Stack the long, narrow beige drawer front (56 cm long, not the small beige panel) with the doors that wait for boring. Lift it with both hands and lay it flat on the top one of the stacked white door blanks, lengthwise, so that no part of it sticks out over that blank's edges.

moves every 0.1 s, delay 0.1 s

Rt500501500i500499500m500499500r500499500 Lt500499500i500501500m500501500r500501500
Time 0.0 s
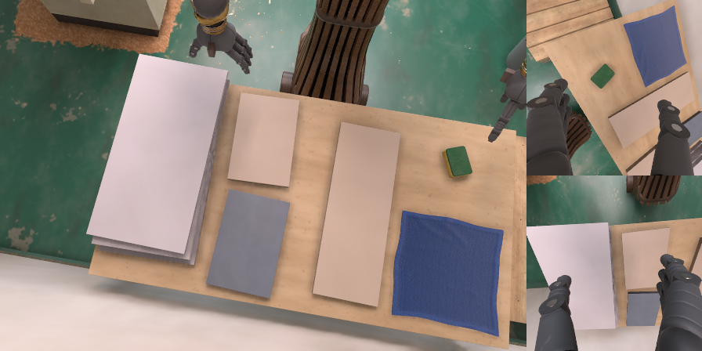C578 R475728378500600500599500484126t500425645i523574647m500574647r477574647e452619443 L659730338507592460438473426126t500576645i523426647m500426647r477426647e709627405

R502500501501500498500t500509500i500491500m500491500r500491500 L500501501500498501500t500491500i500509500m500509500r500509500
R505501502502499496500t500512500i500488500m500488500r500488500 L499503502501496504500t500488500i500512500m500512500r500512500
R509502501504498491500t500511499i500489499m500489499r500489499 L498505502501493507500t500489500i500511500m500511500r500511500
R515503499504497486500t500508499i500490499m500490499r500490499 L498508502502489510500t500492500i500511500m500511500r500511500
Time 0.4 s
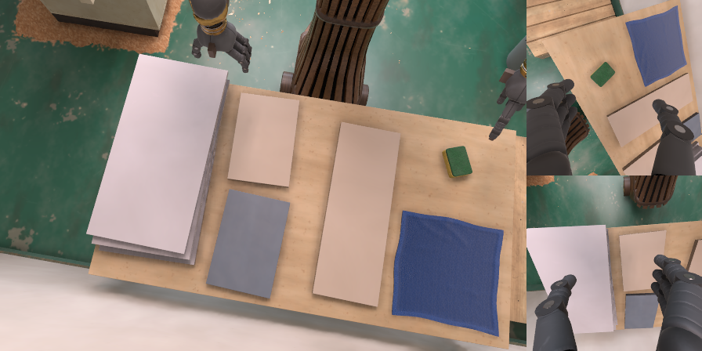C578 R477728378505600503599496485111t500434646i523563647m500563647r477563647e452619442 L658731339505592461443471423112t500566645i523436647m500436647r477436647e711629405

R520503496503496482500t500507500i500489500m500489500r500489500 L497510502503486512500t500493500i500511500m500511500r500511500
R523503494501496479500t500506500i500488500m500488500r500488500 L495511503503485514500t500494500i500511500m500511500r500511500
R525502490498497477500t500506500i500488500m500488500r500488500 L493512504503484514500t500494500i500511500m500511500r500511500
R527501488495499475500t500507499i500495500m500495500r500495500 L492512505504484514500t500493499i500511500m500511500r500511500
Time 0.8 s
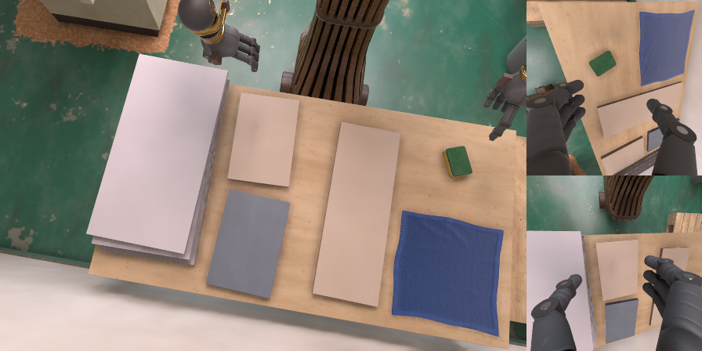C578 R486730376532595507594469490089t500442645i523550647m500550647r477550647e452621438 L656735340495594465466466412091t500558646i523449647m500449647r477449647e717639408

R526501485492501475500t500508499i500495500m500495500r500495500 L491512506504485514500t500492499i500510500m500510500r500510500
R525501483489502476500t500509500 L490513506505485515500t500491500i500505500m500505500r500505500
R523502482486505478500t500501500 L490512506505485515500t500490500i500503500m500503500r500503500
R519503482484508479500t500511500i500492500m500492500r500492500 L489512507506485514500t500490500
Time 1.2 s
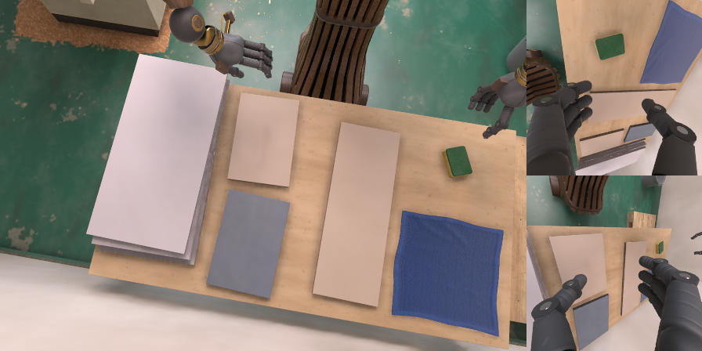C578 R499730368566575492574433496075t500450645i523543647m500543647r477543647e447630436 L651742342481593469499469405072t500548645i523460647m500460647r477460647e725660413

R515504484483512481500t500504500i500499500m500499500r500499500 L486512509506486514500t500495499i500505499m500505499r500505499
R510507485484515483500t500504500i500499500m500499500r500499500 L484512509506486514500t500499500i500501500m500501500r500501500e506541511
R507510489485517486500i500503500m500503500r500503500 L482511509506486515500t500496500i500502500m500502500r500502500e504543511
R506513493486520489500 L484511509507486514500t500497500i500499500m500499500r500499500e502533510
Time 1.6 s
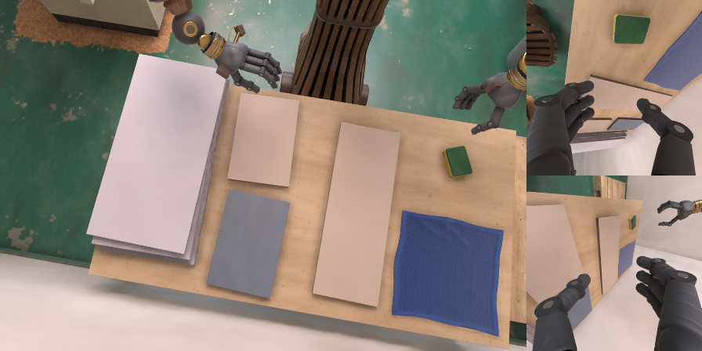C578 R504732361577553466556417500068t500455645i523541647m500541647r477541647e440642441 L645746346469591472523478405064t500544645i523462647m500462647r477462647e727671416

R505514497489521491500 L485510508507486514500i500499500m500499500r500499500e500535511
R503514500492521494500 L484508507507488513500
R503513502494520496500 L485507505506489512500
R504512503497517497500e503552537 L487507503506490510500
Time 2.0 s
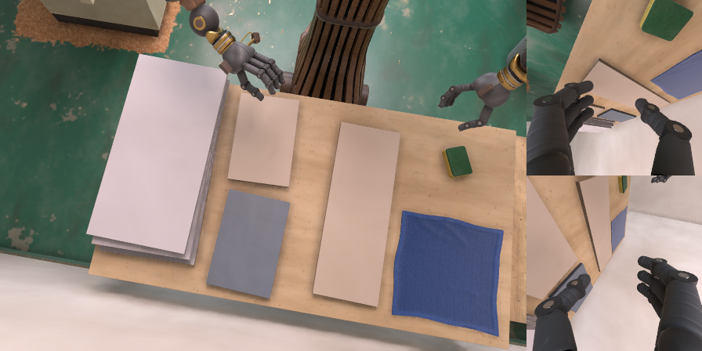C578 R506738359567537436546411497069t500455645i523542647m500542647r477542647e433667458 L638750349456586474544495410062t500541645i523461647m500461647r477461647e727687421

R504511503499515499500e507546531 L489507502506490510500
R504511503500515500500e513551533 L490507501506490510500
R503510502501515500500e520558535 L490508500507489511500
R502511502502514500500 L489508499508488512500
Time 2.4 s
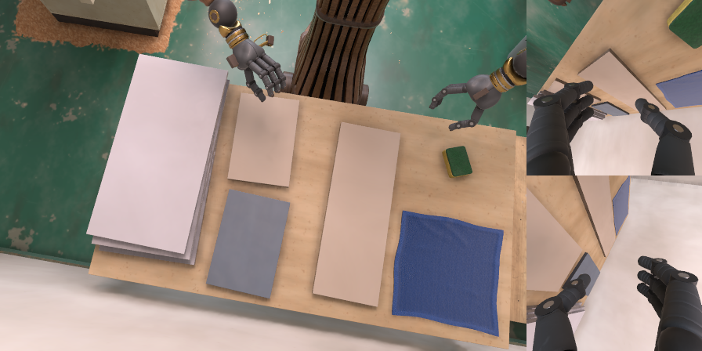C578 R507743360550534421542410488069t500455645i523542647m500542647r477542647e436690474 L633754349447581474557511418062t500541645i523461647m500461647r477461647e724701425

R503513501504513501500 L491509498509488512500
R504515499506511501500 L492509496509488512500
R506518497507508501500 L494510494509488512500
R507522496509506501500 L494511494510489511500
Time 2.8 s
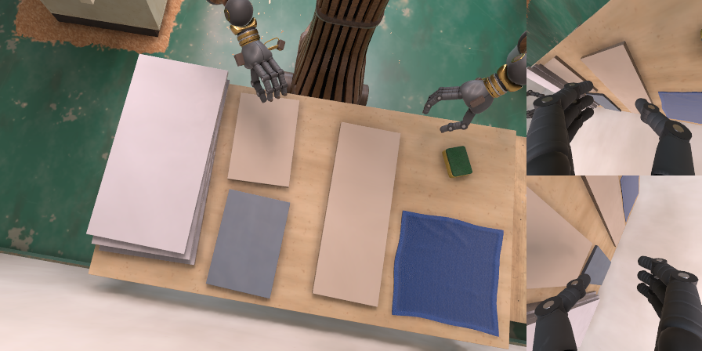C578 R508749360535540416540412475069t500455645i523542647m500542647r477542647e451718487 L629757348438574474567533433062t500541645i523461647m500461647r477461647e719714430

R510525494510503500500 L494511494510490511500
R515529492511498499500 L495511493510489512500
R523532491512493498500 L496512493511489512500
R532534489512488496500 L496514493512489513500
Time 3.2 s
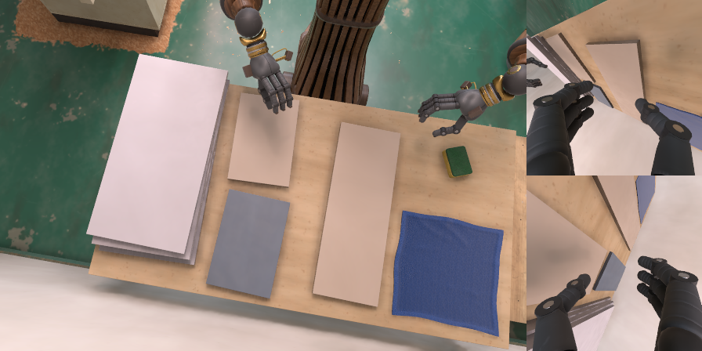C578 R514761357534552422539417461069t500455645i523542647m500542647r477542647e476744487 L626762345429566474569554451062t500541645i523461647m500461647r477461647e712725433

R540532488510482494500 L496514492512489513500
R546527488507478492500 L496514492512489513500
R549522489504476490500 L495514492512489514500
R549515490501475489500 L495515493512489514500
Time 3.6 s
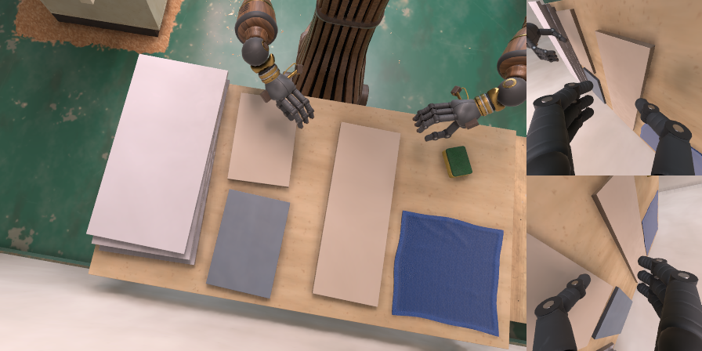C578 R533774352559557442542418462070t500455645i523542647m500542647r477542647e501759472 L624768342422556473562574474062t500541645i523461647m500461647r477461647e705735436

R547509492498476488500 L496515493513489514500
R544504493495477487500 L496515493513489514500
R540500494494479487500 L495514494512490513500
R533497496493482488500 L496513495510492511500
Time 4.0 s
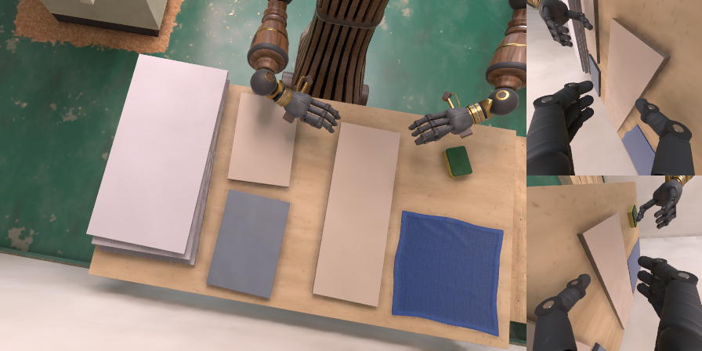C578 R554777349585541466536409481069t500455645i523542647m500542647r477542647e516762456 L622775338416544469546589499062t500541645i523461647m500461647r477461647e697742438

R525497498494486489500 L497511496508493509500
R517497499496491492500 L498507498506495507500
R510497499497494495500 L498504499504497504500
hold
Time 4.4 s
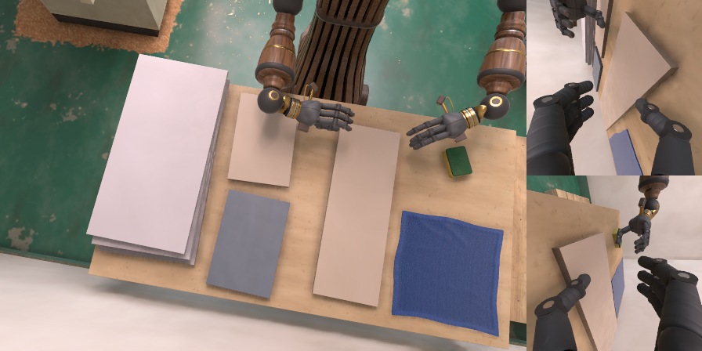C578 R564776349594526480525403494069t500455645i523542647m500542647r477542647e522762446 L621779337413536466534593513062t500541645i523461647m500461647r477461647e691747440

hold
hold
hold
R500508501 L496505501
R499517501 L493511502
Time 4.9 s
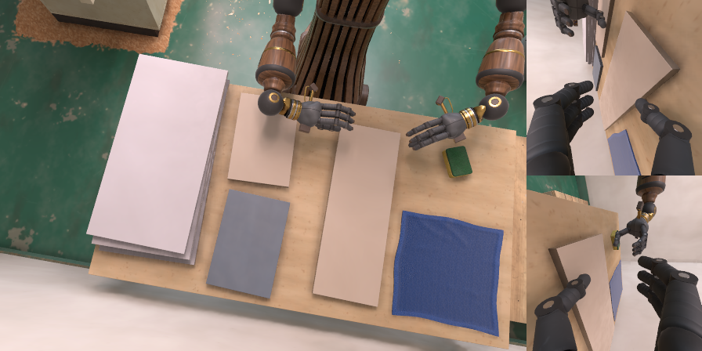C578 R564775349595525481524403495069t500455645i523542647m500542647r477542647e523762444 L620779337414536465534593514062t500541645i523461647m500461647r477461647e690747440

R498524501 L492517502
R498526500 L494520502
R500521500 L497519501
R502514500 L498515501
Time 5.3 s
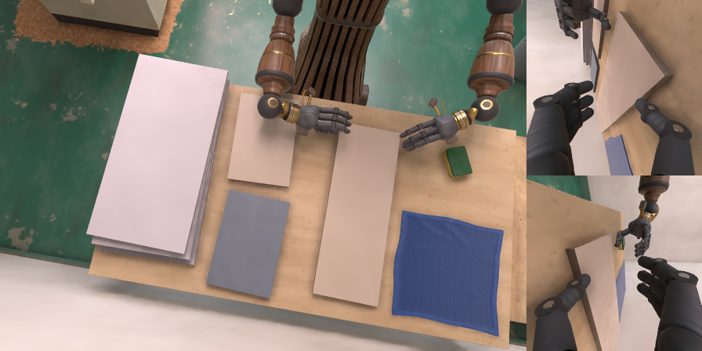C578 R564785349595525481524403495069t500455645i523542647m500542647r477542647e522762444 L618786337414536465534593513062t500541645i523461647m500461647r477461647e684751441

R507507499 L494508502
R510503498 L490502503
R508500500 L492499503
R506500502 L494500504
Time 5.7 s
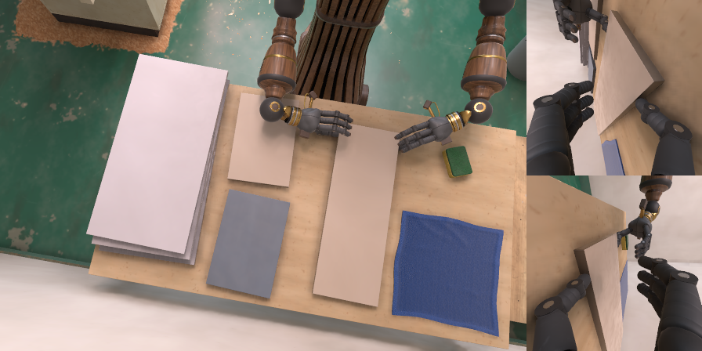C578 R566789348595525481525403495069t500455645i523542647m500542647r477542647e523762443 L616790338414537465534593513063t500542645i523461647m500461647r477461647e681753441

R507500504 L496500506
R507500507 L497500509t500497500
R508500513t500502500 L499500514
R509500519500499497500 L500499520
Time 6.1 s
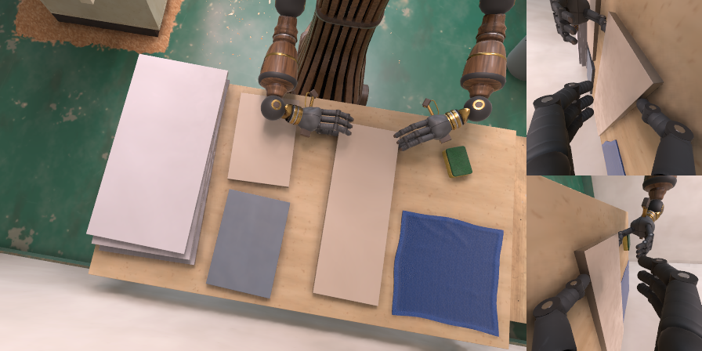C578 R566789350594527481527404495071t500453645i523542647m500542647r477542647e525762447 L615790340414538465536593513065t500543645i523461647m500461647r477461647e682752444

R510500527t500504500 L501499527t500495500
R511500533500499497500t500504501 L502499533
R512500537500498497500t500505501 L504499537t500494501
R513500539 L504499540
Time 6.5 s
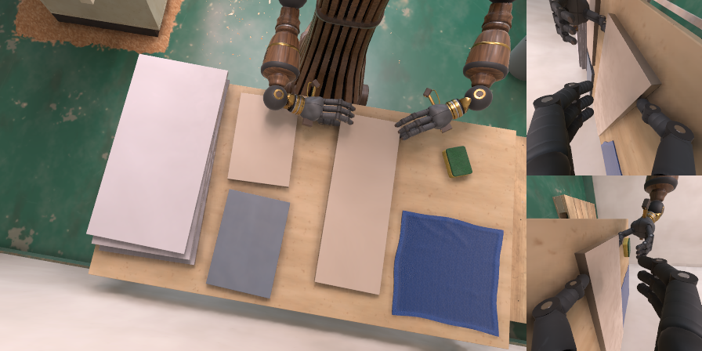C578 R568789360594528482527404496072t500453644i523542647m500542647r477542647e527763455 L617790350414538465536592513064t500543645i523461647m500461647r477461647e687748451

R513500540501498496500t500506501 L504499540t500494501
R513499539501498496500 L504499540501501503500t500493500
R512499535500498497500 L503499536
R511499529500498497500t500507500 L501498530t500493500
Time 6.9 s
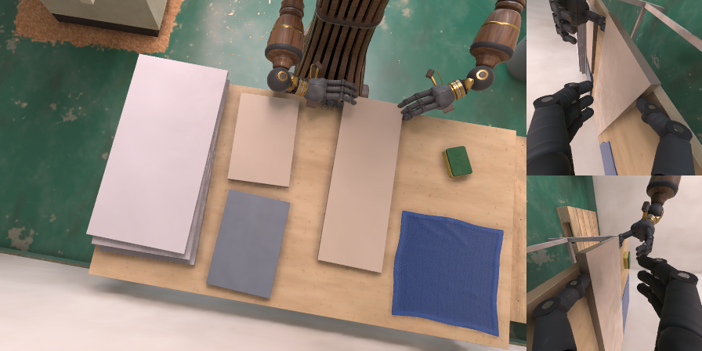C578 R572789376595527484527404496071t500453645i523542647m500542647r477542647e530762469 L621790366414538465536592513064t500542645i523461647m500461647r477461647e696738463

R510499521 L500498522t500493500
R507499514500499496500t500507500 L499498514
R500499508t500508500 L503498507t500492500
R493498505 L508499501i500504500m500504500r500504500
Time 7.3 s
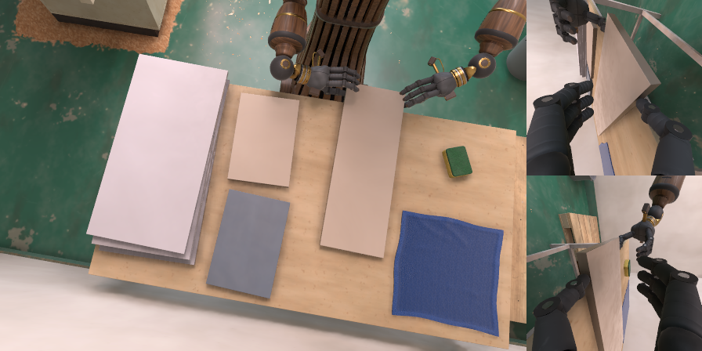C578 R573789386595527486527404496071t500454645i523542647m500542647r477542647e533760478 L623790376414538466536592513064t500542645i523461647m500461647r477461647e701732468

R491494503 L512504501499497506500i500505500m500505500r500505500
R492489502t500499500 L513508504497495510500t500494499
R494484501t500496500 L512512507494493513500t500500499
R494481502t500495500 L509514508493492515500t500496500i500504500m500504500r500504500
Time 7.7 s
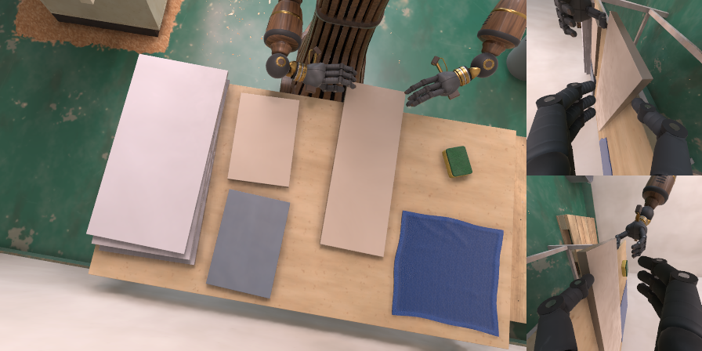C578 R570786387596525486525403496064t500460645i523542647m500542647r477542647e528760479 L627792377413530462528595512052t500535645i523465647m500465647r477465647e702730469

R492483502 L505514505494493513500t500495500i500505500m500505500r500505500
R489485502 L501511502495495509500i500505500m500505500r500505500
R486487503 L499510500496496507500t500496500i500505500m500505500r500505500
R483489504 L499509500497496506500i500502500m500502500r500502500
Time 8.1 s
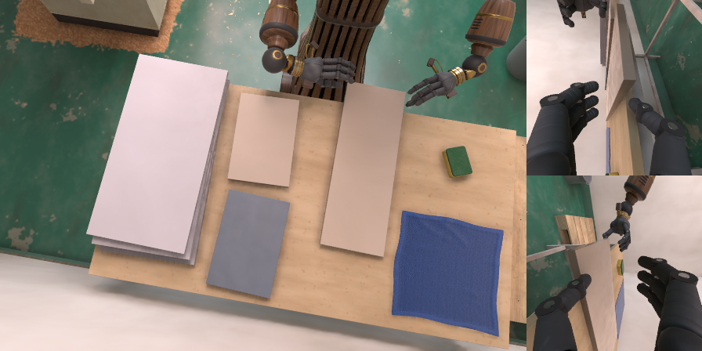C578 R567779388596525486525403497068t500456645i523542647m500542647r477542647e524760481 L630797379413510451508600505043t500530645i523470647m500470647r477470647e691738473

R481490504 L498508500497497504500t500489498i500506499m500506499r500506499
R481491503 L497506501498498503500t500497499i500502499m500502499r500502499
R485494503 L498504500499499502500t500491498i500506499m500506499r500506499
R489496502 L499503500t500504501i500499501m500499501r500499501
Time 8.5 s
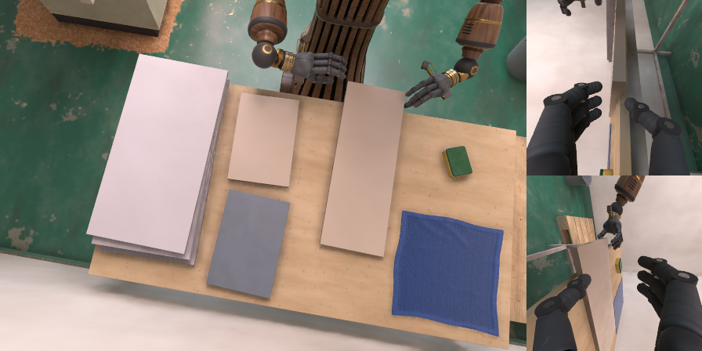C578 R559775390596525486525403497069t500456645i523542647m500542647r477542647e512758483 L629800379415501447501600501032t500524644i523474646m500474646r477474646e685742473

Li500499501m500499501r500499501
L500501500500500500500
R500500500
hold
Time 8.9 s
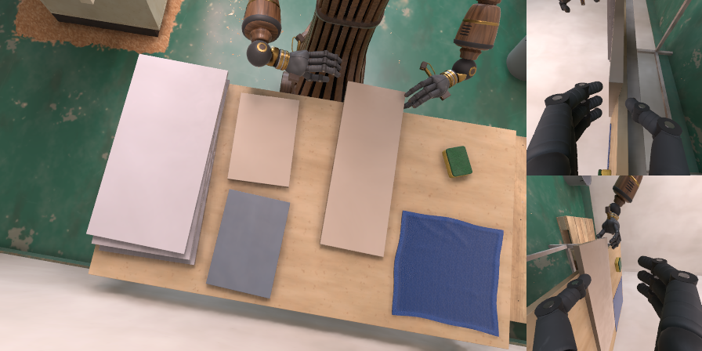C578 R556774390596525486524403497069t500456645i523542647m500542647r477542647e508758484 L629801378415500447500600500034t500526645i523475647m500475647r477475647e684743473

L499500501t500499500i500501500m500501500r500501500
L492500501t500496499i500502499m500502499r500502499
L485499501t500499500i500501500m500501500r500501500
L477499501t500496499i500502499m500502499r500502499
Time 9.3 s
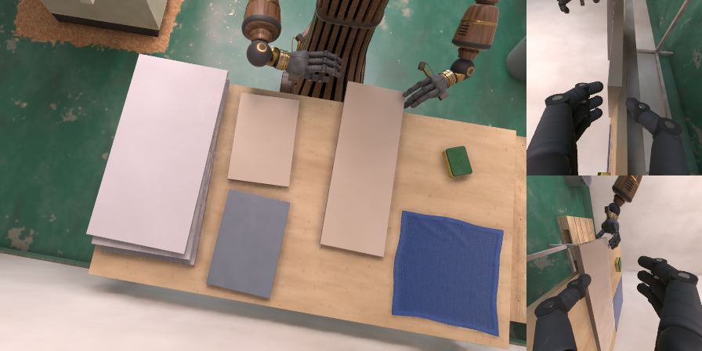C578 R556774390596525486524403497069t500456645i523542647m500542647r477542647e508758484 L626801379415500447500600500032t500526644i523476646m500476646r477476646e683744473

L473500502t500500501i500500501m500500501r500500501
L477500502
L484499502
L492499501t500501500
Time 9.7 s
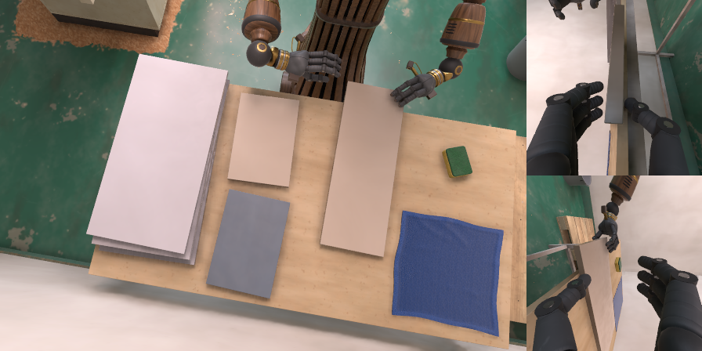C578 R556774390596524486524403497069t500456645i523542647m500542647r477542647e508758484 L616801379416500447500600500032t500525645i523476647m500476647r477476647e675747476

hold
L500500500i500500499m500500499r500500499
Lt500495499i500506499m500506499r500506499
Lt500495500
Lt500495500i500505500m500505500r500505500
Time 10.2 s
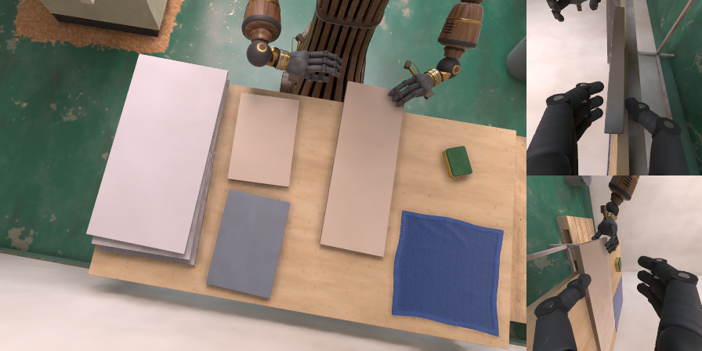C578 R556774390596525486524403497069t500456645i523542647m500542647r477542647e508758484 L615801379415500447500600500031t500525645i523477647m500477647r477477647e673747477

Lt500496500i500504500m500504500r500504500
Lt500495500i500504500m500504500r500504500
Lt500495500i500505500m500505500r500505500
Lt500495500i500505500m500505500r500505500
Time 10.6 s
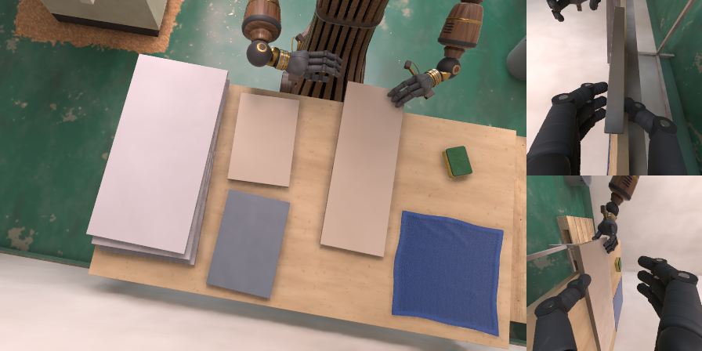C578 R556774390596525486524403497069t500456645i523542647m500542647r477542647e508758484 L615801379415500447500600500019t500519645i523483646m500483646r477483646e673747477

Lt500498500i500499500m500499500r500499500
Lt500494498i500503499m500503499r500503499
Lt500487494i500507497m500507497r500507497
Lt500482492i500511496m500511496r500511496
Lt500483492
Li500511496m500511496r500511496
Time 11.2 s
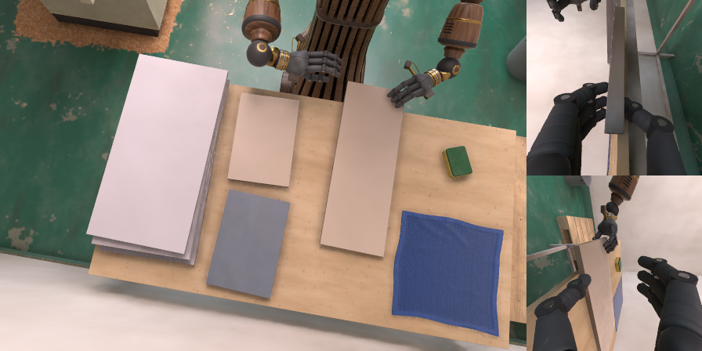C578 R556774390596524486524403497069t500456645i523542647m500542647r477542647e508758484 L615801379415500447500600500013t500515644i523485646m500485646r477485646e673747477

Lt500483492
hold
R500500499t500503500i500497500m500497500r500497500
R500500490501501500500t500506500 L500496500501500500500
R499500479502503499500t500503500i500497500m500497500r500497500 L500491500502500500500
R498501467502504498500t500505500i500497500m500497500r500497500 L500484500503500500500
R496502458503505497500t500512498i500493499m500493499r500493499 L500479499503500500500i500508497m500508497r500508497
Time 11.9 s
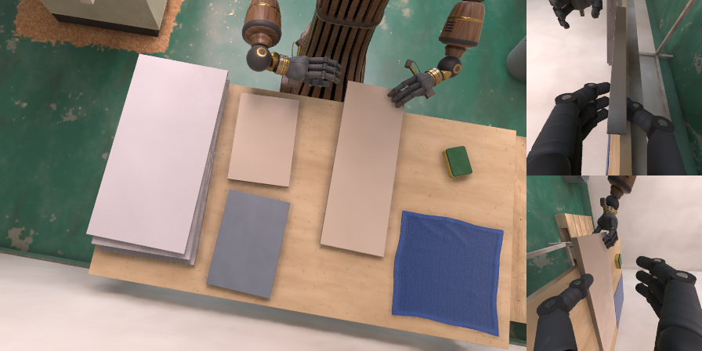C578 R556774384596524484523403494063t500459645i523540647m500540647r477540647e509759480 L615799379415502447501600502013t500517645i523487646m500486646r477486646e674746477

R496502453504506497500t500504500i500495500m500495500r500495500 L499478499503500500500
R496504453503506498500t500508499i500495500m500495500r500495500 L499477499504500499500
R496505453503506498500t500498501i500499501m500499501r500499501 L499477499504500499500
R495506454503506497500t500501500i500497500m500497500r500497500 L500478498504500500500
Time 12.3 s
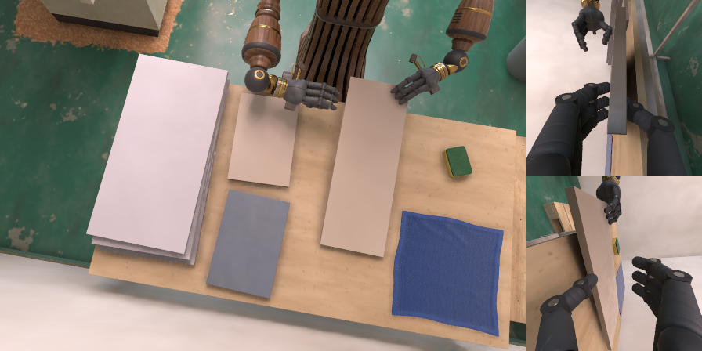C578 R554776363595520478518402488049t500467644i523534646m500534646r477534646e511762463 L615790379415506447502600509013t500517645i523487646m500487646r477486646e680742480

R494507454503506497500t500503500i500498500m500498500r500498500 L500480498504500500500
R494508454503506497500t500503500i500497500m500497500r500497500 L499480498503500500500
R494508454503506498500t500505500i500497500m500497500r500497500 L499480498503500500500
R494509454503506498500t500512498i500493499m500493499r500493499 L499480497504500499500
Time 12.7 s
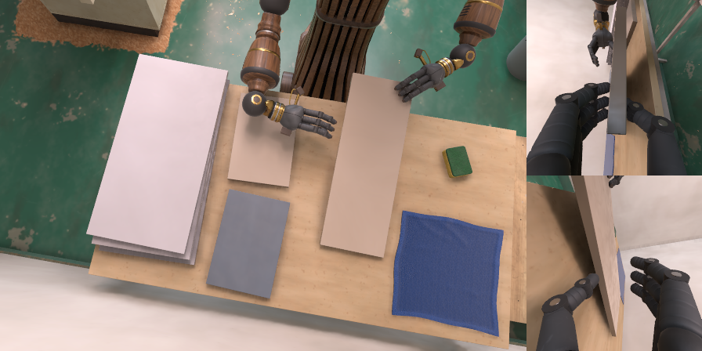C578 R552779340594517470511402481044t500469645i523531647m500531647r477531647e512761442 L615781378416510447503599515013t500517645i523487646m500487646r477486646e688736481

R494510455503505497500t500501500i500499500m500499500r500499500 L499480497504500499500
R494511456503505497500t500509498i500495499m500495499r500495499 L499481497503500500500
R493511458503505498500t500498501i500498500m500498500r500498500 L499482497503500500500
R494511462503505498500t500505499i500497500m500497500r500497500 L499483497503500499500
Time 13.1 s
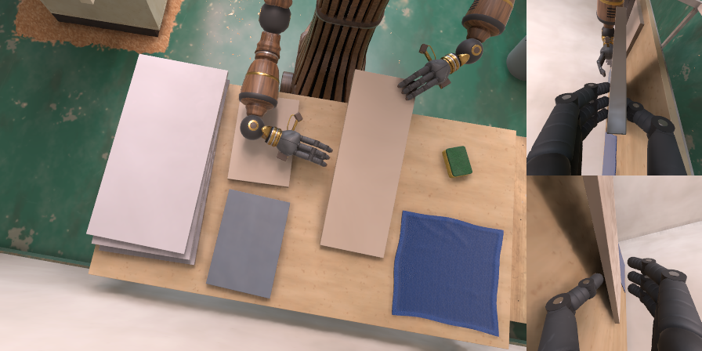C578 R549783323593514465506403476033t500476644i523527646m500527646r477527646e512757428 L615774376416514448504598520013t500517645i523487646m500487646r477486646e694732479

R495509471502504498500t500496502i500500501m500500501r500500501 L499487497502500500500
R497506481501503499500t500497501 L499491498501500500500
R498503491
hold
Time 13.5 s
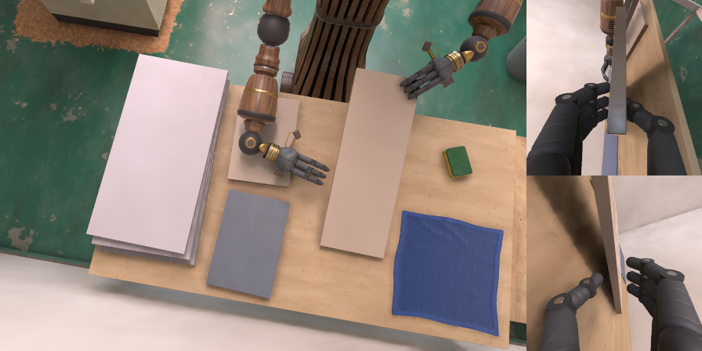C578 R548787311591512461502403474034t500474645i523526647m500526647r477526647e511750413 L614770375416516449505597523013t500517645i523487646m500487646r477486646e699729476

L500498501
Rt500499500
hold
R501500500t500501500i500499500m500499500r500499500 Lt500477490i500509497m500509497r500509497
R505500499t500504499i500497499m500497499r500497499 Lt500474487i500511496m500511496r500511496
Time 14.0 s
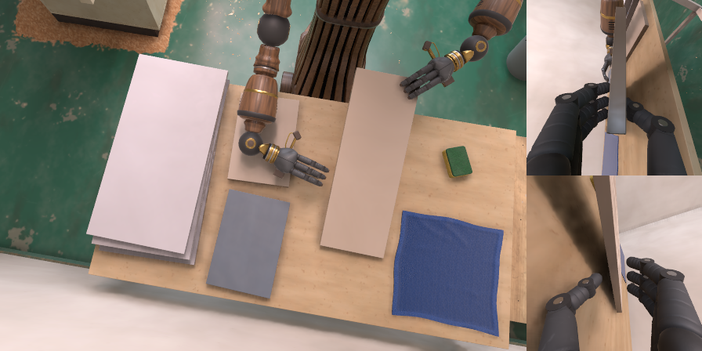C578 R548787311591513461502404474036t500473645i523526647m500526647r477526647e511750413 L614770375416516449505597523013t500517645i523487646m500487646r477487646e699728476

R512501497500499501500t500502500i500498500m500498500r500498500 L500499500500500501500t500473486r500512495
R523502493t500504499i500497499m500497499r500497499 Lm500512495
R532503490t500499500i500501500m500501500r500501500
R536503490i500500501m500500501r500500501
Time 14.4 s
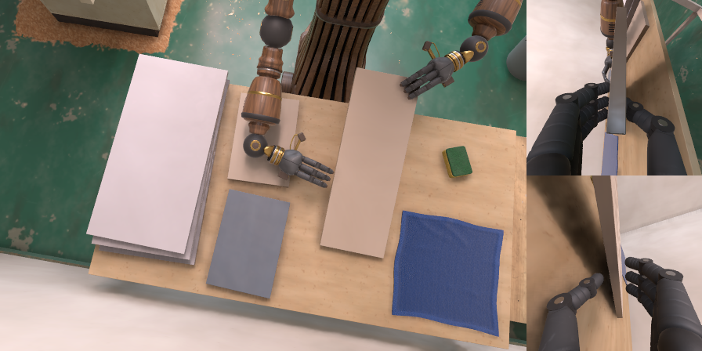C578 R555788309591513462503404474030t500476644i523524646m500524646r477524646e516748409 L614770375416516449504597523012t500517644i523487646m500487646r477487646e699729476

R533503491t500499501i500500501m500500501r500500501
R525502493
R517501496
R509500498
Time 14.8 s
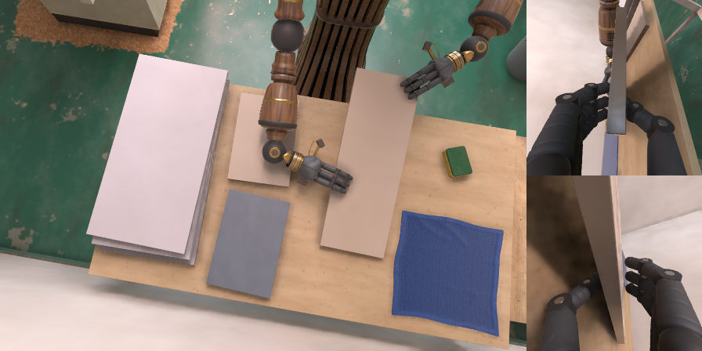C578 R567789305591513462503404474032t500475645i523524647m500524647r477524647e521746406 L614770375416516449504597523012t500517644i523487646m500487646r477487646e699729476

hold
hold
Rt500505500i500495500m500495500r500495500
Ri500494500m500494500r500494500
Rt500506500i500494500m500494500r500494500
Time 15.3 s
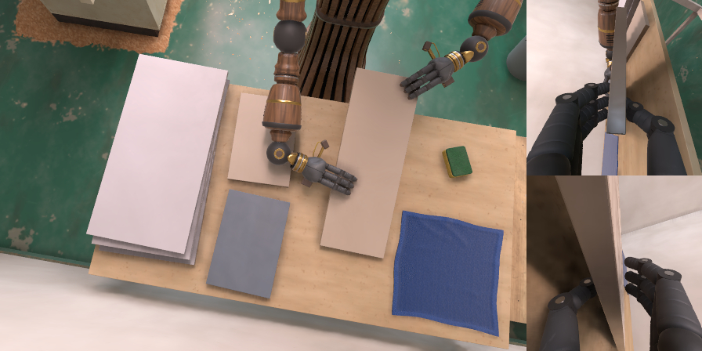C578 R569789305591514462503404474029t500476645i523523647m500523647r477523647e522746405 L614770375416516449504597523012t500517644i523487646m500487646r477487646e699729476

Rt500506500i500494500m500494500r500494500
Rt500505500i500494500m500494500r500494500
Rt500505500i500499499m500499499r500499499
R500501501t500506500
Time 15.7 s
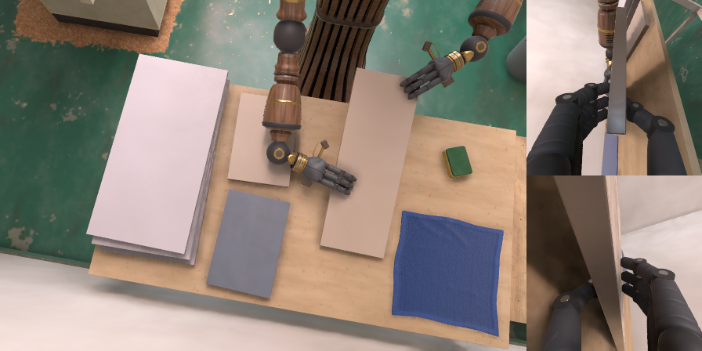C578 R569789305591513461503404474017t500482645i523517648m500517648r477517648e522746405 L614770375416516449504597523012t500517644i523487646m500487646r477487646e699729476

Rt500506498i500494498m500494498r500494498
Rt500514493i500487496m500487496r500487496
Rt500522488i500482494m500482494r500482494
Rt500525486i500482493m500482493r500482493
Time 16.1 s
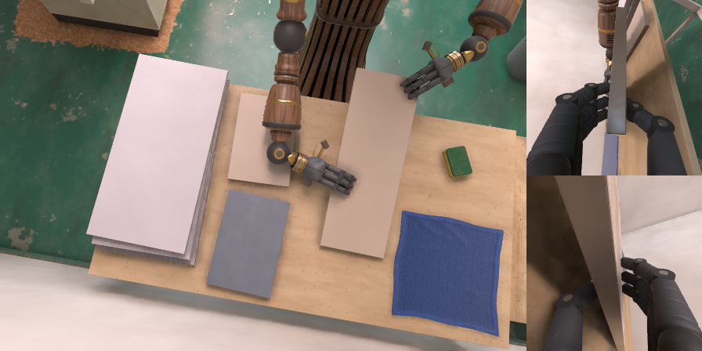C578 R569789305591513461503404474013t500485645i523516647m500516647r477516647e522746405 L614770375416516449504597523012t500517644i523487646m500487646r477487646e699729476

Ri500484494m500484494r500484494
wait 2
R499497500499500499500 L499497500499500499500
R496491500497501498500 L498496499497501498500
R489484499495503497500 L495493496495503497500
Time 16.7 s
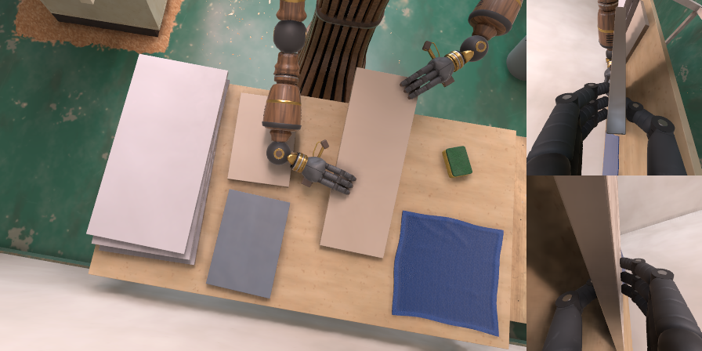C578 R569789305591512461502403475012t500485645i523515647m500515647r477514647e522746405 L614769375416516449505597522012t500517644i523486646m500487646r477487646e699729476

R481476498493505496500 L492490493493505496500
R470473499494508497500i500487495m500488495r500488495 L487487489494508497500i500514495r500509497
R462473499495509498500 L483486485496509498500
R455475500496510499500 L479486480497510499500
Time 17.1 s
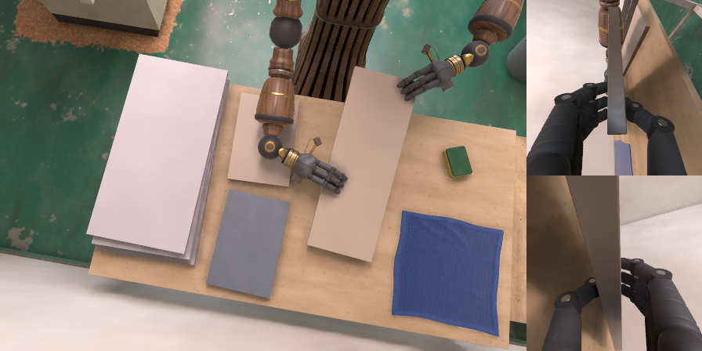C578 R559780304587506452497402482012t500483645i523513646m500513646r477512646e520750412 L610765371412515456510599514012t500517644i523485647m500487646r477488645e698732472

R452477499498511500500 L476486477497511500500
R451480499499512500500 L475486475498512500500
R451481499498512499500 L474486473499512500500
R450482498498512499500 L472487471499512500500
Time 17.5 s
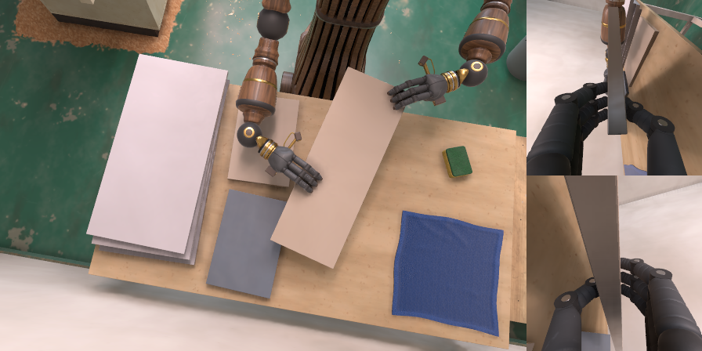C578 R537772302578505438494401486012t500483645i523513646m500513646r477512646e510754421 L599759361405514471512599509012t500517644i523485647m500487646r477488646e687746460

R449483498499512500500 L470487469498512500500
R448483497499512500500 L468488468498512499500
R448485497499512500500 L466489467499511499500
R448488496499512500500 L465490466499511500500
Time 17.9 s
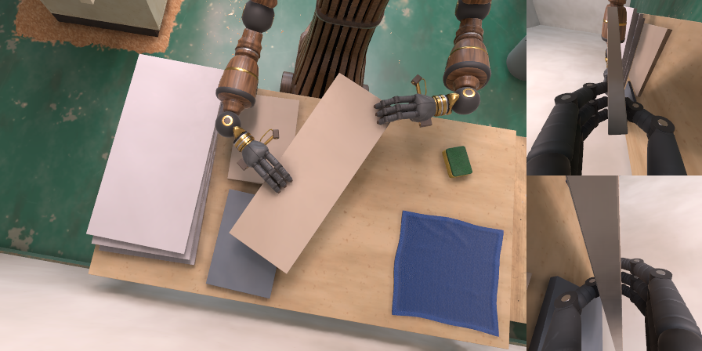C578 R515766301566504425493401488012t500483645i523513646m500513646r477512646e499754427 L586755347402513488513599506012t500517644i523485647m500487646r477488646e665759440

R448490496499511499500 L463491465499511500500
R447492495499511499500 L461493465499511499500
R447493495499511499500t500528485r500489496 L459493465500510499500
R447494496500511499500 L457494467500510499500i500515494m500511496r500508497
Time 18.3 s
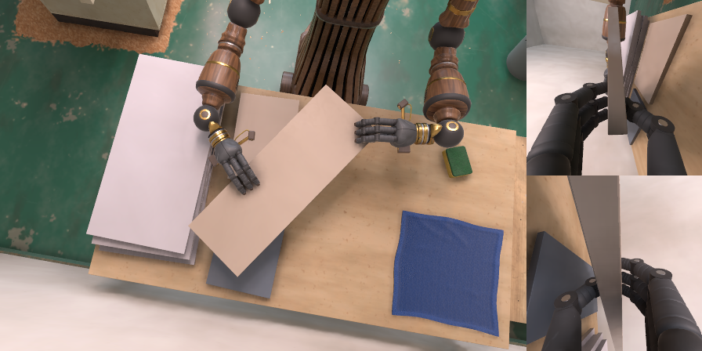C578 R491764298553504415490401490012t500483645i523513646m500513646r477512646e488751429 L569752332401513505513599504012t500517644i523485647m500487646r477488646e643760416

R447495498500510499500 L456494470499509498500
R446495499500509499500 L453494472499508498500
R446496500500509499500 L451494475499508499500
R447496502500508499500 L451495482499507499500
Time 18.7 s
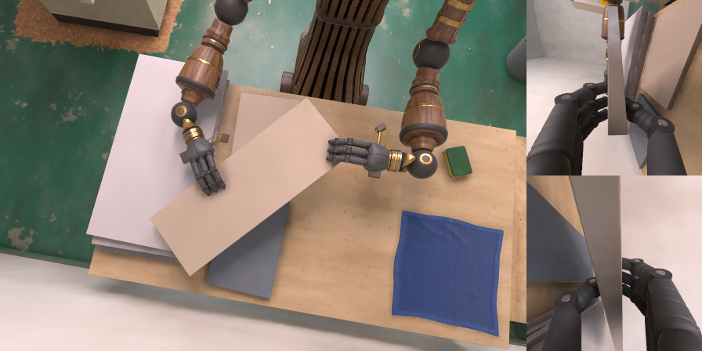C578 R467763297540504408488401490012t500483645i523513646m500513646r477513646e480746428 L549750318403514519515599503012t500517644i523485647m500487646r477488646e625749394

R448498506500507499500 L452496488500506498500
R450499510500505499500 L453497494500505498500
R453501513501504498500 L454497499500503498500
R457502514502503498500 L458498505501502497500
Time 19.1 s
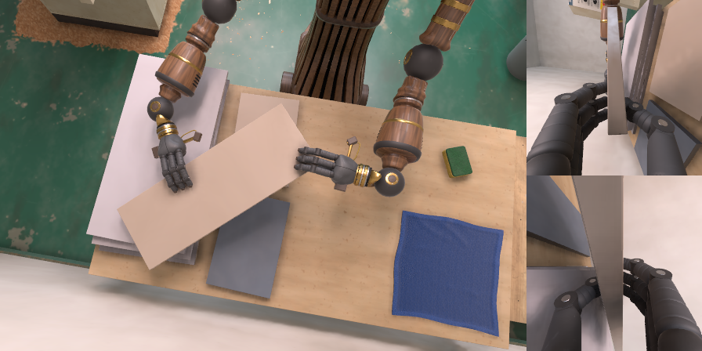C578 R445765299532504405485402491012t500483645i523513646m500513646r477512646e472739425 L528750313405515528517599503012t500517644i523485647m500487646r477488646e612734379

R464503514503502498500 L464498508502501497500
R477504511504501498500 L476498507503500498500
R490505508504500498500 L489499505504500498500
R498504504505500499500 L497499503504499499500
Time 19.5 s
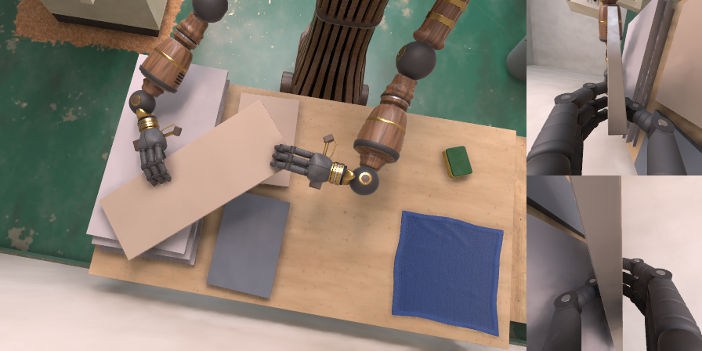C578 R431768304530509405482403486012t500483645i523513646m500513646r477512646e466732421 L514750316406517531520598507012t500517644i523485647m500487646r477488646e603726376

R500502502505499500500 L500499502504499499500
hold
hold
hold
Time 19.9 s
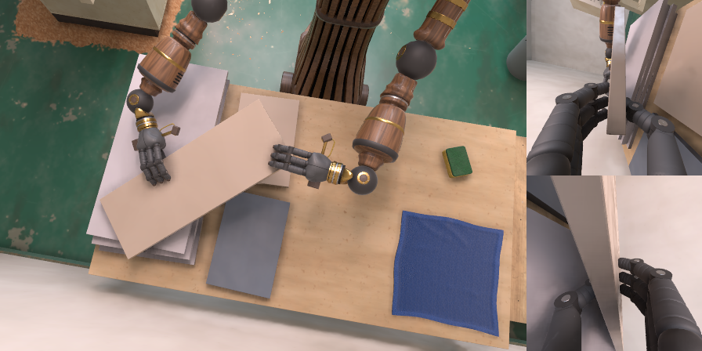C578 R431770304530513406481404481012t500483645i523513646m500513646r477513646e466731420 L513750316406517531521597512012t500516644i523486646m500487646r477487646e603725375

R501496501500500500500
Rt500528484i500489496m500489496
L501498501
hold
R501499501t500526486i500490496m500490496r500490496
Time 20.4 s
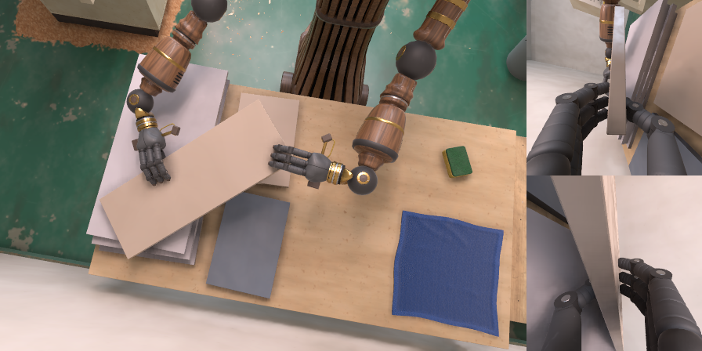C578 R431770304530513406481404481012t500483645i523513646m500513646r477513646e466731421 L513750316406517531521597512012t500516644i523486646m500487646r477487646e603725375

Rt500512495i500495499m500496499r500495499
Rt500499500i500501500m500501500r500501500
Rt500499500i500502500m500502500r500502500
R500498501t500498500i500503500m500503500r500503500
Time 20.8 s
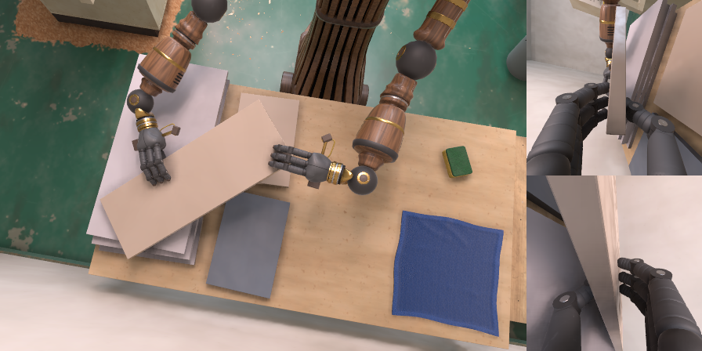C578 R431770304530512406481404481015t500480645i523513646m500513646r477513647e466731420 L513750316406517531521597512012t500516644i523487646m500487646r477487646e603725375

Rt500498499i500504500m500504500r500504500
Rt500495499i500508500m500508500r500509500
Rt500495499i500507500
hold
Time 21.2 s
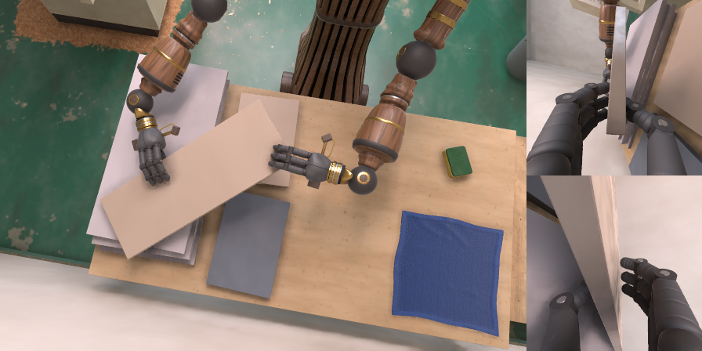C578 R431769304531513406481404481027t500475645i523520646m500520646r477521647e466731420 L513750316406517531521597512012t500517644i523487646m500487646r477487646e603725375

Rt500499500
Rt500501500m500501500
hold
Rt500499500i500503500m500503500r500503500
R501500501t500498500i500504500m500504500
R501501501i500503500
R505500504501501500500
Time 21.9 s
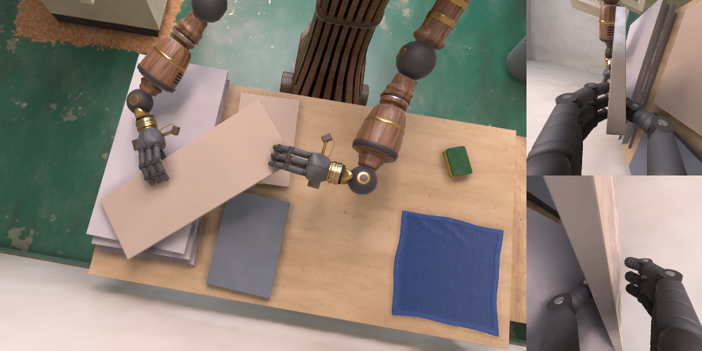C578 R431770305530513406481404481034t500473645i523525647m500525646r477525647e466731420 L513750316406517531521597512012t500517644i523487646m500487646r477487646e603725375

R510496509502503501500
R514494513503504501500
R515493515503503501500
R519492517503503501500
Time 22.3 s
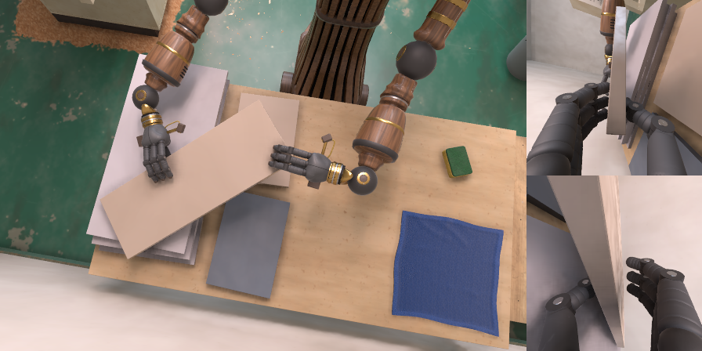C578 R435769308526517405481404478035t500473645i523526647m500526646r477526647e465738435 L513750316406517531521597512012t500517644i523487646m500487646r477487646e603725375

R525491519504504501500
R529490521504504501500
R533488522504502501500
R536487523505501501500
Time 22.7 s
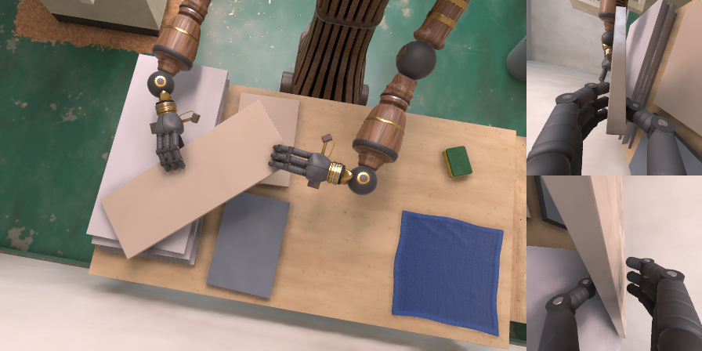C578 R444766315521523405482405474036t500473645i523526647m500526646r477526647e464740450 L513750316406517531521597512012t500517644i523487646m500487646r477487646e603725375

R538486523505500501500
R539486523505500501500
R539487523505500500500
R539487523504500500500t500502500i500498500m500498500r500498500
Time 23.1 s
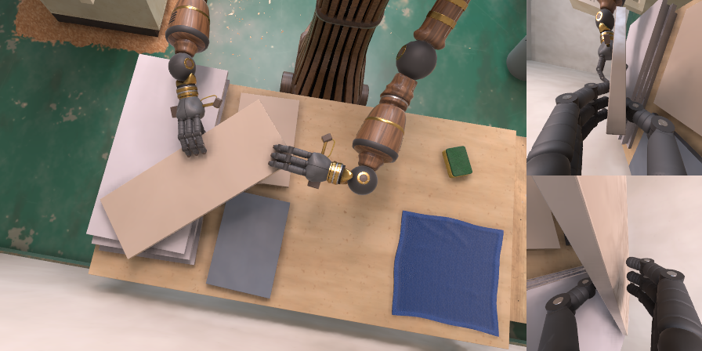C578 R460761325519530407483407467036t500473645i523526647m500526646r477526647e461738465 L513750316406517531521597512012t500517644i523487646m500487646r477487646e603725375

R537487521503500500500t500504500
R535489519502501500500t500501500
R532491516501503501500t500504499i500497500m500498500r500497500
R530492513500506501500t500499500i500499500m500499500r500499500
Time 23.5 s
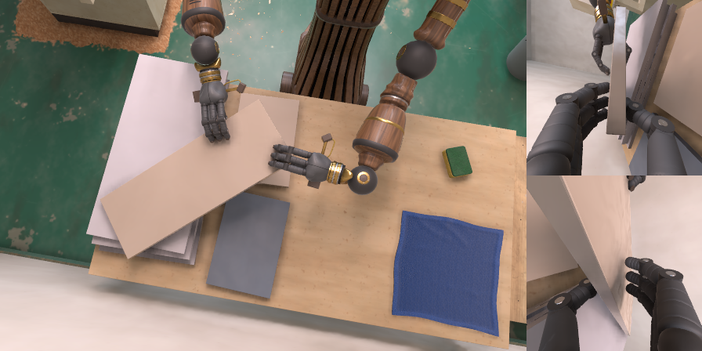C578 R476756335518535408483409462032t500475645i523524646m500525646r477524647e460735474 L513750316406517531521597512012t500517644i523487646m500487646r477487646e603725375

R529492510499509501500
R527493508498512502500i500501500r500501500
R525493506498513502500
R522494504499513502500
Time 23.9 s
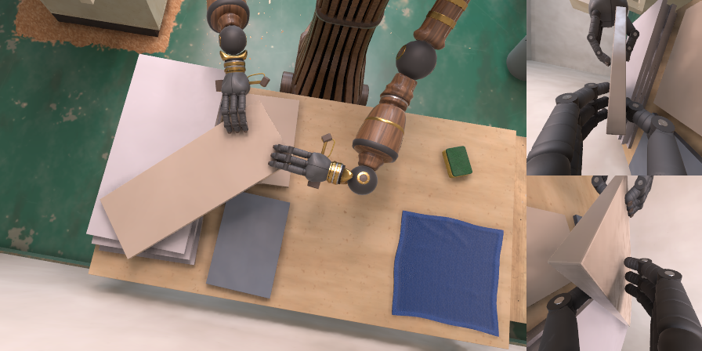C578 R488753339505534406480408466031t500475644i523523646m500524646r477523647e475746478 L513750316406517531521597512012t500517644i523487646m500487646r477487646e603725375

R519495503499512502500
R518496502499512502500
R516496502499511502500
R513496502499509502500
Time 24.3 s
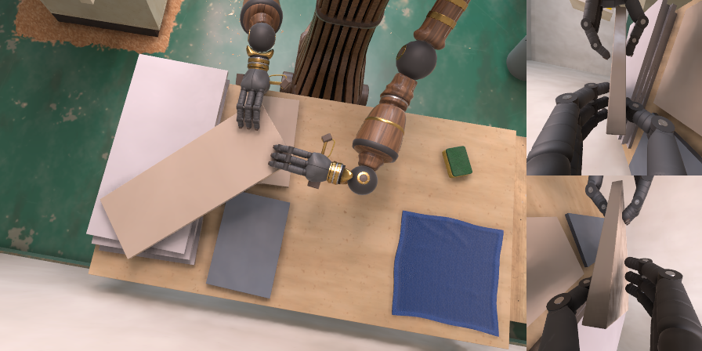C578 R497751340484532407476407472031t500474645i523524647m500524646r477524647e516761476 L513750316406517531521597512012t500517644i523487646m500487646r477487646e603725375

R508498501499505501500
hold
hold
R500499501500500500500t500502500i500497500m500497500r500497500
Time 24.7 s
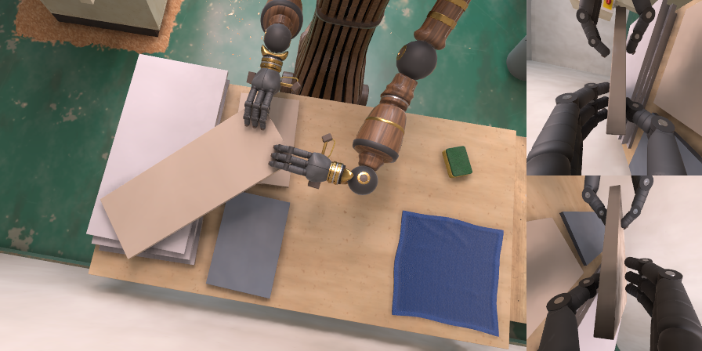C578 R500750341478531408476406475031t500474645i523524647m500524646r477524647e526761474 L514750316406517531521597512012t500517644i523487646m500487646r477487646e603725375

Rt500504500i500495500m500496500r500495500
Rm500496500r500495500
Rt500504500i500495500m500496500r500495500
Rt500504500i500495500m500496500r500495500
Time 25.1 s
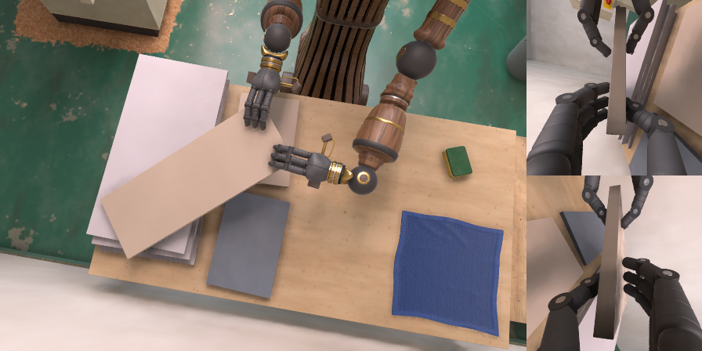C578 R500750341478531408476406474025t500477645i523520647m500520646r477520647e526761474 L513750316406517531521597512012t500517644i523487646m500487646r477487646e603725375

Rt500504500i500495500m500496500r500495500
Rt500504500i500495500m500496500r500495500
R500500501t500504501i500500499m500496501r500499500
Rt500499500m500496500
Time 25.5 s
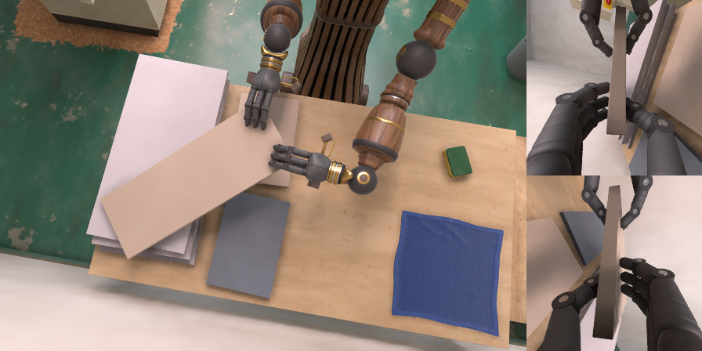C578 R500750341478531408476406475017t500481645i523516647m500516646r477515647e526761474 L513750316406517531522597512012t500517644i523487646m500487646r477487646e603725375

Rt500503499i500497499m500499499r500496499
Rt500513494i500491498m500493497r500490497
Rt500523489i500486496m500488495r500486494
Rt500525487i500485494m500486494r500484493
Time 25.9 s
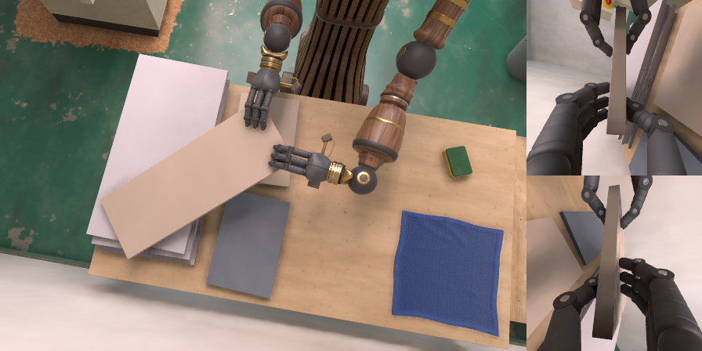C578 R500750341478531407476406475013t500483644i523514646m500514646r477514647e526761474 L513751316406517531522597512012t500517644i523487646m500487646r477487646e603725375

hold
Rr500485494
Ri500486495m500487495
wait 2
R501503501e501503500 L500501500e500503500
R501509501e501510500 L500507500e500510500
R500517502e501517500 L500515501e500518500
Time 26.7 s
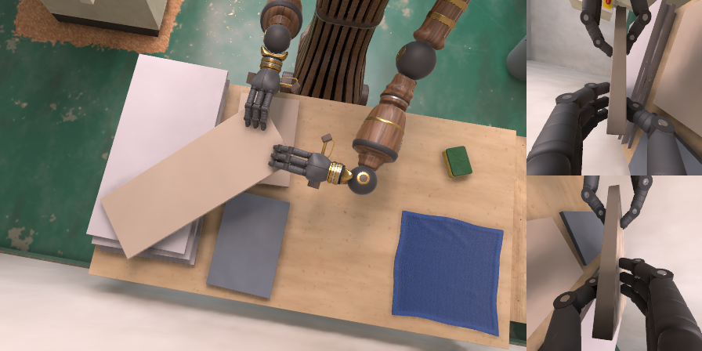C578 R500751340478530407476406475013t500483644i523514646m500514646r477514646e526762474 L514752316406517531521597512012t500517644i523487646m500487646r477487646e603725375

R500523501e500521501 L500521500e500520499
R500528501e500521502 L500525500e501519498
R500525501e500520501 L500522500e500519498
R500520501e499520499 L500518500i500510495m500510496r500512495e500520500
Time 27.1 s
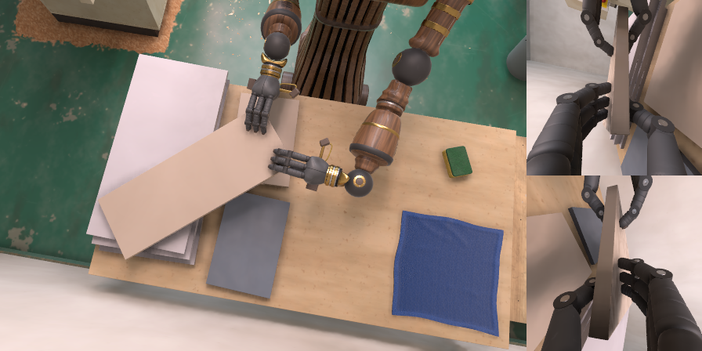C578 R500762341478530407477406475013t500483644i523513646m500514646r477515647e526770475 L514762316406517531521597512013t500517645i523489645m500487646r477486646e603733375

R500520500e498521499 L500518500e500520500
R499520500e498521499 L500518500t500472485i500508496e500520500
R499520500e498521499 L500518500e500520500
R500520500e498521499 L500518500e500520500
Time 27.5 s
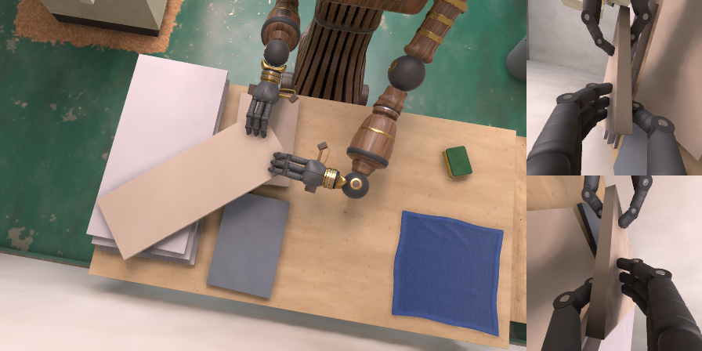C578 R500771341477530407477406475013t500483644i523511646m500514646r477516647e526779475 L514771316406517530521597512013t500517645i523490644m500487646r477485646e603742375

R500521501t500525487i500490496m500488495r500482493e498521499 L500518500e500520500
R500517500e498521498 L500515500i500506498r500515495e499522501
R500511500e497518496 L500509500e499519502
hold
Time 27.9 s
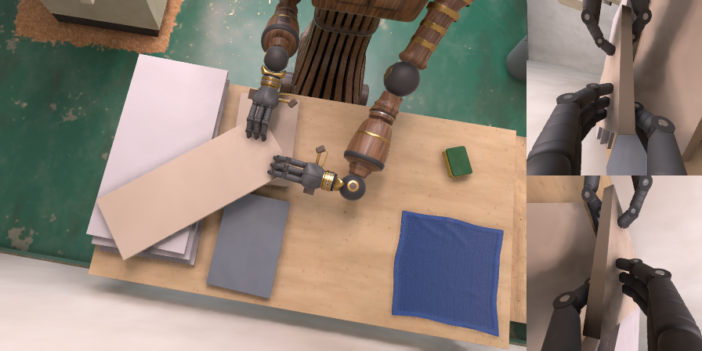C578 R500779341477530407477406475013t500482645i523511645m500514645r477517647e526790475 L514779316406516530521597511013t500518645i523491644m500487646r477484647e603754375

hold
Li500504499r500516494
hold
hold
R501505502499499503500 L501502502499501503500
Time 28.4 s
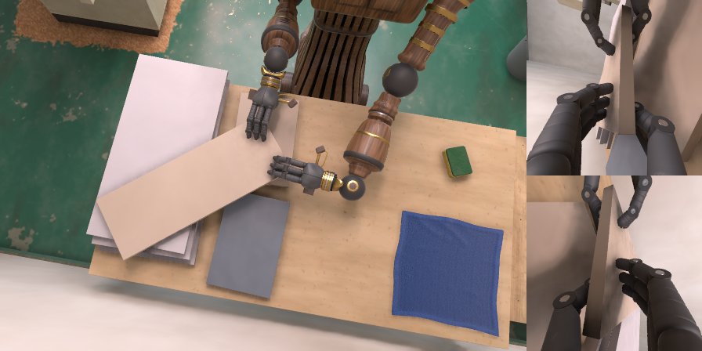C578 R500779341477530407477406475013t500482645i523510645m500514645r477517647e526790475 L514779316406516530521597511013t500518645i523490644m500487646r477484647e603754375

R502508504498498507500 L502506503496501508500
R503509504498498508500 L503506504494501509500
R503507503497498508500 L503504503494500509500
R502506503498499506500 L502503503496500507500
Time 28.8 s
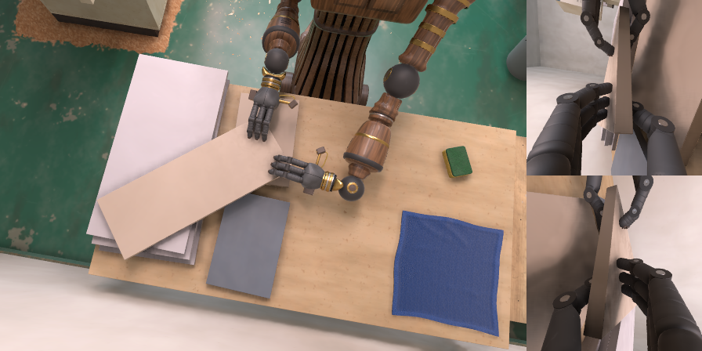C578 R500781342477525406487403478013t500482644i523512646m500514645r477515647e528789478 L514782317405509531512599505013t500517645i523489645m500487646r477485646e604754375

R502505503499499504500 L501502502497500505500t500478489i500506498m500507497r500510496
R501504502i500487495m500488496 L500502501t500493497i500503499m500503499r500503499
L500501500499500500500t500502500i500501499m500500499r500499500
Lt500503500i500500499m500499500r500497500
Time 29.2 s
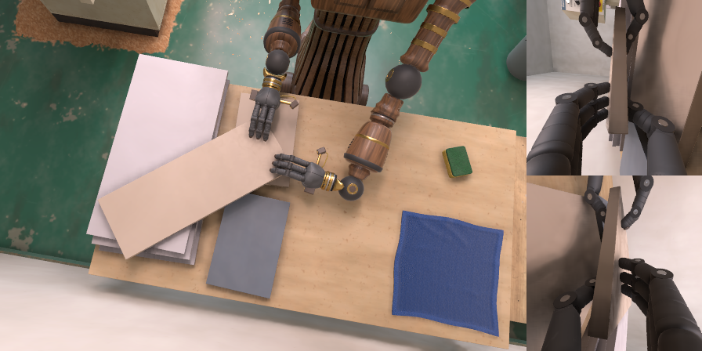C578 R501782342476520405494402481013t500484644i523514646m500514646r477515647e529788480 L515783318405503530503600501013t500517644i523487646m500486646r477486646e604752373

Lt500503500i500498500m500497500r500496500
R501501501501500500500 Lt500503500i500496500m500495500r500495500
R501501501 Lt500505500i500492501m500493501r500494500
Li500493501m500494501r500495500
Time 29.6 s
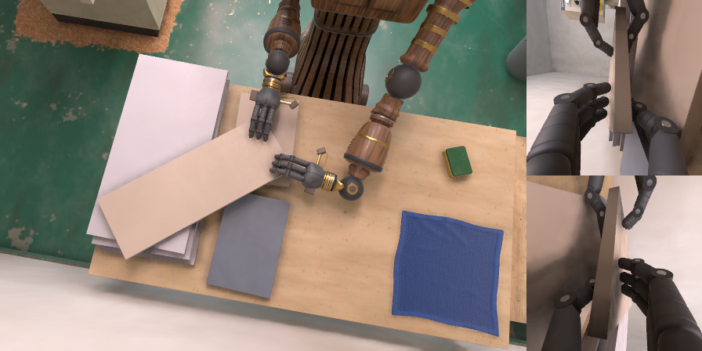C578 R501783342476520405494402481013t500483644i523513646m500514646r477515647e530788480 L515783318405503530504600500021t500522645i523485645m500484646r477482646e604753373

Lt500504500i500494501
Lt500501500m500497500
R500499502 L501500500t500502500i500495500m500495500r500496500
R498499505501498500500 L506500498t500501500
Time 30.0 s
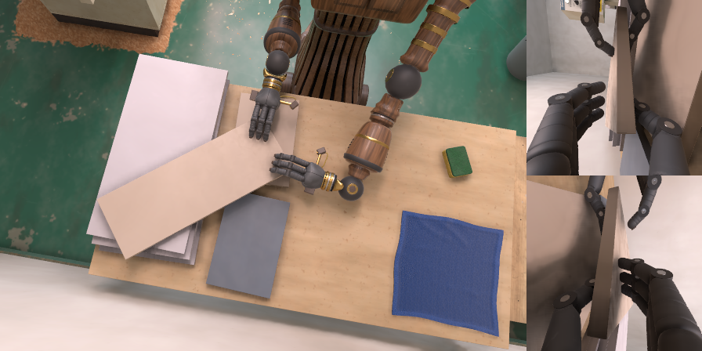C578 R501783342476520405494402481013t500483644i523513646m500514646r477515647e530788480 L515783318405504530504600500031t500527645i523478646m500478647r477478646e604753373

R495500510501496500500 L512500496
R491500516500495499500 L520500494
R489499520500494499500 L526499492
R488499521501493500500 L531498492
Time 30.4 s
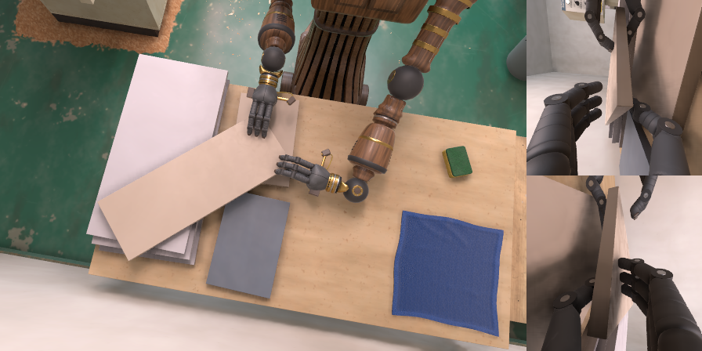C578 R499783346481520404495402480013t500483644i523513646m500514646r477515647e519787486 L520783316405504530504600500036t500527645i523474646m500474647r477474646e607754373

R487500519501493500500 L534498494
R488500517501494499500 L535496496500498501500
R490499515501495499500 L535493497500497501500
R491500513500496500500 L535490499500497500500
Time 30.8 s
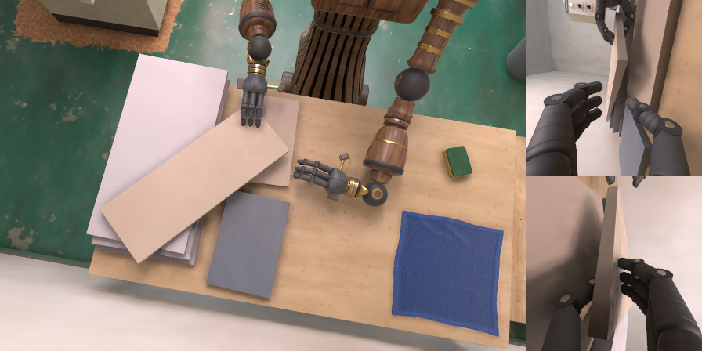C578 R494783354491521403497402480013t500483644i523513646m500514646r477515647e493777496 L534782313404503529504600500036t500527645i523474646m500474647r477474646e615761376

R492500511500497500500 L535488499500496500500
R492501510501497500500 L534489500500495500500
R493500509501498500500 L533488500500495501500
R493500509501498500500 L533487501500495501500
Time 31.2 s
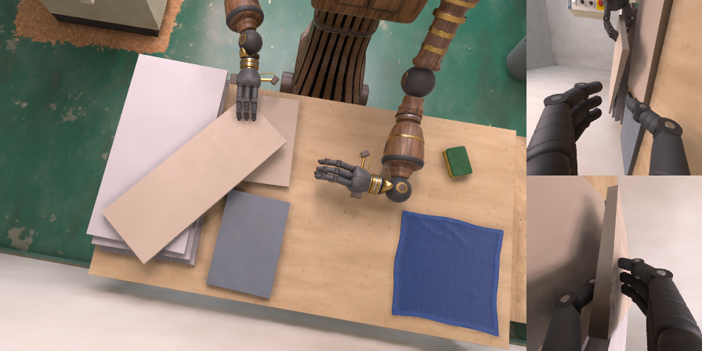C578 R491783358497520402498402480013t500483644i523513646m500514646r477515647e476766499 L549778312403504523504600500036t500527645i523474646m500474647r477474646e624770383

R494500508500498499500 L533486503500495501500
R494500508500498499500t500524488i500486494 L532485505500495500500
R494501508501499500500 L531485506500494500500
R494501507501499500500 L527485506500494501500
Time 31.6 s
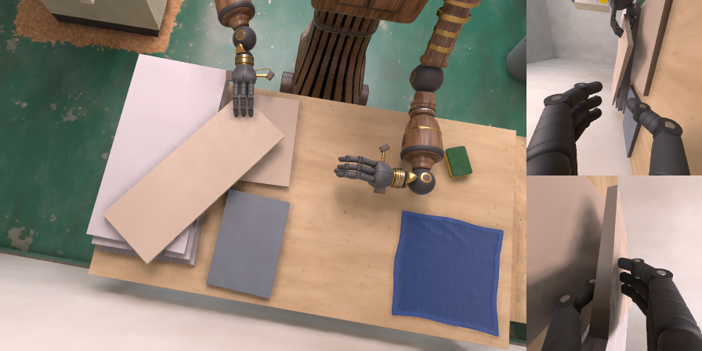C578 R488783361501520402499402480013t500483644i523513646m500514646r477515647e465756500 L564772313401504515504600500036t500527645i523474646m500474647r477474646e634776389

R494501507501499500500 L522487506500495501500
R494501506501499500500 L516490505500497500500
R496501505500499500500 L510493504500498500500
R497501503 L505497502
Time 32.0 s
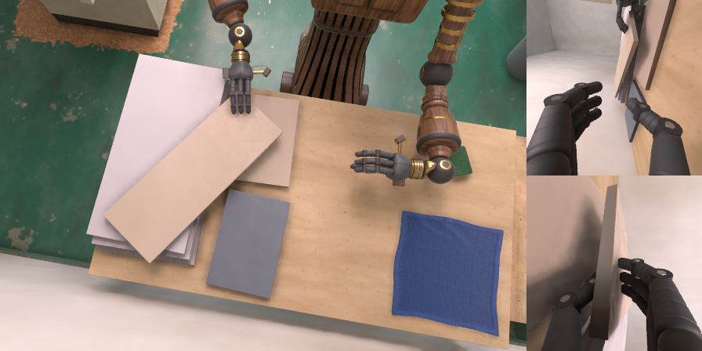C578 R486783363503521402500402479013t500483644i523513646m500514646r477515647e457747498 L574766315400504508504600501036t500527645i523474646m500474647r477474646e643780395

hold
L500499500500500501500
hold
hold
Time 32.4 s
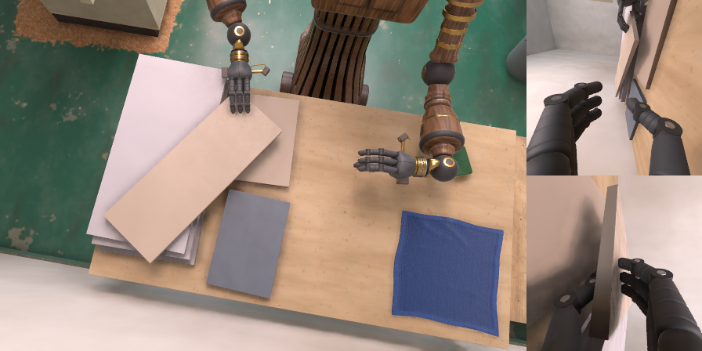C578 R486783364504520402500402480013t500483644i523513646m500514646r477515647e456746498 L575765316400503507503600501036t500527645i523474646m500474647r477474646e645780395

R499499501
R499498501t500518492i500489496m500491497r500487495
Rt500506498i500496499m500497499r500496499
Rt500499500i500501500m500501500r500501500
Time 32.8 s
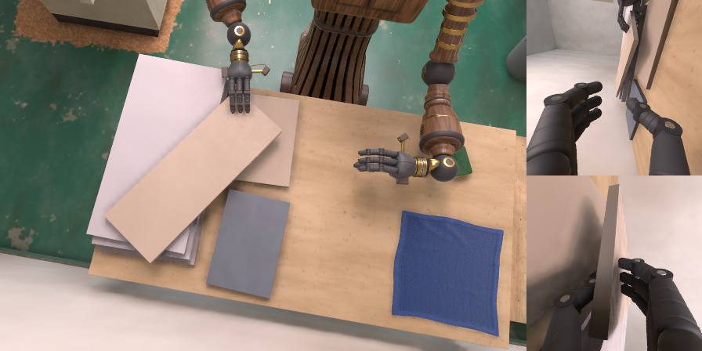C578 R486782364503520402500402480013t500483644i523513646m500514646r477515647e455745498 L575766316400503506503600501036t500527645i523474646m500474647r477474646e645780395

Rt500498500i500502500m500502500r500503500
Rt500497500i500502500m500503500r500503500
Rt500496500i500503500m500503500r500504500
R500499500t500495500i500507500m500506500r500506500
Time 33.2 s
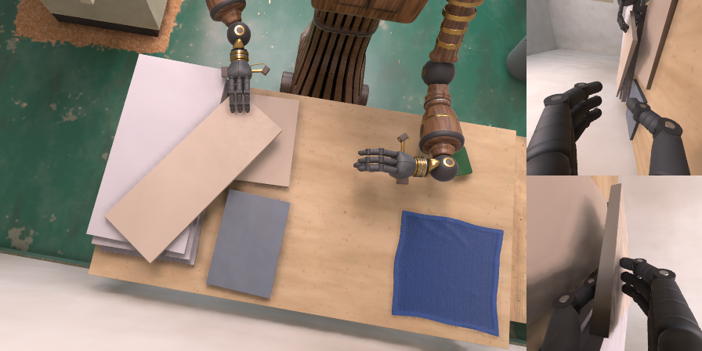C578 R486783364503521402500402479019t500481645i523517647m500517646r477518647e455745497 L575765316400503506503600501036t500527645i523474646m500474647r477474646e645780395

Ri500508499
Rt500497500i500505500
Ri500501500
hold
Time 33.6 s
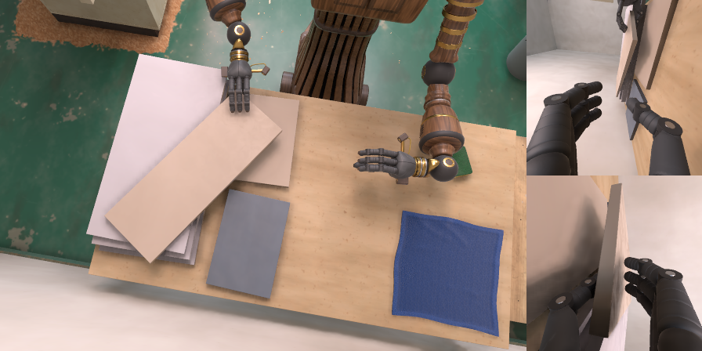C578 R486782364503521402500402479028t500476645i523524646m500523646r477524647e454744497 L575765316400503507503600501036t500527645i523474646m500474647r477474646e645780395

Rt500499500
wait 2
R502500500499501498500t500497500i500503500m500503500r500502499
R506501498498503495500t500495500i500505500m500505500r500504499
R510501496498505492500t500495500i500505500m500505500r500505499
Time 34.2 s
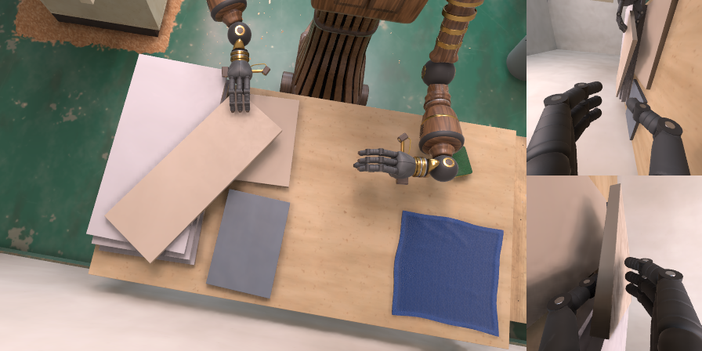C578 R486783364502520402497402480033t500474645i523525646m500525646r477525647e456746498 L575766316400503506503600501036t500527645i523474646m500474647r477474646e645780395

R513500495497506491500t500496500i500504500m500504500r500504500
R514500493497506491500t500495500i500504500m500504500r500504500
R513500492498506491500t500495500i500504500m500504500r500504500
R512500492499505491500t500495500i500505500m500505500r500505500
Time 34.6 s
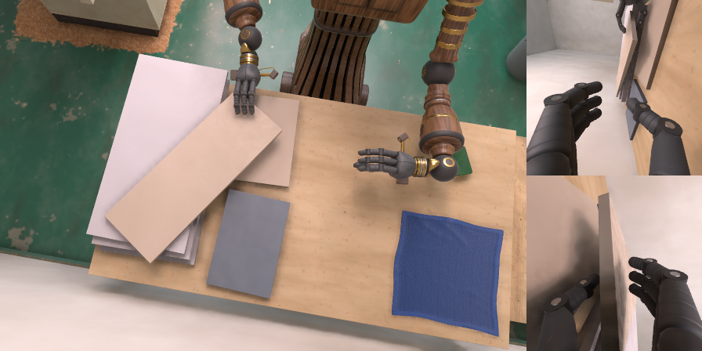C578 R491783361496516401482403485044t500469645i523530646m500530646r477530646e476764503 L575765316400503506503600501036t500527645i523474646m500474647r477474646e645780395

R512500492499505491500t500496500
R513500489500505490500t500494500i500505500m500505500r500505500
R515499485500505488500t500496500
R519499479501505486500t500493500i500507500m500507500r500507500
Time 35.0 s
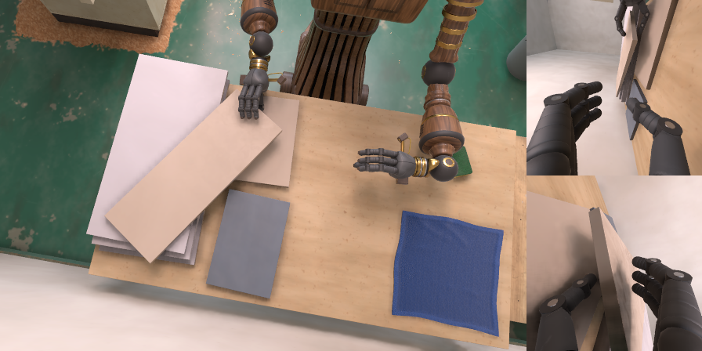C578 R497783357490516402467406488054t500463645i523535646m500535646r477535646e497776500 L575765316400503506503600501036t500527645i523474646m500474647r477474646e645780395

R524499474503504484500t500496500i500504500m500504500r500504500
R529498468506499484500t500492500i500507500m500507500r500507500
R531498466509494485500t500496500i500503500m500503500r500504500
R529497467512492488500t500493500i500506500m500506500r500506500
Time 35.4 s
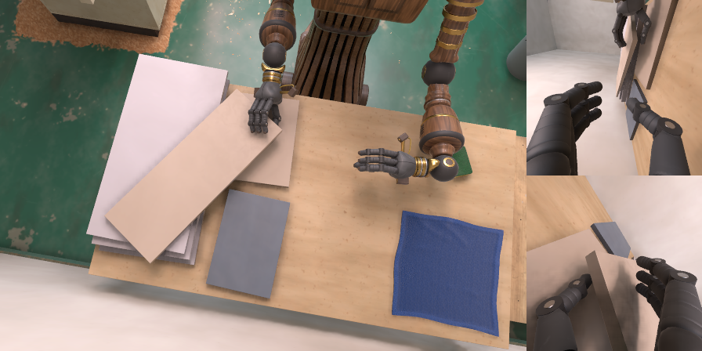C578 R508782344492524403446417484066t500457645i523541646m500541647r477541646e523787486 L575765316400503506503600501036t500527645i523474646m500474647r477474646e645780395

R525497469513491490500t500496500i500504500m500504500r500503500
R520497471514492492500t500494500i500506500m500506500r500506500
R514497473516493495500t500497500i500503500m500503500r500504500
R505494477517496499500t500494500i500506500m500506500r500506500
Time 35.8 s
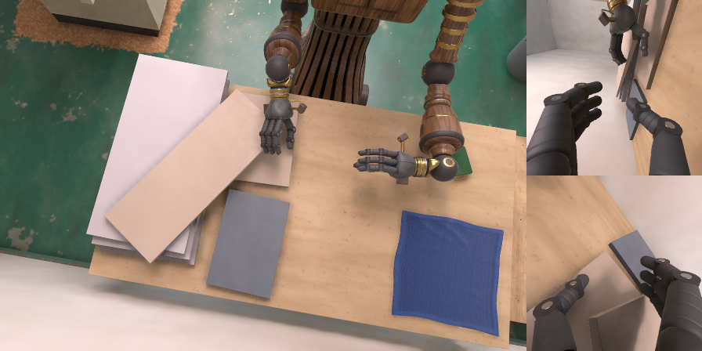C578 R519782331507543410438431462077t500452645i523547646m500547647r477547646e530791463 L575765316400503506503600501036t500527645i523474646m500474647r477474646e645780395

R495492480518499501500t500497500i500503500m500503500r500503500
R486489484518501503500t500493500i500506500m500506500r500506500
R479485488518502504500t500497500i500502500m500502500r500502500
R474483491518502505500t500494500i500506500m500506500r500506500
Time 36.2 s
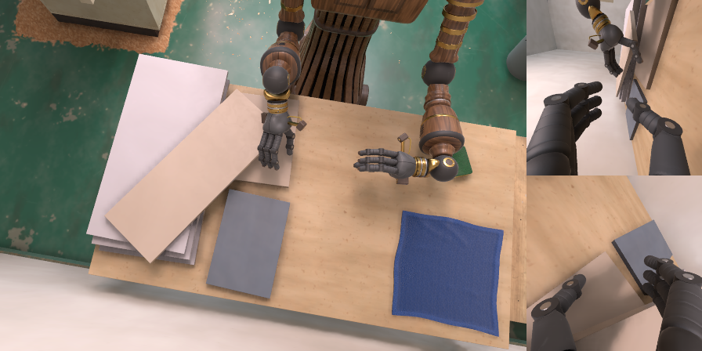C578 R514777323506568427441443443088t500446645i523552647m500552647r477553646e524788434 L575766316400503506503600501036t500527645i523474646m500474647r477474646e645780395

R473483494516503505500t500498500i500502500m500502500r500502500
R477486496512502504500t500495500i500505500m500505500r500505500
R483491498509501502500r500503500
R491495500505501501500
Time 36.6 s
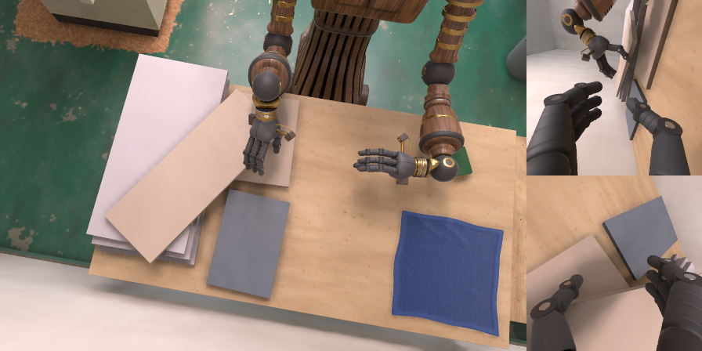C578 R504772321500581441442452434097t500442645i523557647m500557647r477557647e513782418 L575766316400503506503600501036t500527645i523474646m500474647r477474646e645780395

hold
hold
hold
hold
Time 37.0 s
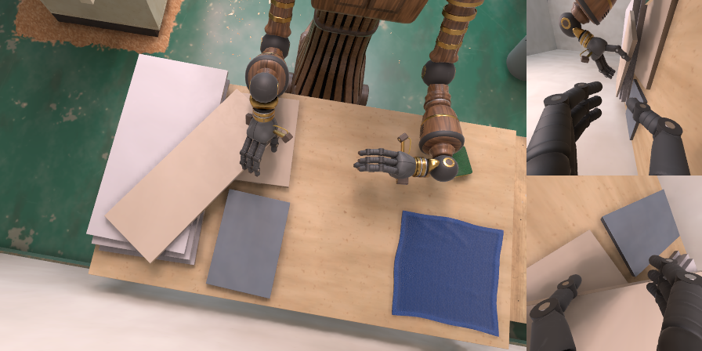C578 R504772321499581442442453434099t500441645i523558647m500558647r477558647e513782418 L575765316400503506503600501036t500527645i523474646m500474647r477474646e645780395

R498504501
R496507503
R490507510501499501500
R484505518502498502500
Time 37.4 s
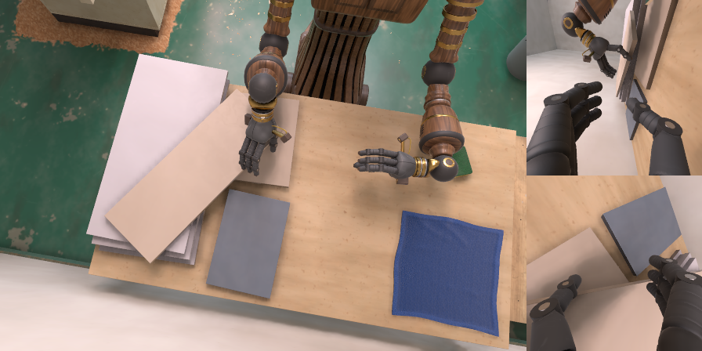C578 R502774322500582442442453434099t500441645i523558647m500558647r477558647e512782419 L575766316400503507503600501036t500527645i523474646m500474647r477474646e645780395

R478502524504497503500
R474502529506496504500
R473501530507496504500
R473502529507497504500
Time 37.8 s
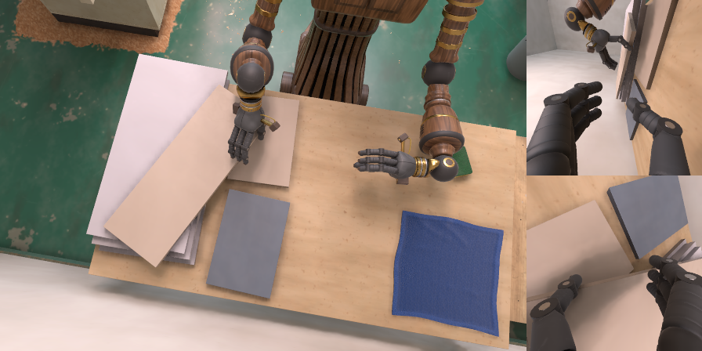C578 R491775334498586449448455428098t500442645i523558647m500558647r477558647e493781428 L575765316400503507503600501036t500527645i523474646m500474647r477474646e645780395

R472501528506497504500t500498499
R472501527506496504500
R474500524506496503500t500497499
R478499520505497502500
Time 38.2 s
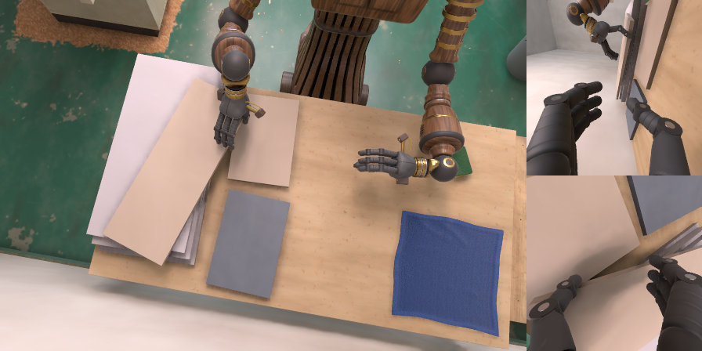C578 R481775344495589455453459422099t500441645i523558647m500558647r477558647e478777436 L575766316400503507503600501036t500527645i523474646m500474647r477474646e645780395

R484499515504498501500t500498500
R489499510503499501500
R493500505
R497500502
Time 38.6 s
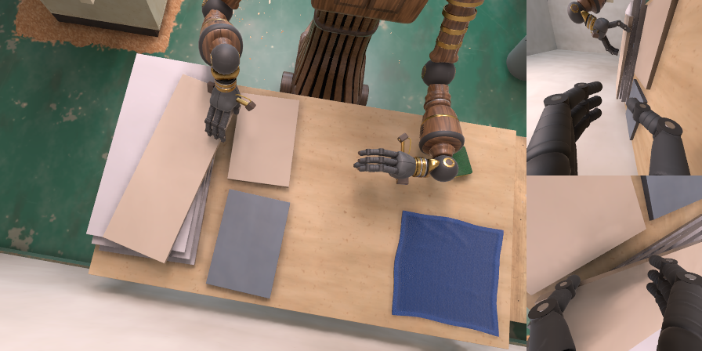C578 R475775349495591460454462420101t500439644i523558647m500558647r477558647e466770443 L575765316400503507503600501036t500527645i523474646m500474647r477474646e645780395

hold
Rt500501501
R501501500t500505501i500496500m500496500r500496500
R507506500497500501500t500506501i500498500m500498500r500498500
R513511501493502503500t500513501i500494501m500495501r500494501
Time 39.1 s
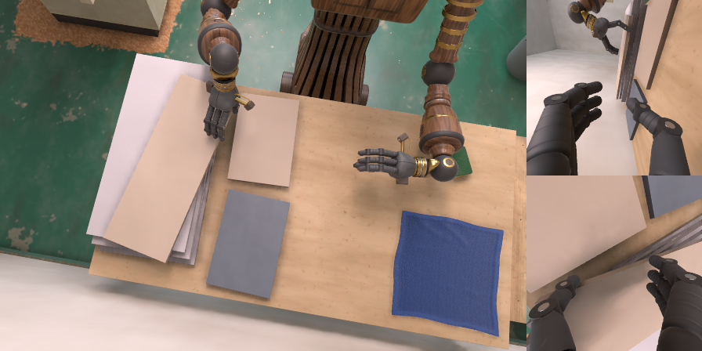C578 R475775350495591460455462419100t500440645i523557647m500557647r477557647e465769443 L575765316400503507503600501036t500527645i523474646m500474647r477474646e645780395

R517515503489503504500t500521500i500490501m500490501r500490501
R518516505485504505500t500499500i500497500m500498500r500497500
R513512506484505507500t500502499i500497499m500492499r500497499
R507507507485506508500t500502499i500494499m500494499r500497499
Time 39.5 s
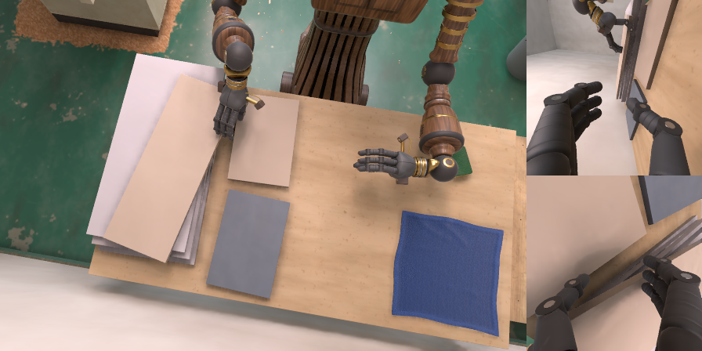C578 R481781350488584447454448428078t500454646i523549647m500550647r477549647e474777453 L575766316400503507503600501036t500527645i523474646m500474647r477474646e645780395

R504503507485506508500t500507499i500496500m500496500r500496500
R502502507485506509500t500508499i500495500m500495500r500495500
R501502508486506510500t500506500i500495500m500495500r500495500
R501502508487506511500t500503500i500495500r500495500
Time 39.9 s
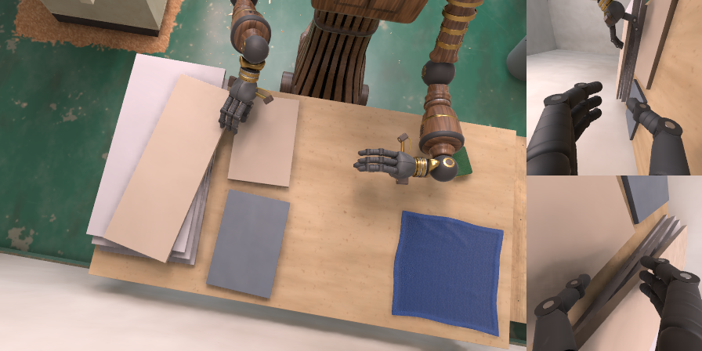C578 R483783353473567431456428447070t500456645i523545647m500544647r477546647e489784468 L575766316400503507503600501036t500527645i523474646m500474647r477474646e645780395

R501502507487507511500t500504500i500495500m500495500r500495500
R500502507488507511500t500504500i500495500m500495500r500495500
R499502508489507512500t500505500i500495500m500495500r500495500
R499501508489507512500t500505500i500495500m500495500r500495500
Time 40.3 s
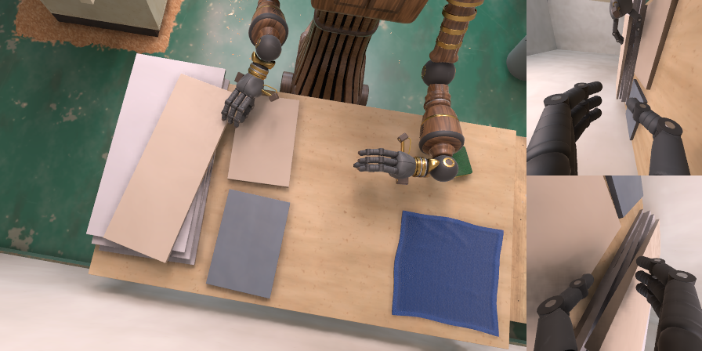C578 R483783356455545423466412468059t500461645i523538647m500538647r477539647e517788482 L575765316400503507503600501036t500527645i523474646m500474647r477474646e645780395

R499501507490507512500t500505500i500495500m500495500r500495500
R498501506492506511500t500505500i500495500m500495500r500495500
R495501507493506510500t500505500i500495500m500495500r500495500
R491500508493506509500t500505500i500495500m500495500r500495500
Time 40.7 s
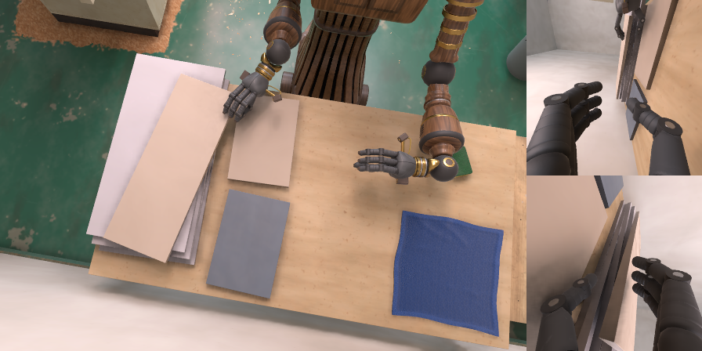C578 R482783359442528423478404482049t500466645i523534647m500533647r477534647e530787486 L575765316400503507503600501036t500527645i523474646m500474647r477474646e645780395

R486499508494505508500t500505500i500495500m500495500r500495500
R483498508495504508500t500505500i500495500m500495500r500495500
R485498506496503506500i500496500r500495500
R489498505497503504500t500507498i500497499m500497499r500497499
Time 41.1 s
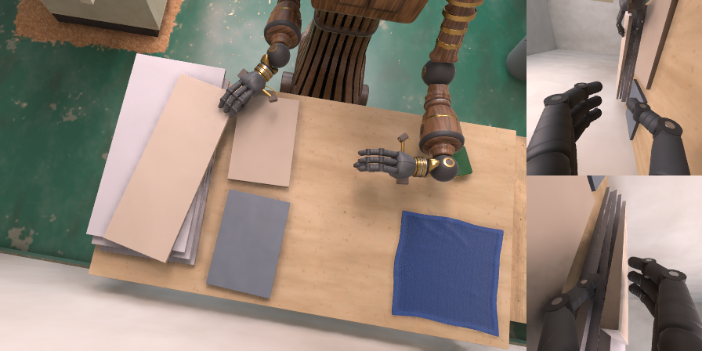C578 R476783362434513426489401492038t500471645i523528647m500527647r477529647e528785490 L575765316400503507503600501036t500527645i523474646m500474647r477474646e645780395

R494499503t500501500i500499500m500499500r500498500
hold
hold
R500499500t500504500i500496500m500496500r500496500
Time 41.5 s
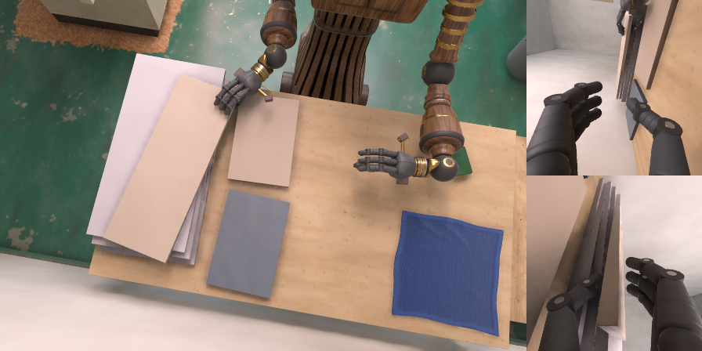C578 R473783364432509427493400495033t500474645i523526647m500525647r477525646e525785491 L575765316400503506503600501036t500527645i523474646m500474647r477474646e645780395

Rt500505500i500495500m500495500r500495500
Rt500505500i500495500m500495500r500495500
Rt500505500i500495500m500495500r500495500
Rt500505500i500495500m500495500r500495500
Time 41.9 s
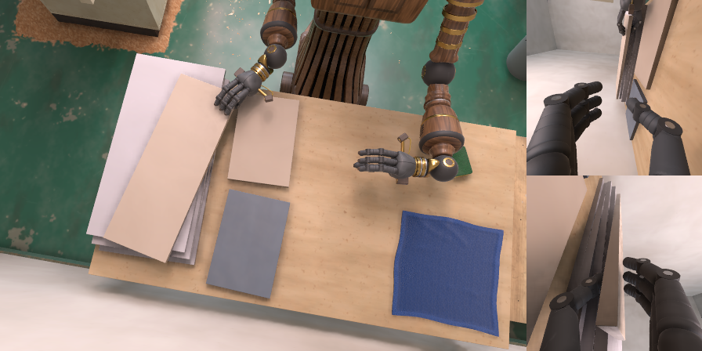C578 R473782364432509427493400494024t500478645i523521647m500520647r477520646e525785491 L575765316400503506503600501036t500527645i523474646m500474647r477474646e645780395

Rt500505500i500495500m500495500r500495500
Rt500505500i500495500m500495500r500495500
Rt500505500i500495500m500495500r500495500
Rt500499500i500498500m500500499r500501500
Rt500510496i500495498m500494498r500495498
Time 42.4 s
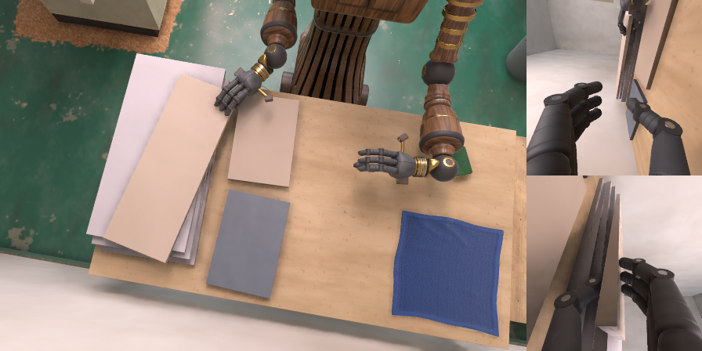C578 R473782364432509427493400495015t500483645i523515647m500515647r477516647e525785491 L575765316400503506503600501036t500527645i523474646m500474647r477474646e645780395

Rt500520491i500490496m500489496r500489496
Rt500527486i500486494m500485494r500485494
hold
Rt500526486i500486494m500485494r500485494
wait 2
R501500506500499500500
R502500513
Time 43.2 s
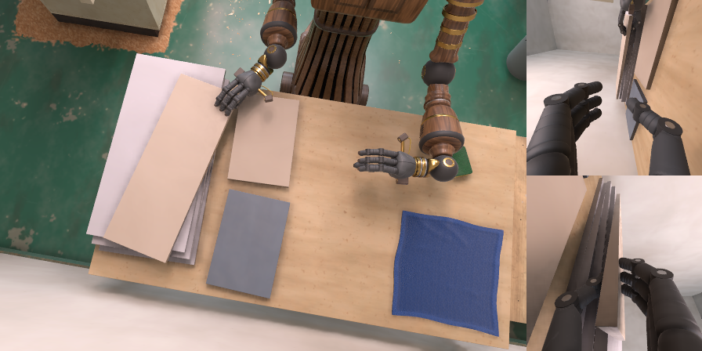C578 R473782364432509427493400495012t500484645i523514646m500514646r477515646e525785491 L575766316400503506503600501036t500527645i523474646m500474647r477474646e645780395

R503500520501498500500
R504500524501497500500
R503500520
R502500514500499500500
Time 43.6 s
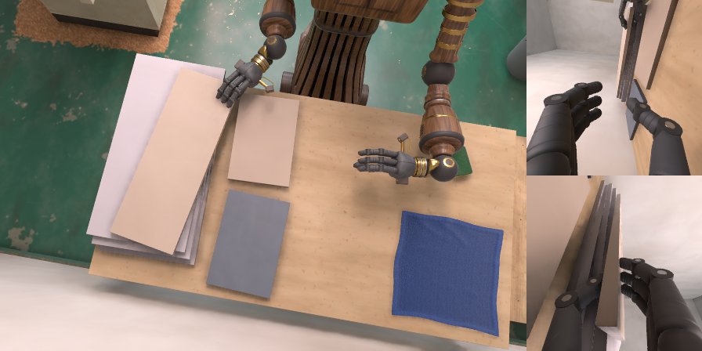C578 R474782372435509425493400494012t500484644i523514646m500514646r477515646e522781499 L575765316400503507503600501036t500527645i523474646m500474647r477474646e645780395

R501500507
hold
hold
R500500502500500499500
hold
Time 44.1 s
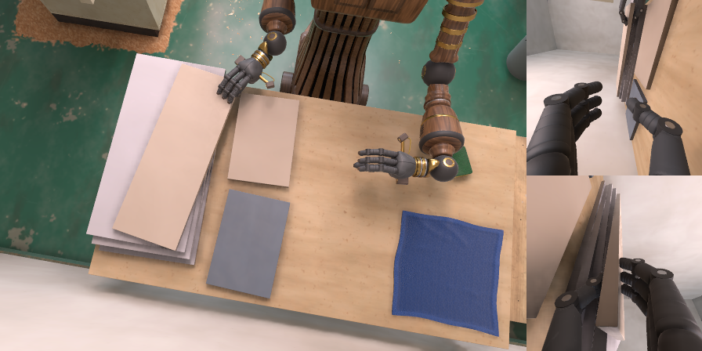C578 R475782374435509424494400494012t500484644i523514646m500514646r477515646e521779503 L575765316400503507503600501036t500527645i523474646m500474647r477474646e645780395

hold
Rt500520491i500489496m500489496r500489496
Rt500507498i500496499m500496499r500496499
Rt500499500i500501500m500501500r500501500
Rt500498500i500502500m500502500r500502500
Rt500497500i500503500m500503500r500503500
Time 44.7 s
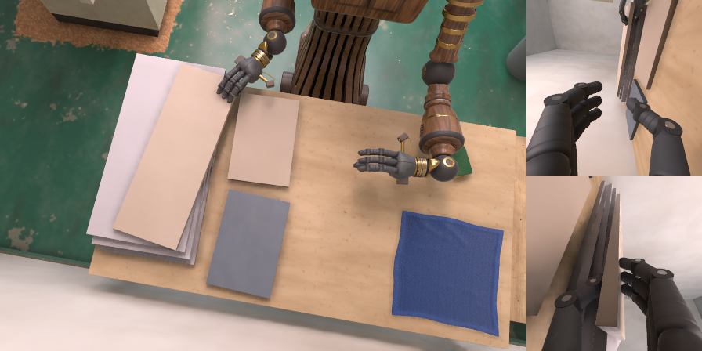C578 R475782374435509424493400494014t500483645i523515647m500516647r477516647e521779504 L575765316400503506503600501036t500527645i523474646m500474647r477474646e645780395

Rt500496500i500504500m500504500r500504500
Rt500493500i500507500m500507500r500506500
Rm500505500
hold
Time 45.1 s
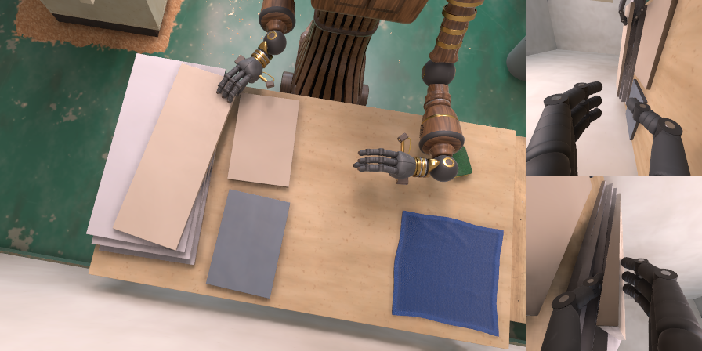C578 R475783374435509424493400494023t500479645i523520647m500520647r477520647e521779504 L575765316400503507503600501036t500527645i523474646m500474647r477474646e645780395

Ri500501500
R501499499t500498500i500502500m500502500r500502500
R506500495501500499500t500498500
R512502490502499498500t500497500i500503500m500503500r500503500
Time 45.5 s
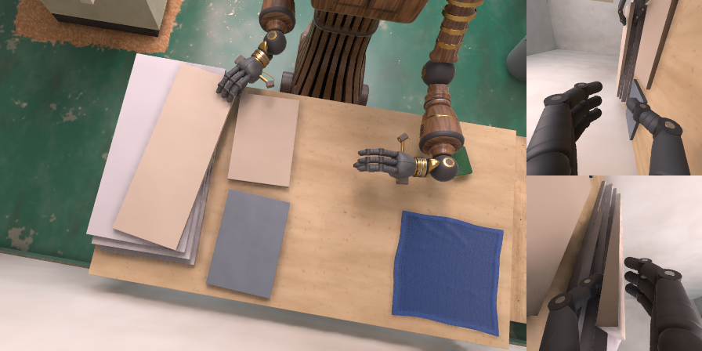C578 R475783374435509424493400494031t500475645i523524647m500524647r477524647e521779504 L575765316400503507503600501036t500527645i523474646m500474647r477474646e645780395

R515503483503498496500t500496500i500503500m500504500r500503500
R514503477505498494500i500503500r500503500
R507500472506498493500t500496500i500504500m500504500r500504500
R499497468507498492500
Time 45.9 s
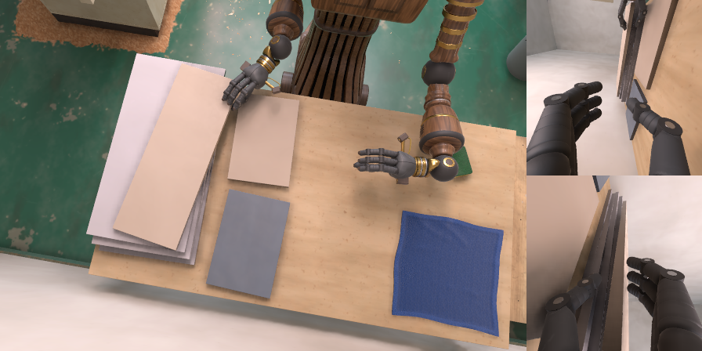C578 R480784367437517424487401489038t500471645i523527647m500527647r477527647e533783495 L575765316400503506503600501036t500527645i523474646m500474647r477474646e645780395

R494494463509497491500t500495500i500505500m500504500r500505500
R492492459510497490500t500497500i500503500r500503500
R492491461511497489500t500496500i500504500m500504500r500504500
R491490465512497488500t500497500
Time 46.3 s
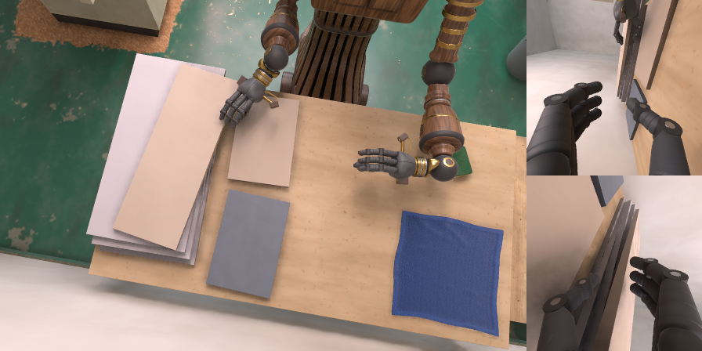C578 R479782351443534425476406476046t500467645i523532647m500531647r477532647e525790475 L575765316400503506503600501036t500527645i523474646m500474647r477474646e645780395

R489488470513497488500t500497500i500503500m500503500r500503500
R486488473513497488500t500497500
R484489477513497488500
R485489482513498488500
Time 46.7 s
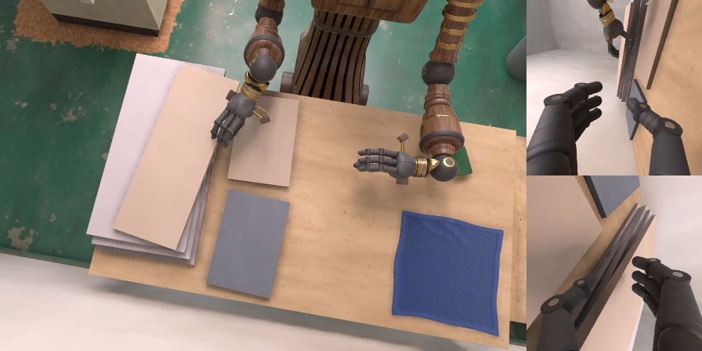C578 R474778337454556431461418459052t500464645i523535647m500534647r477535647e505790451 L575765316400503506503600501036t500527645i523474646m500474647r477474646e645780395

R488490487511498491500
R492493492507499494500
R496496497503499497500
R499498500501500499500
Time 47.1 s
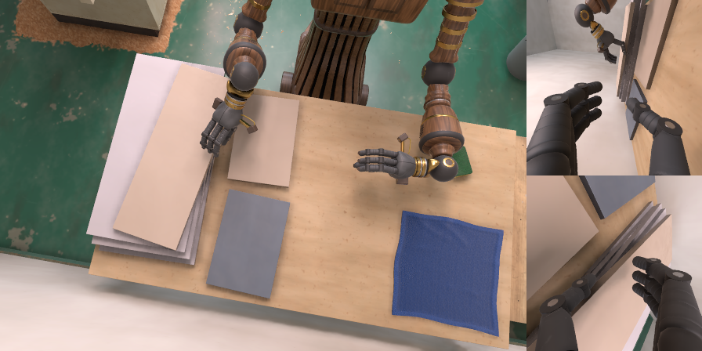C578 R469775331464572440453431445054t500463645i523535647m500535647r477535647e490783436 L575766316400503506503600501036t500527645i523474646m500474647r477474646e645780395

hold
R500500500
R499500500
R493500503501499500500
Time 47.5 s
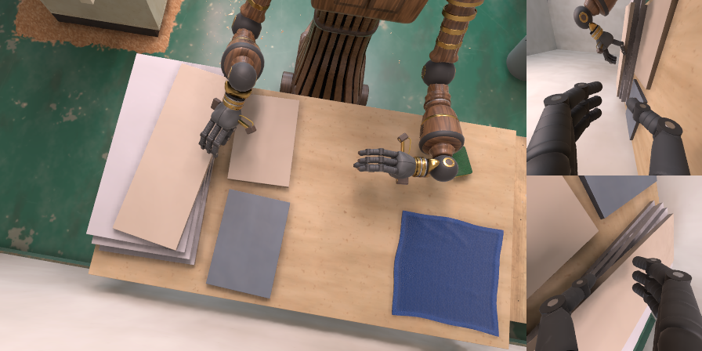C578 R469774331465573441452432445054t500463645i523535647m500535647r477535647e489782435 L575765316400503506503600501036t500527645i523474646m500474647r477474646e645780395

R485501506
R476501510505498498500
R469501514509497497500
R468501514509496497500
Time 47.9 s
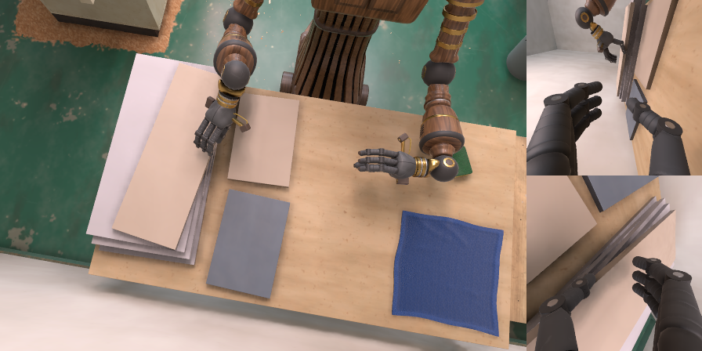C578 R464775333467575443452434442054t500462645i523535647m500535647r477535647e479778438 L575765316400503507503600501036t500527645i523474646m500474647r477474646e645780395

R472501512507497497500
R479500509506498498500
R486500506
R492500503502499500500t500502500
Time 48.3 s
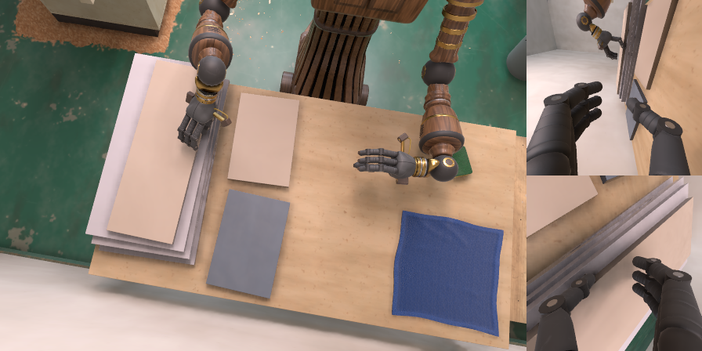C578 R453775338473582450452444433055t500462645i523535647m500535647r477535647e463767443 L575765316400503506503600501036t500527645i523474646m500474647r477474646e645780395

hold
Rt500502499
Rt500503499
hold
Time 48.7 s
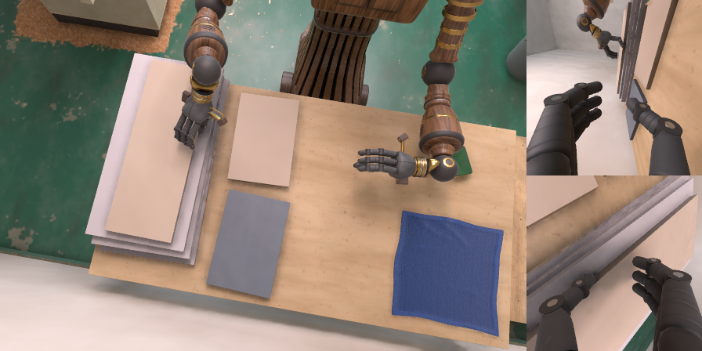C578 R451775339474583451452445432055t500462645i523535647m500535647r477535647e461766444 L575765316400503507503600501036t500527645i523474646m500474647r477474646e645780395

R501497500
R507489499
R514479498t500501500
R520466501498500501500t500499501
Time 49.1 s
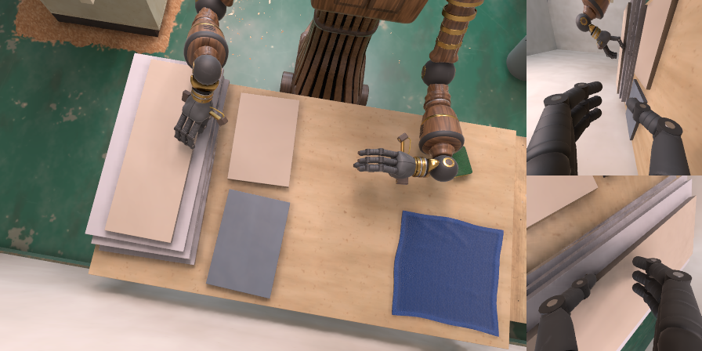C578 R452773339473583451452445432053t500464644i523535647m500535647r477535647e462766442 L575765316400503507503600501036t500527645i523474646m500474647r477474646e645780395

R523456505496500502500
R522453511494500504500
R518457515493500504500
R512467515494500504500
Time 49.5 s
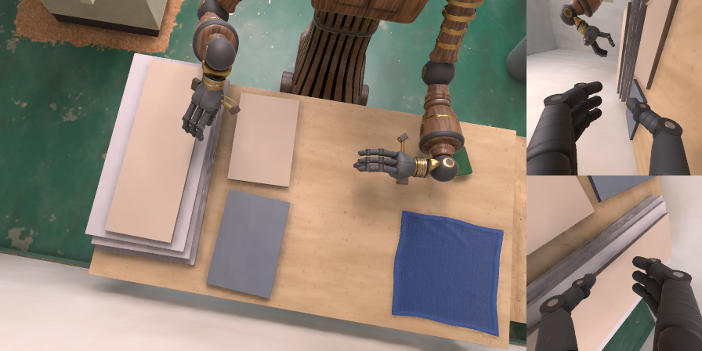C578 R461756341471579447454439435054t500463645i523535647m500535647r477535647e463765436 L575766316400503507503600501036t500527645i523474646m500474647r477474646e645780395

R507477512495500503500
R503489506
R501497502
hold
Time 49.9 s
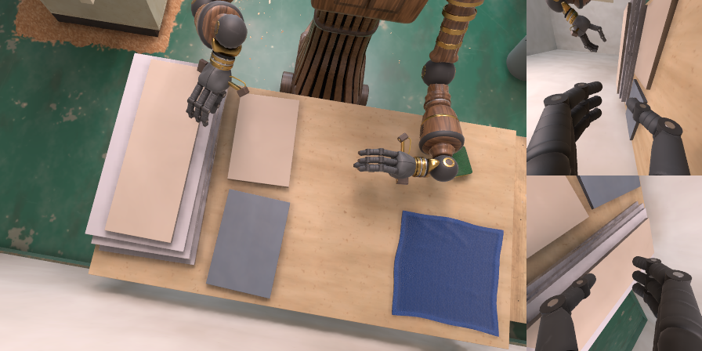C578 R465745346467574441457433440054t500463645i523535647m500535647r477535647e459762437 L575765316400503507503600501036t500527645i523474646m500474647r477474646e645780395

hold
hold
hold
hold
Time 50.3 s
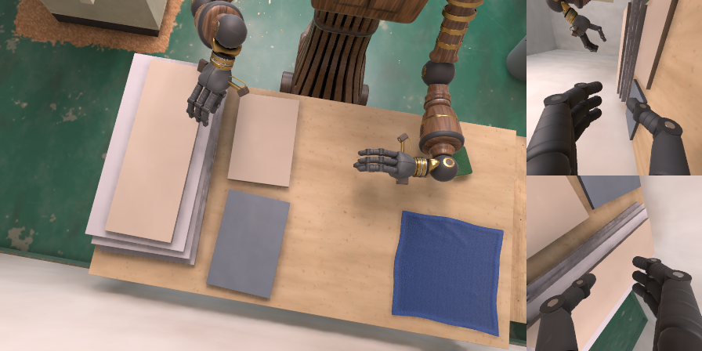C578 R465746346467574441457433440054t500463645i523535647m500535647r477535647e459762437 L575765316400503506503600501036t500527645i523474646m500474647r477474646e645780395

hold
hold
hold
hold
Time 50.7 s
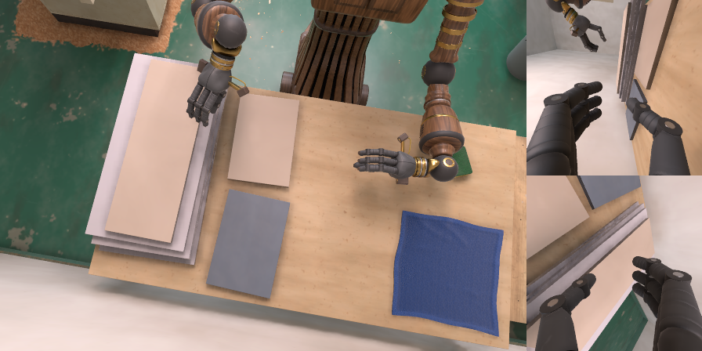C578 R465746346467574441457433440054t500463645i523535647m500535647r477535647e459762437 L575765316400503506503600501036t500527645i523474646m500474647r477474646e645780395

hold
hold
hold
hold
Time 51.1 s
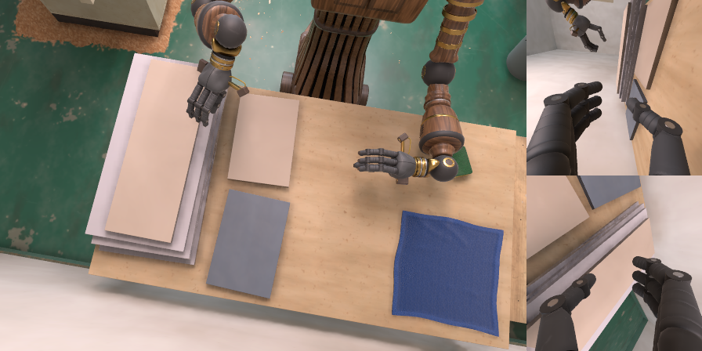C578 R465746346467574441457433440054t500463645i523535647m500535647r477535647e459762437 L575765316400503506503600501036t500527645i523474646m500474647r477474646e645780395

hold
hold
hold
hold
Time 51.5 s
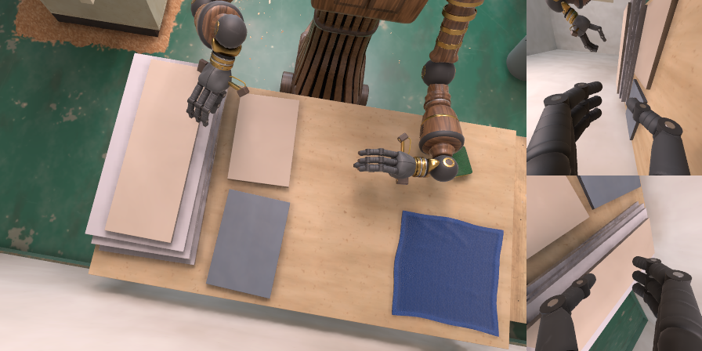C578 R465746346467574441457433440054t500463645i523535647m500535647r477535647e459762437 L575765316400503506503600501036t500527645i523474646m500474647r477474646e645780395

done
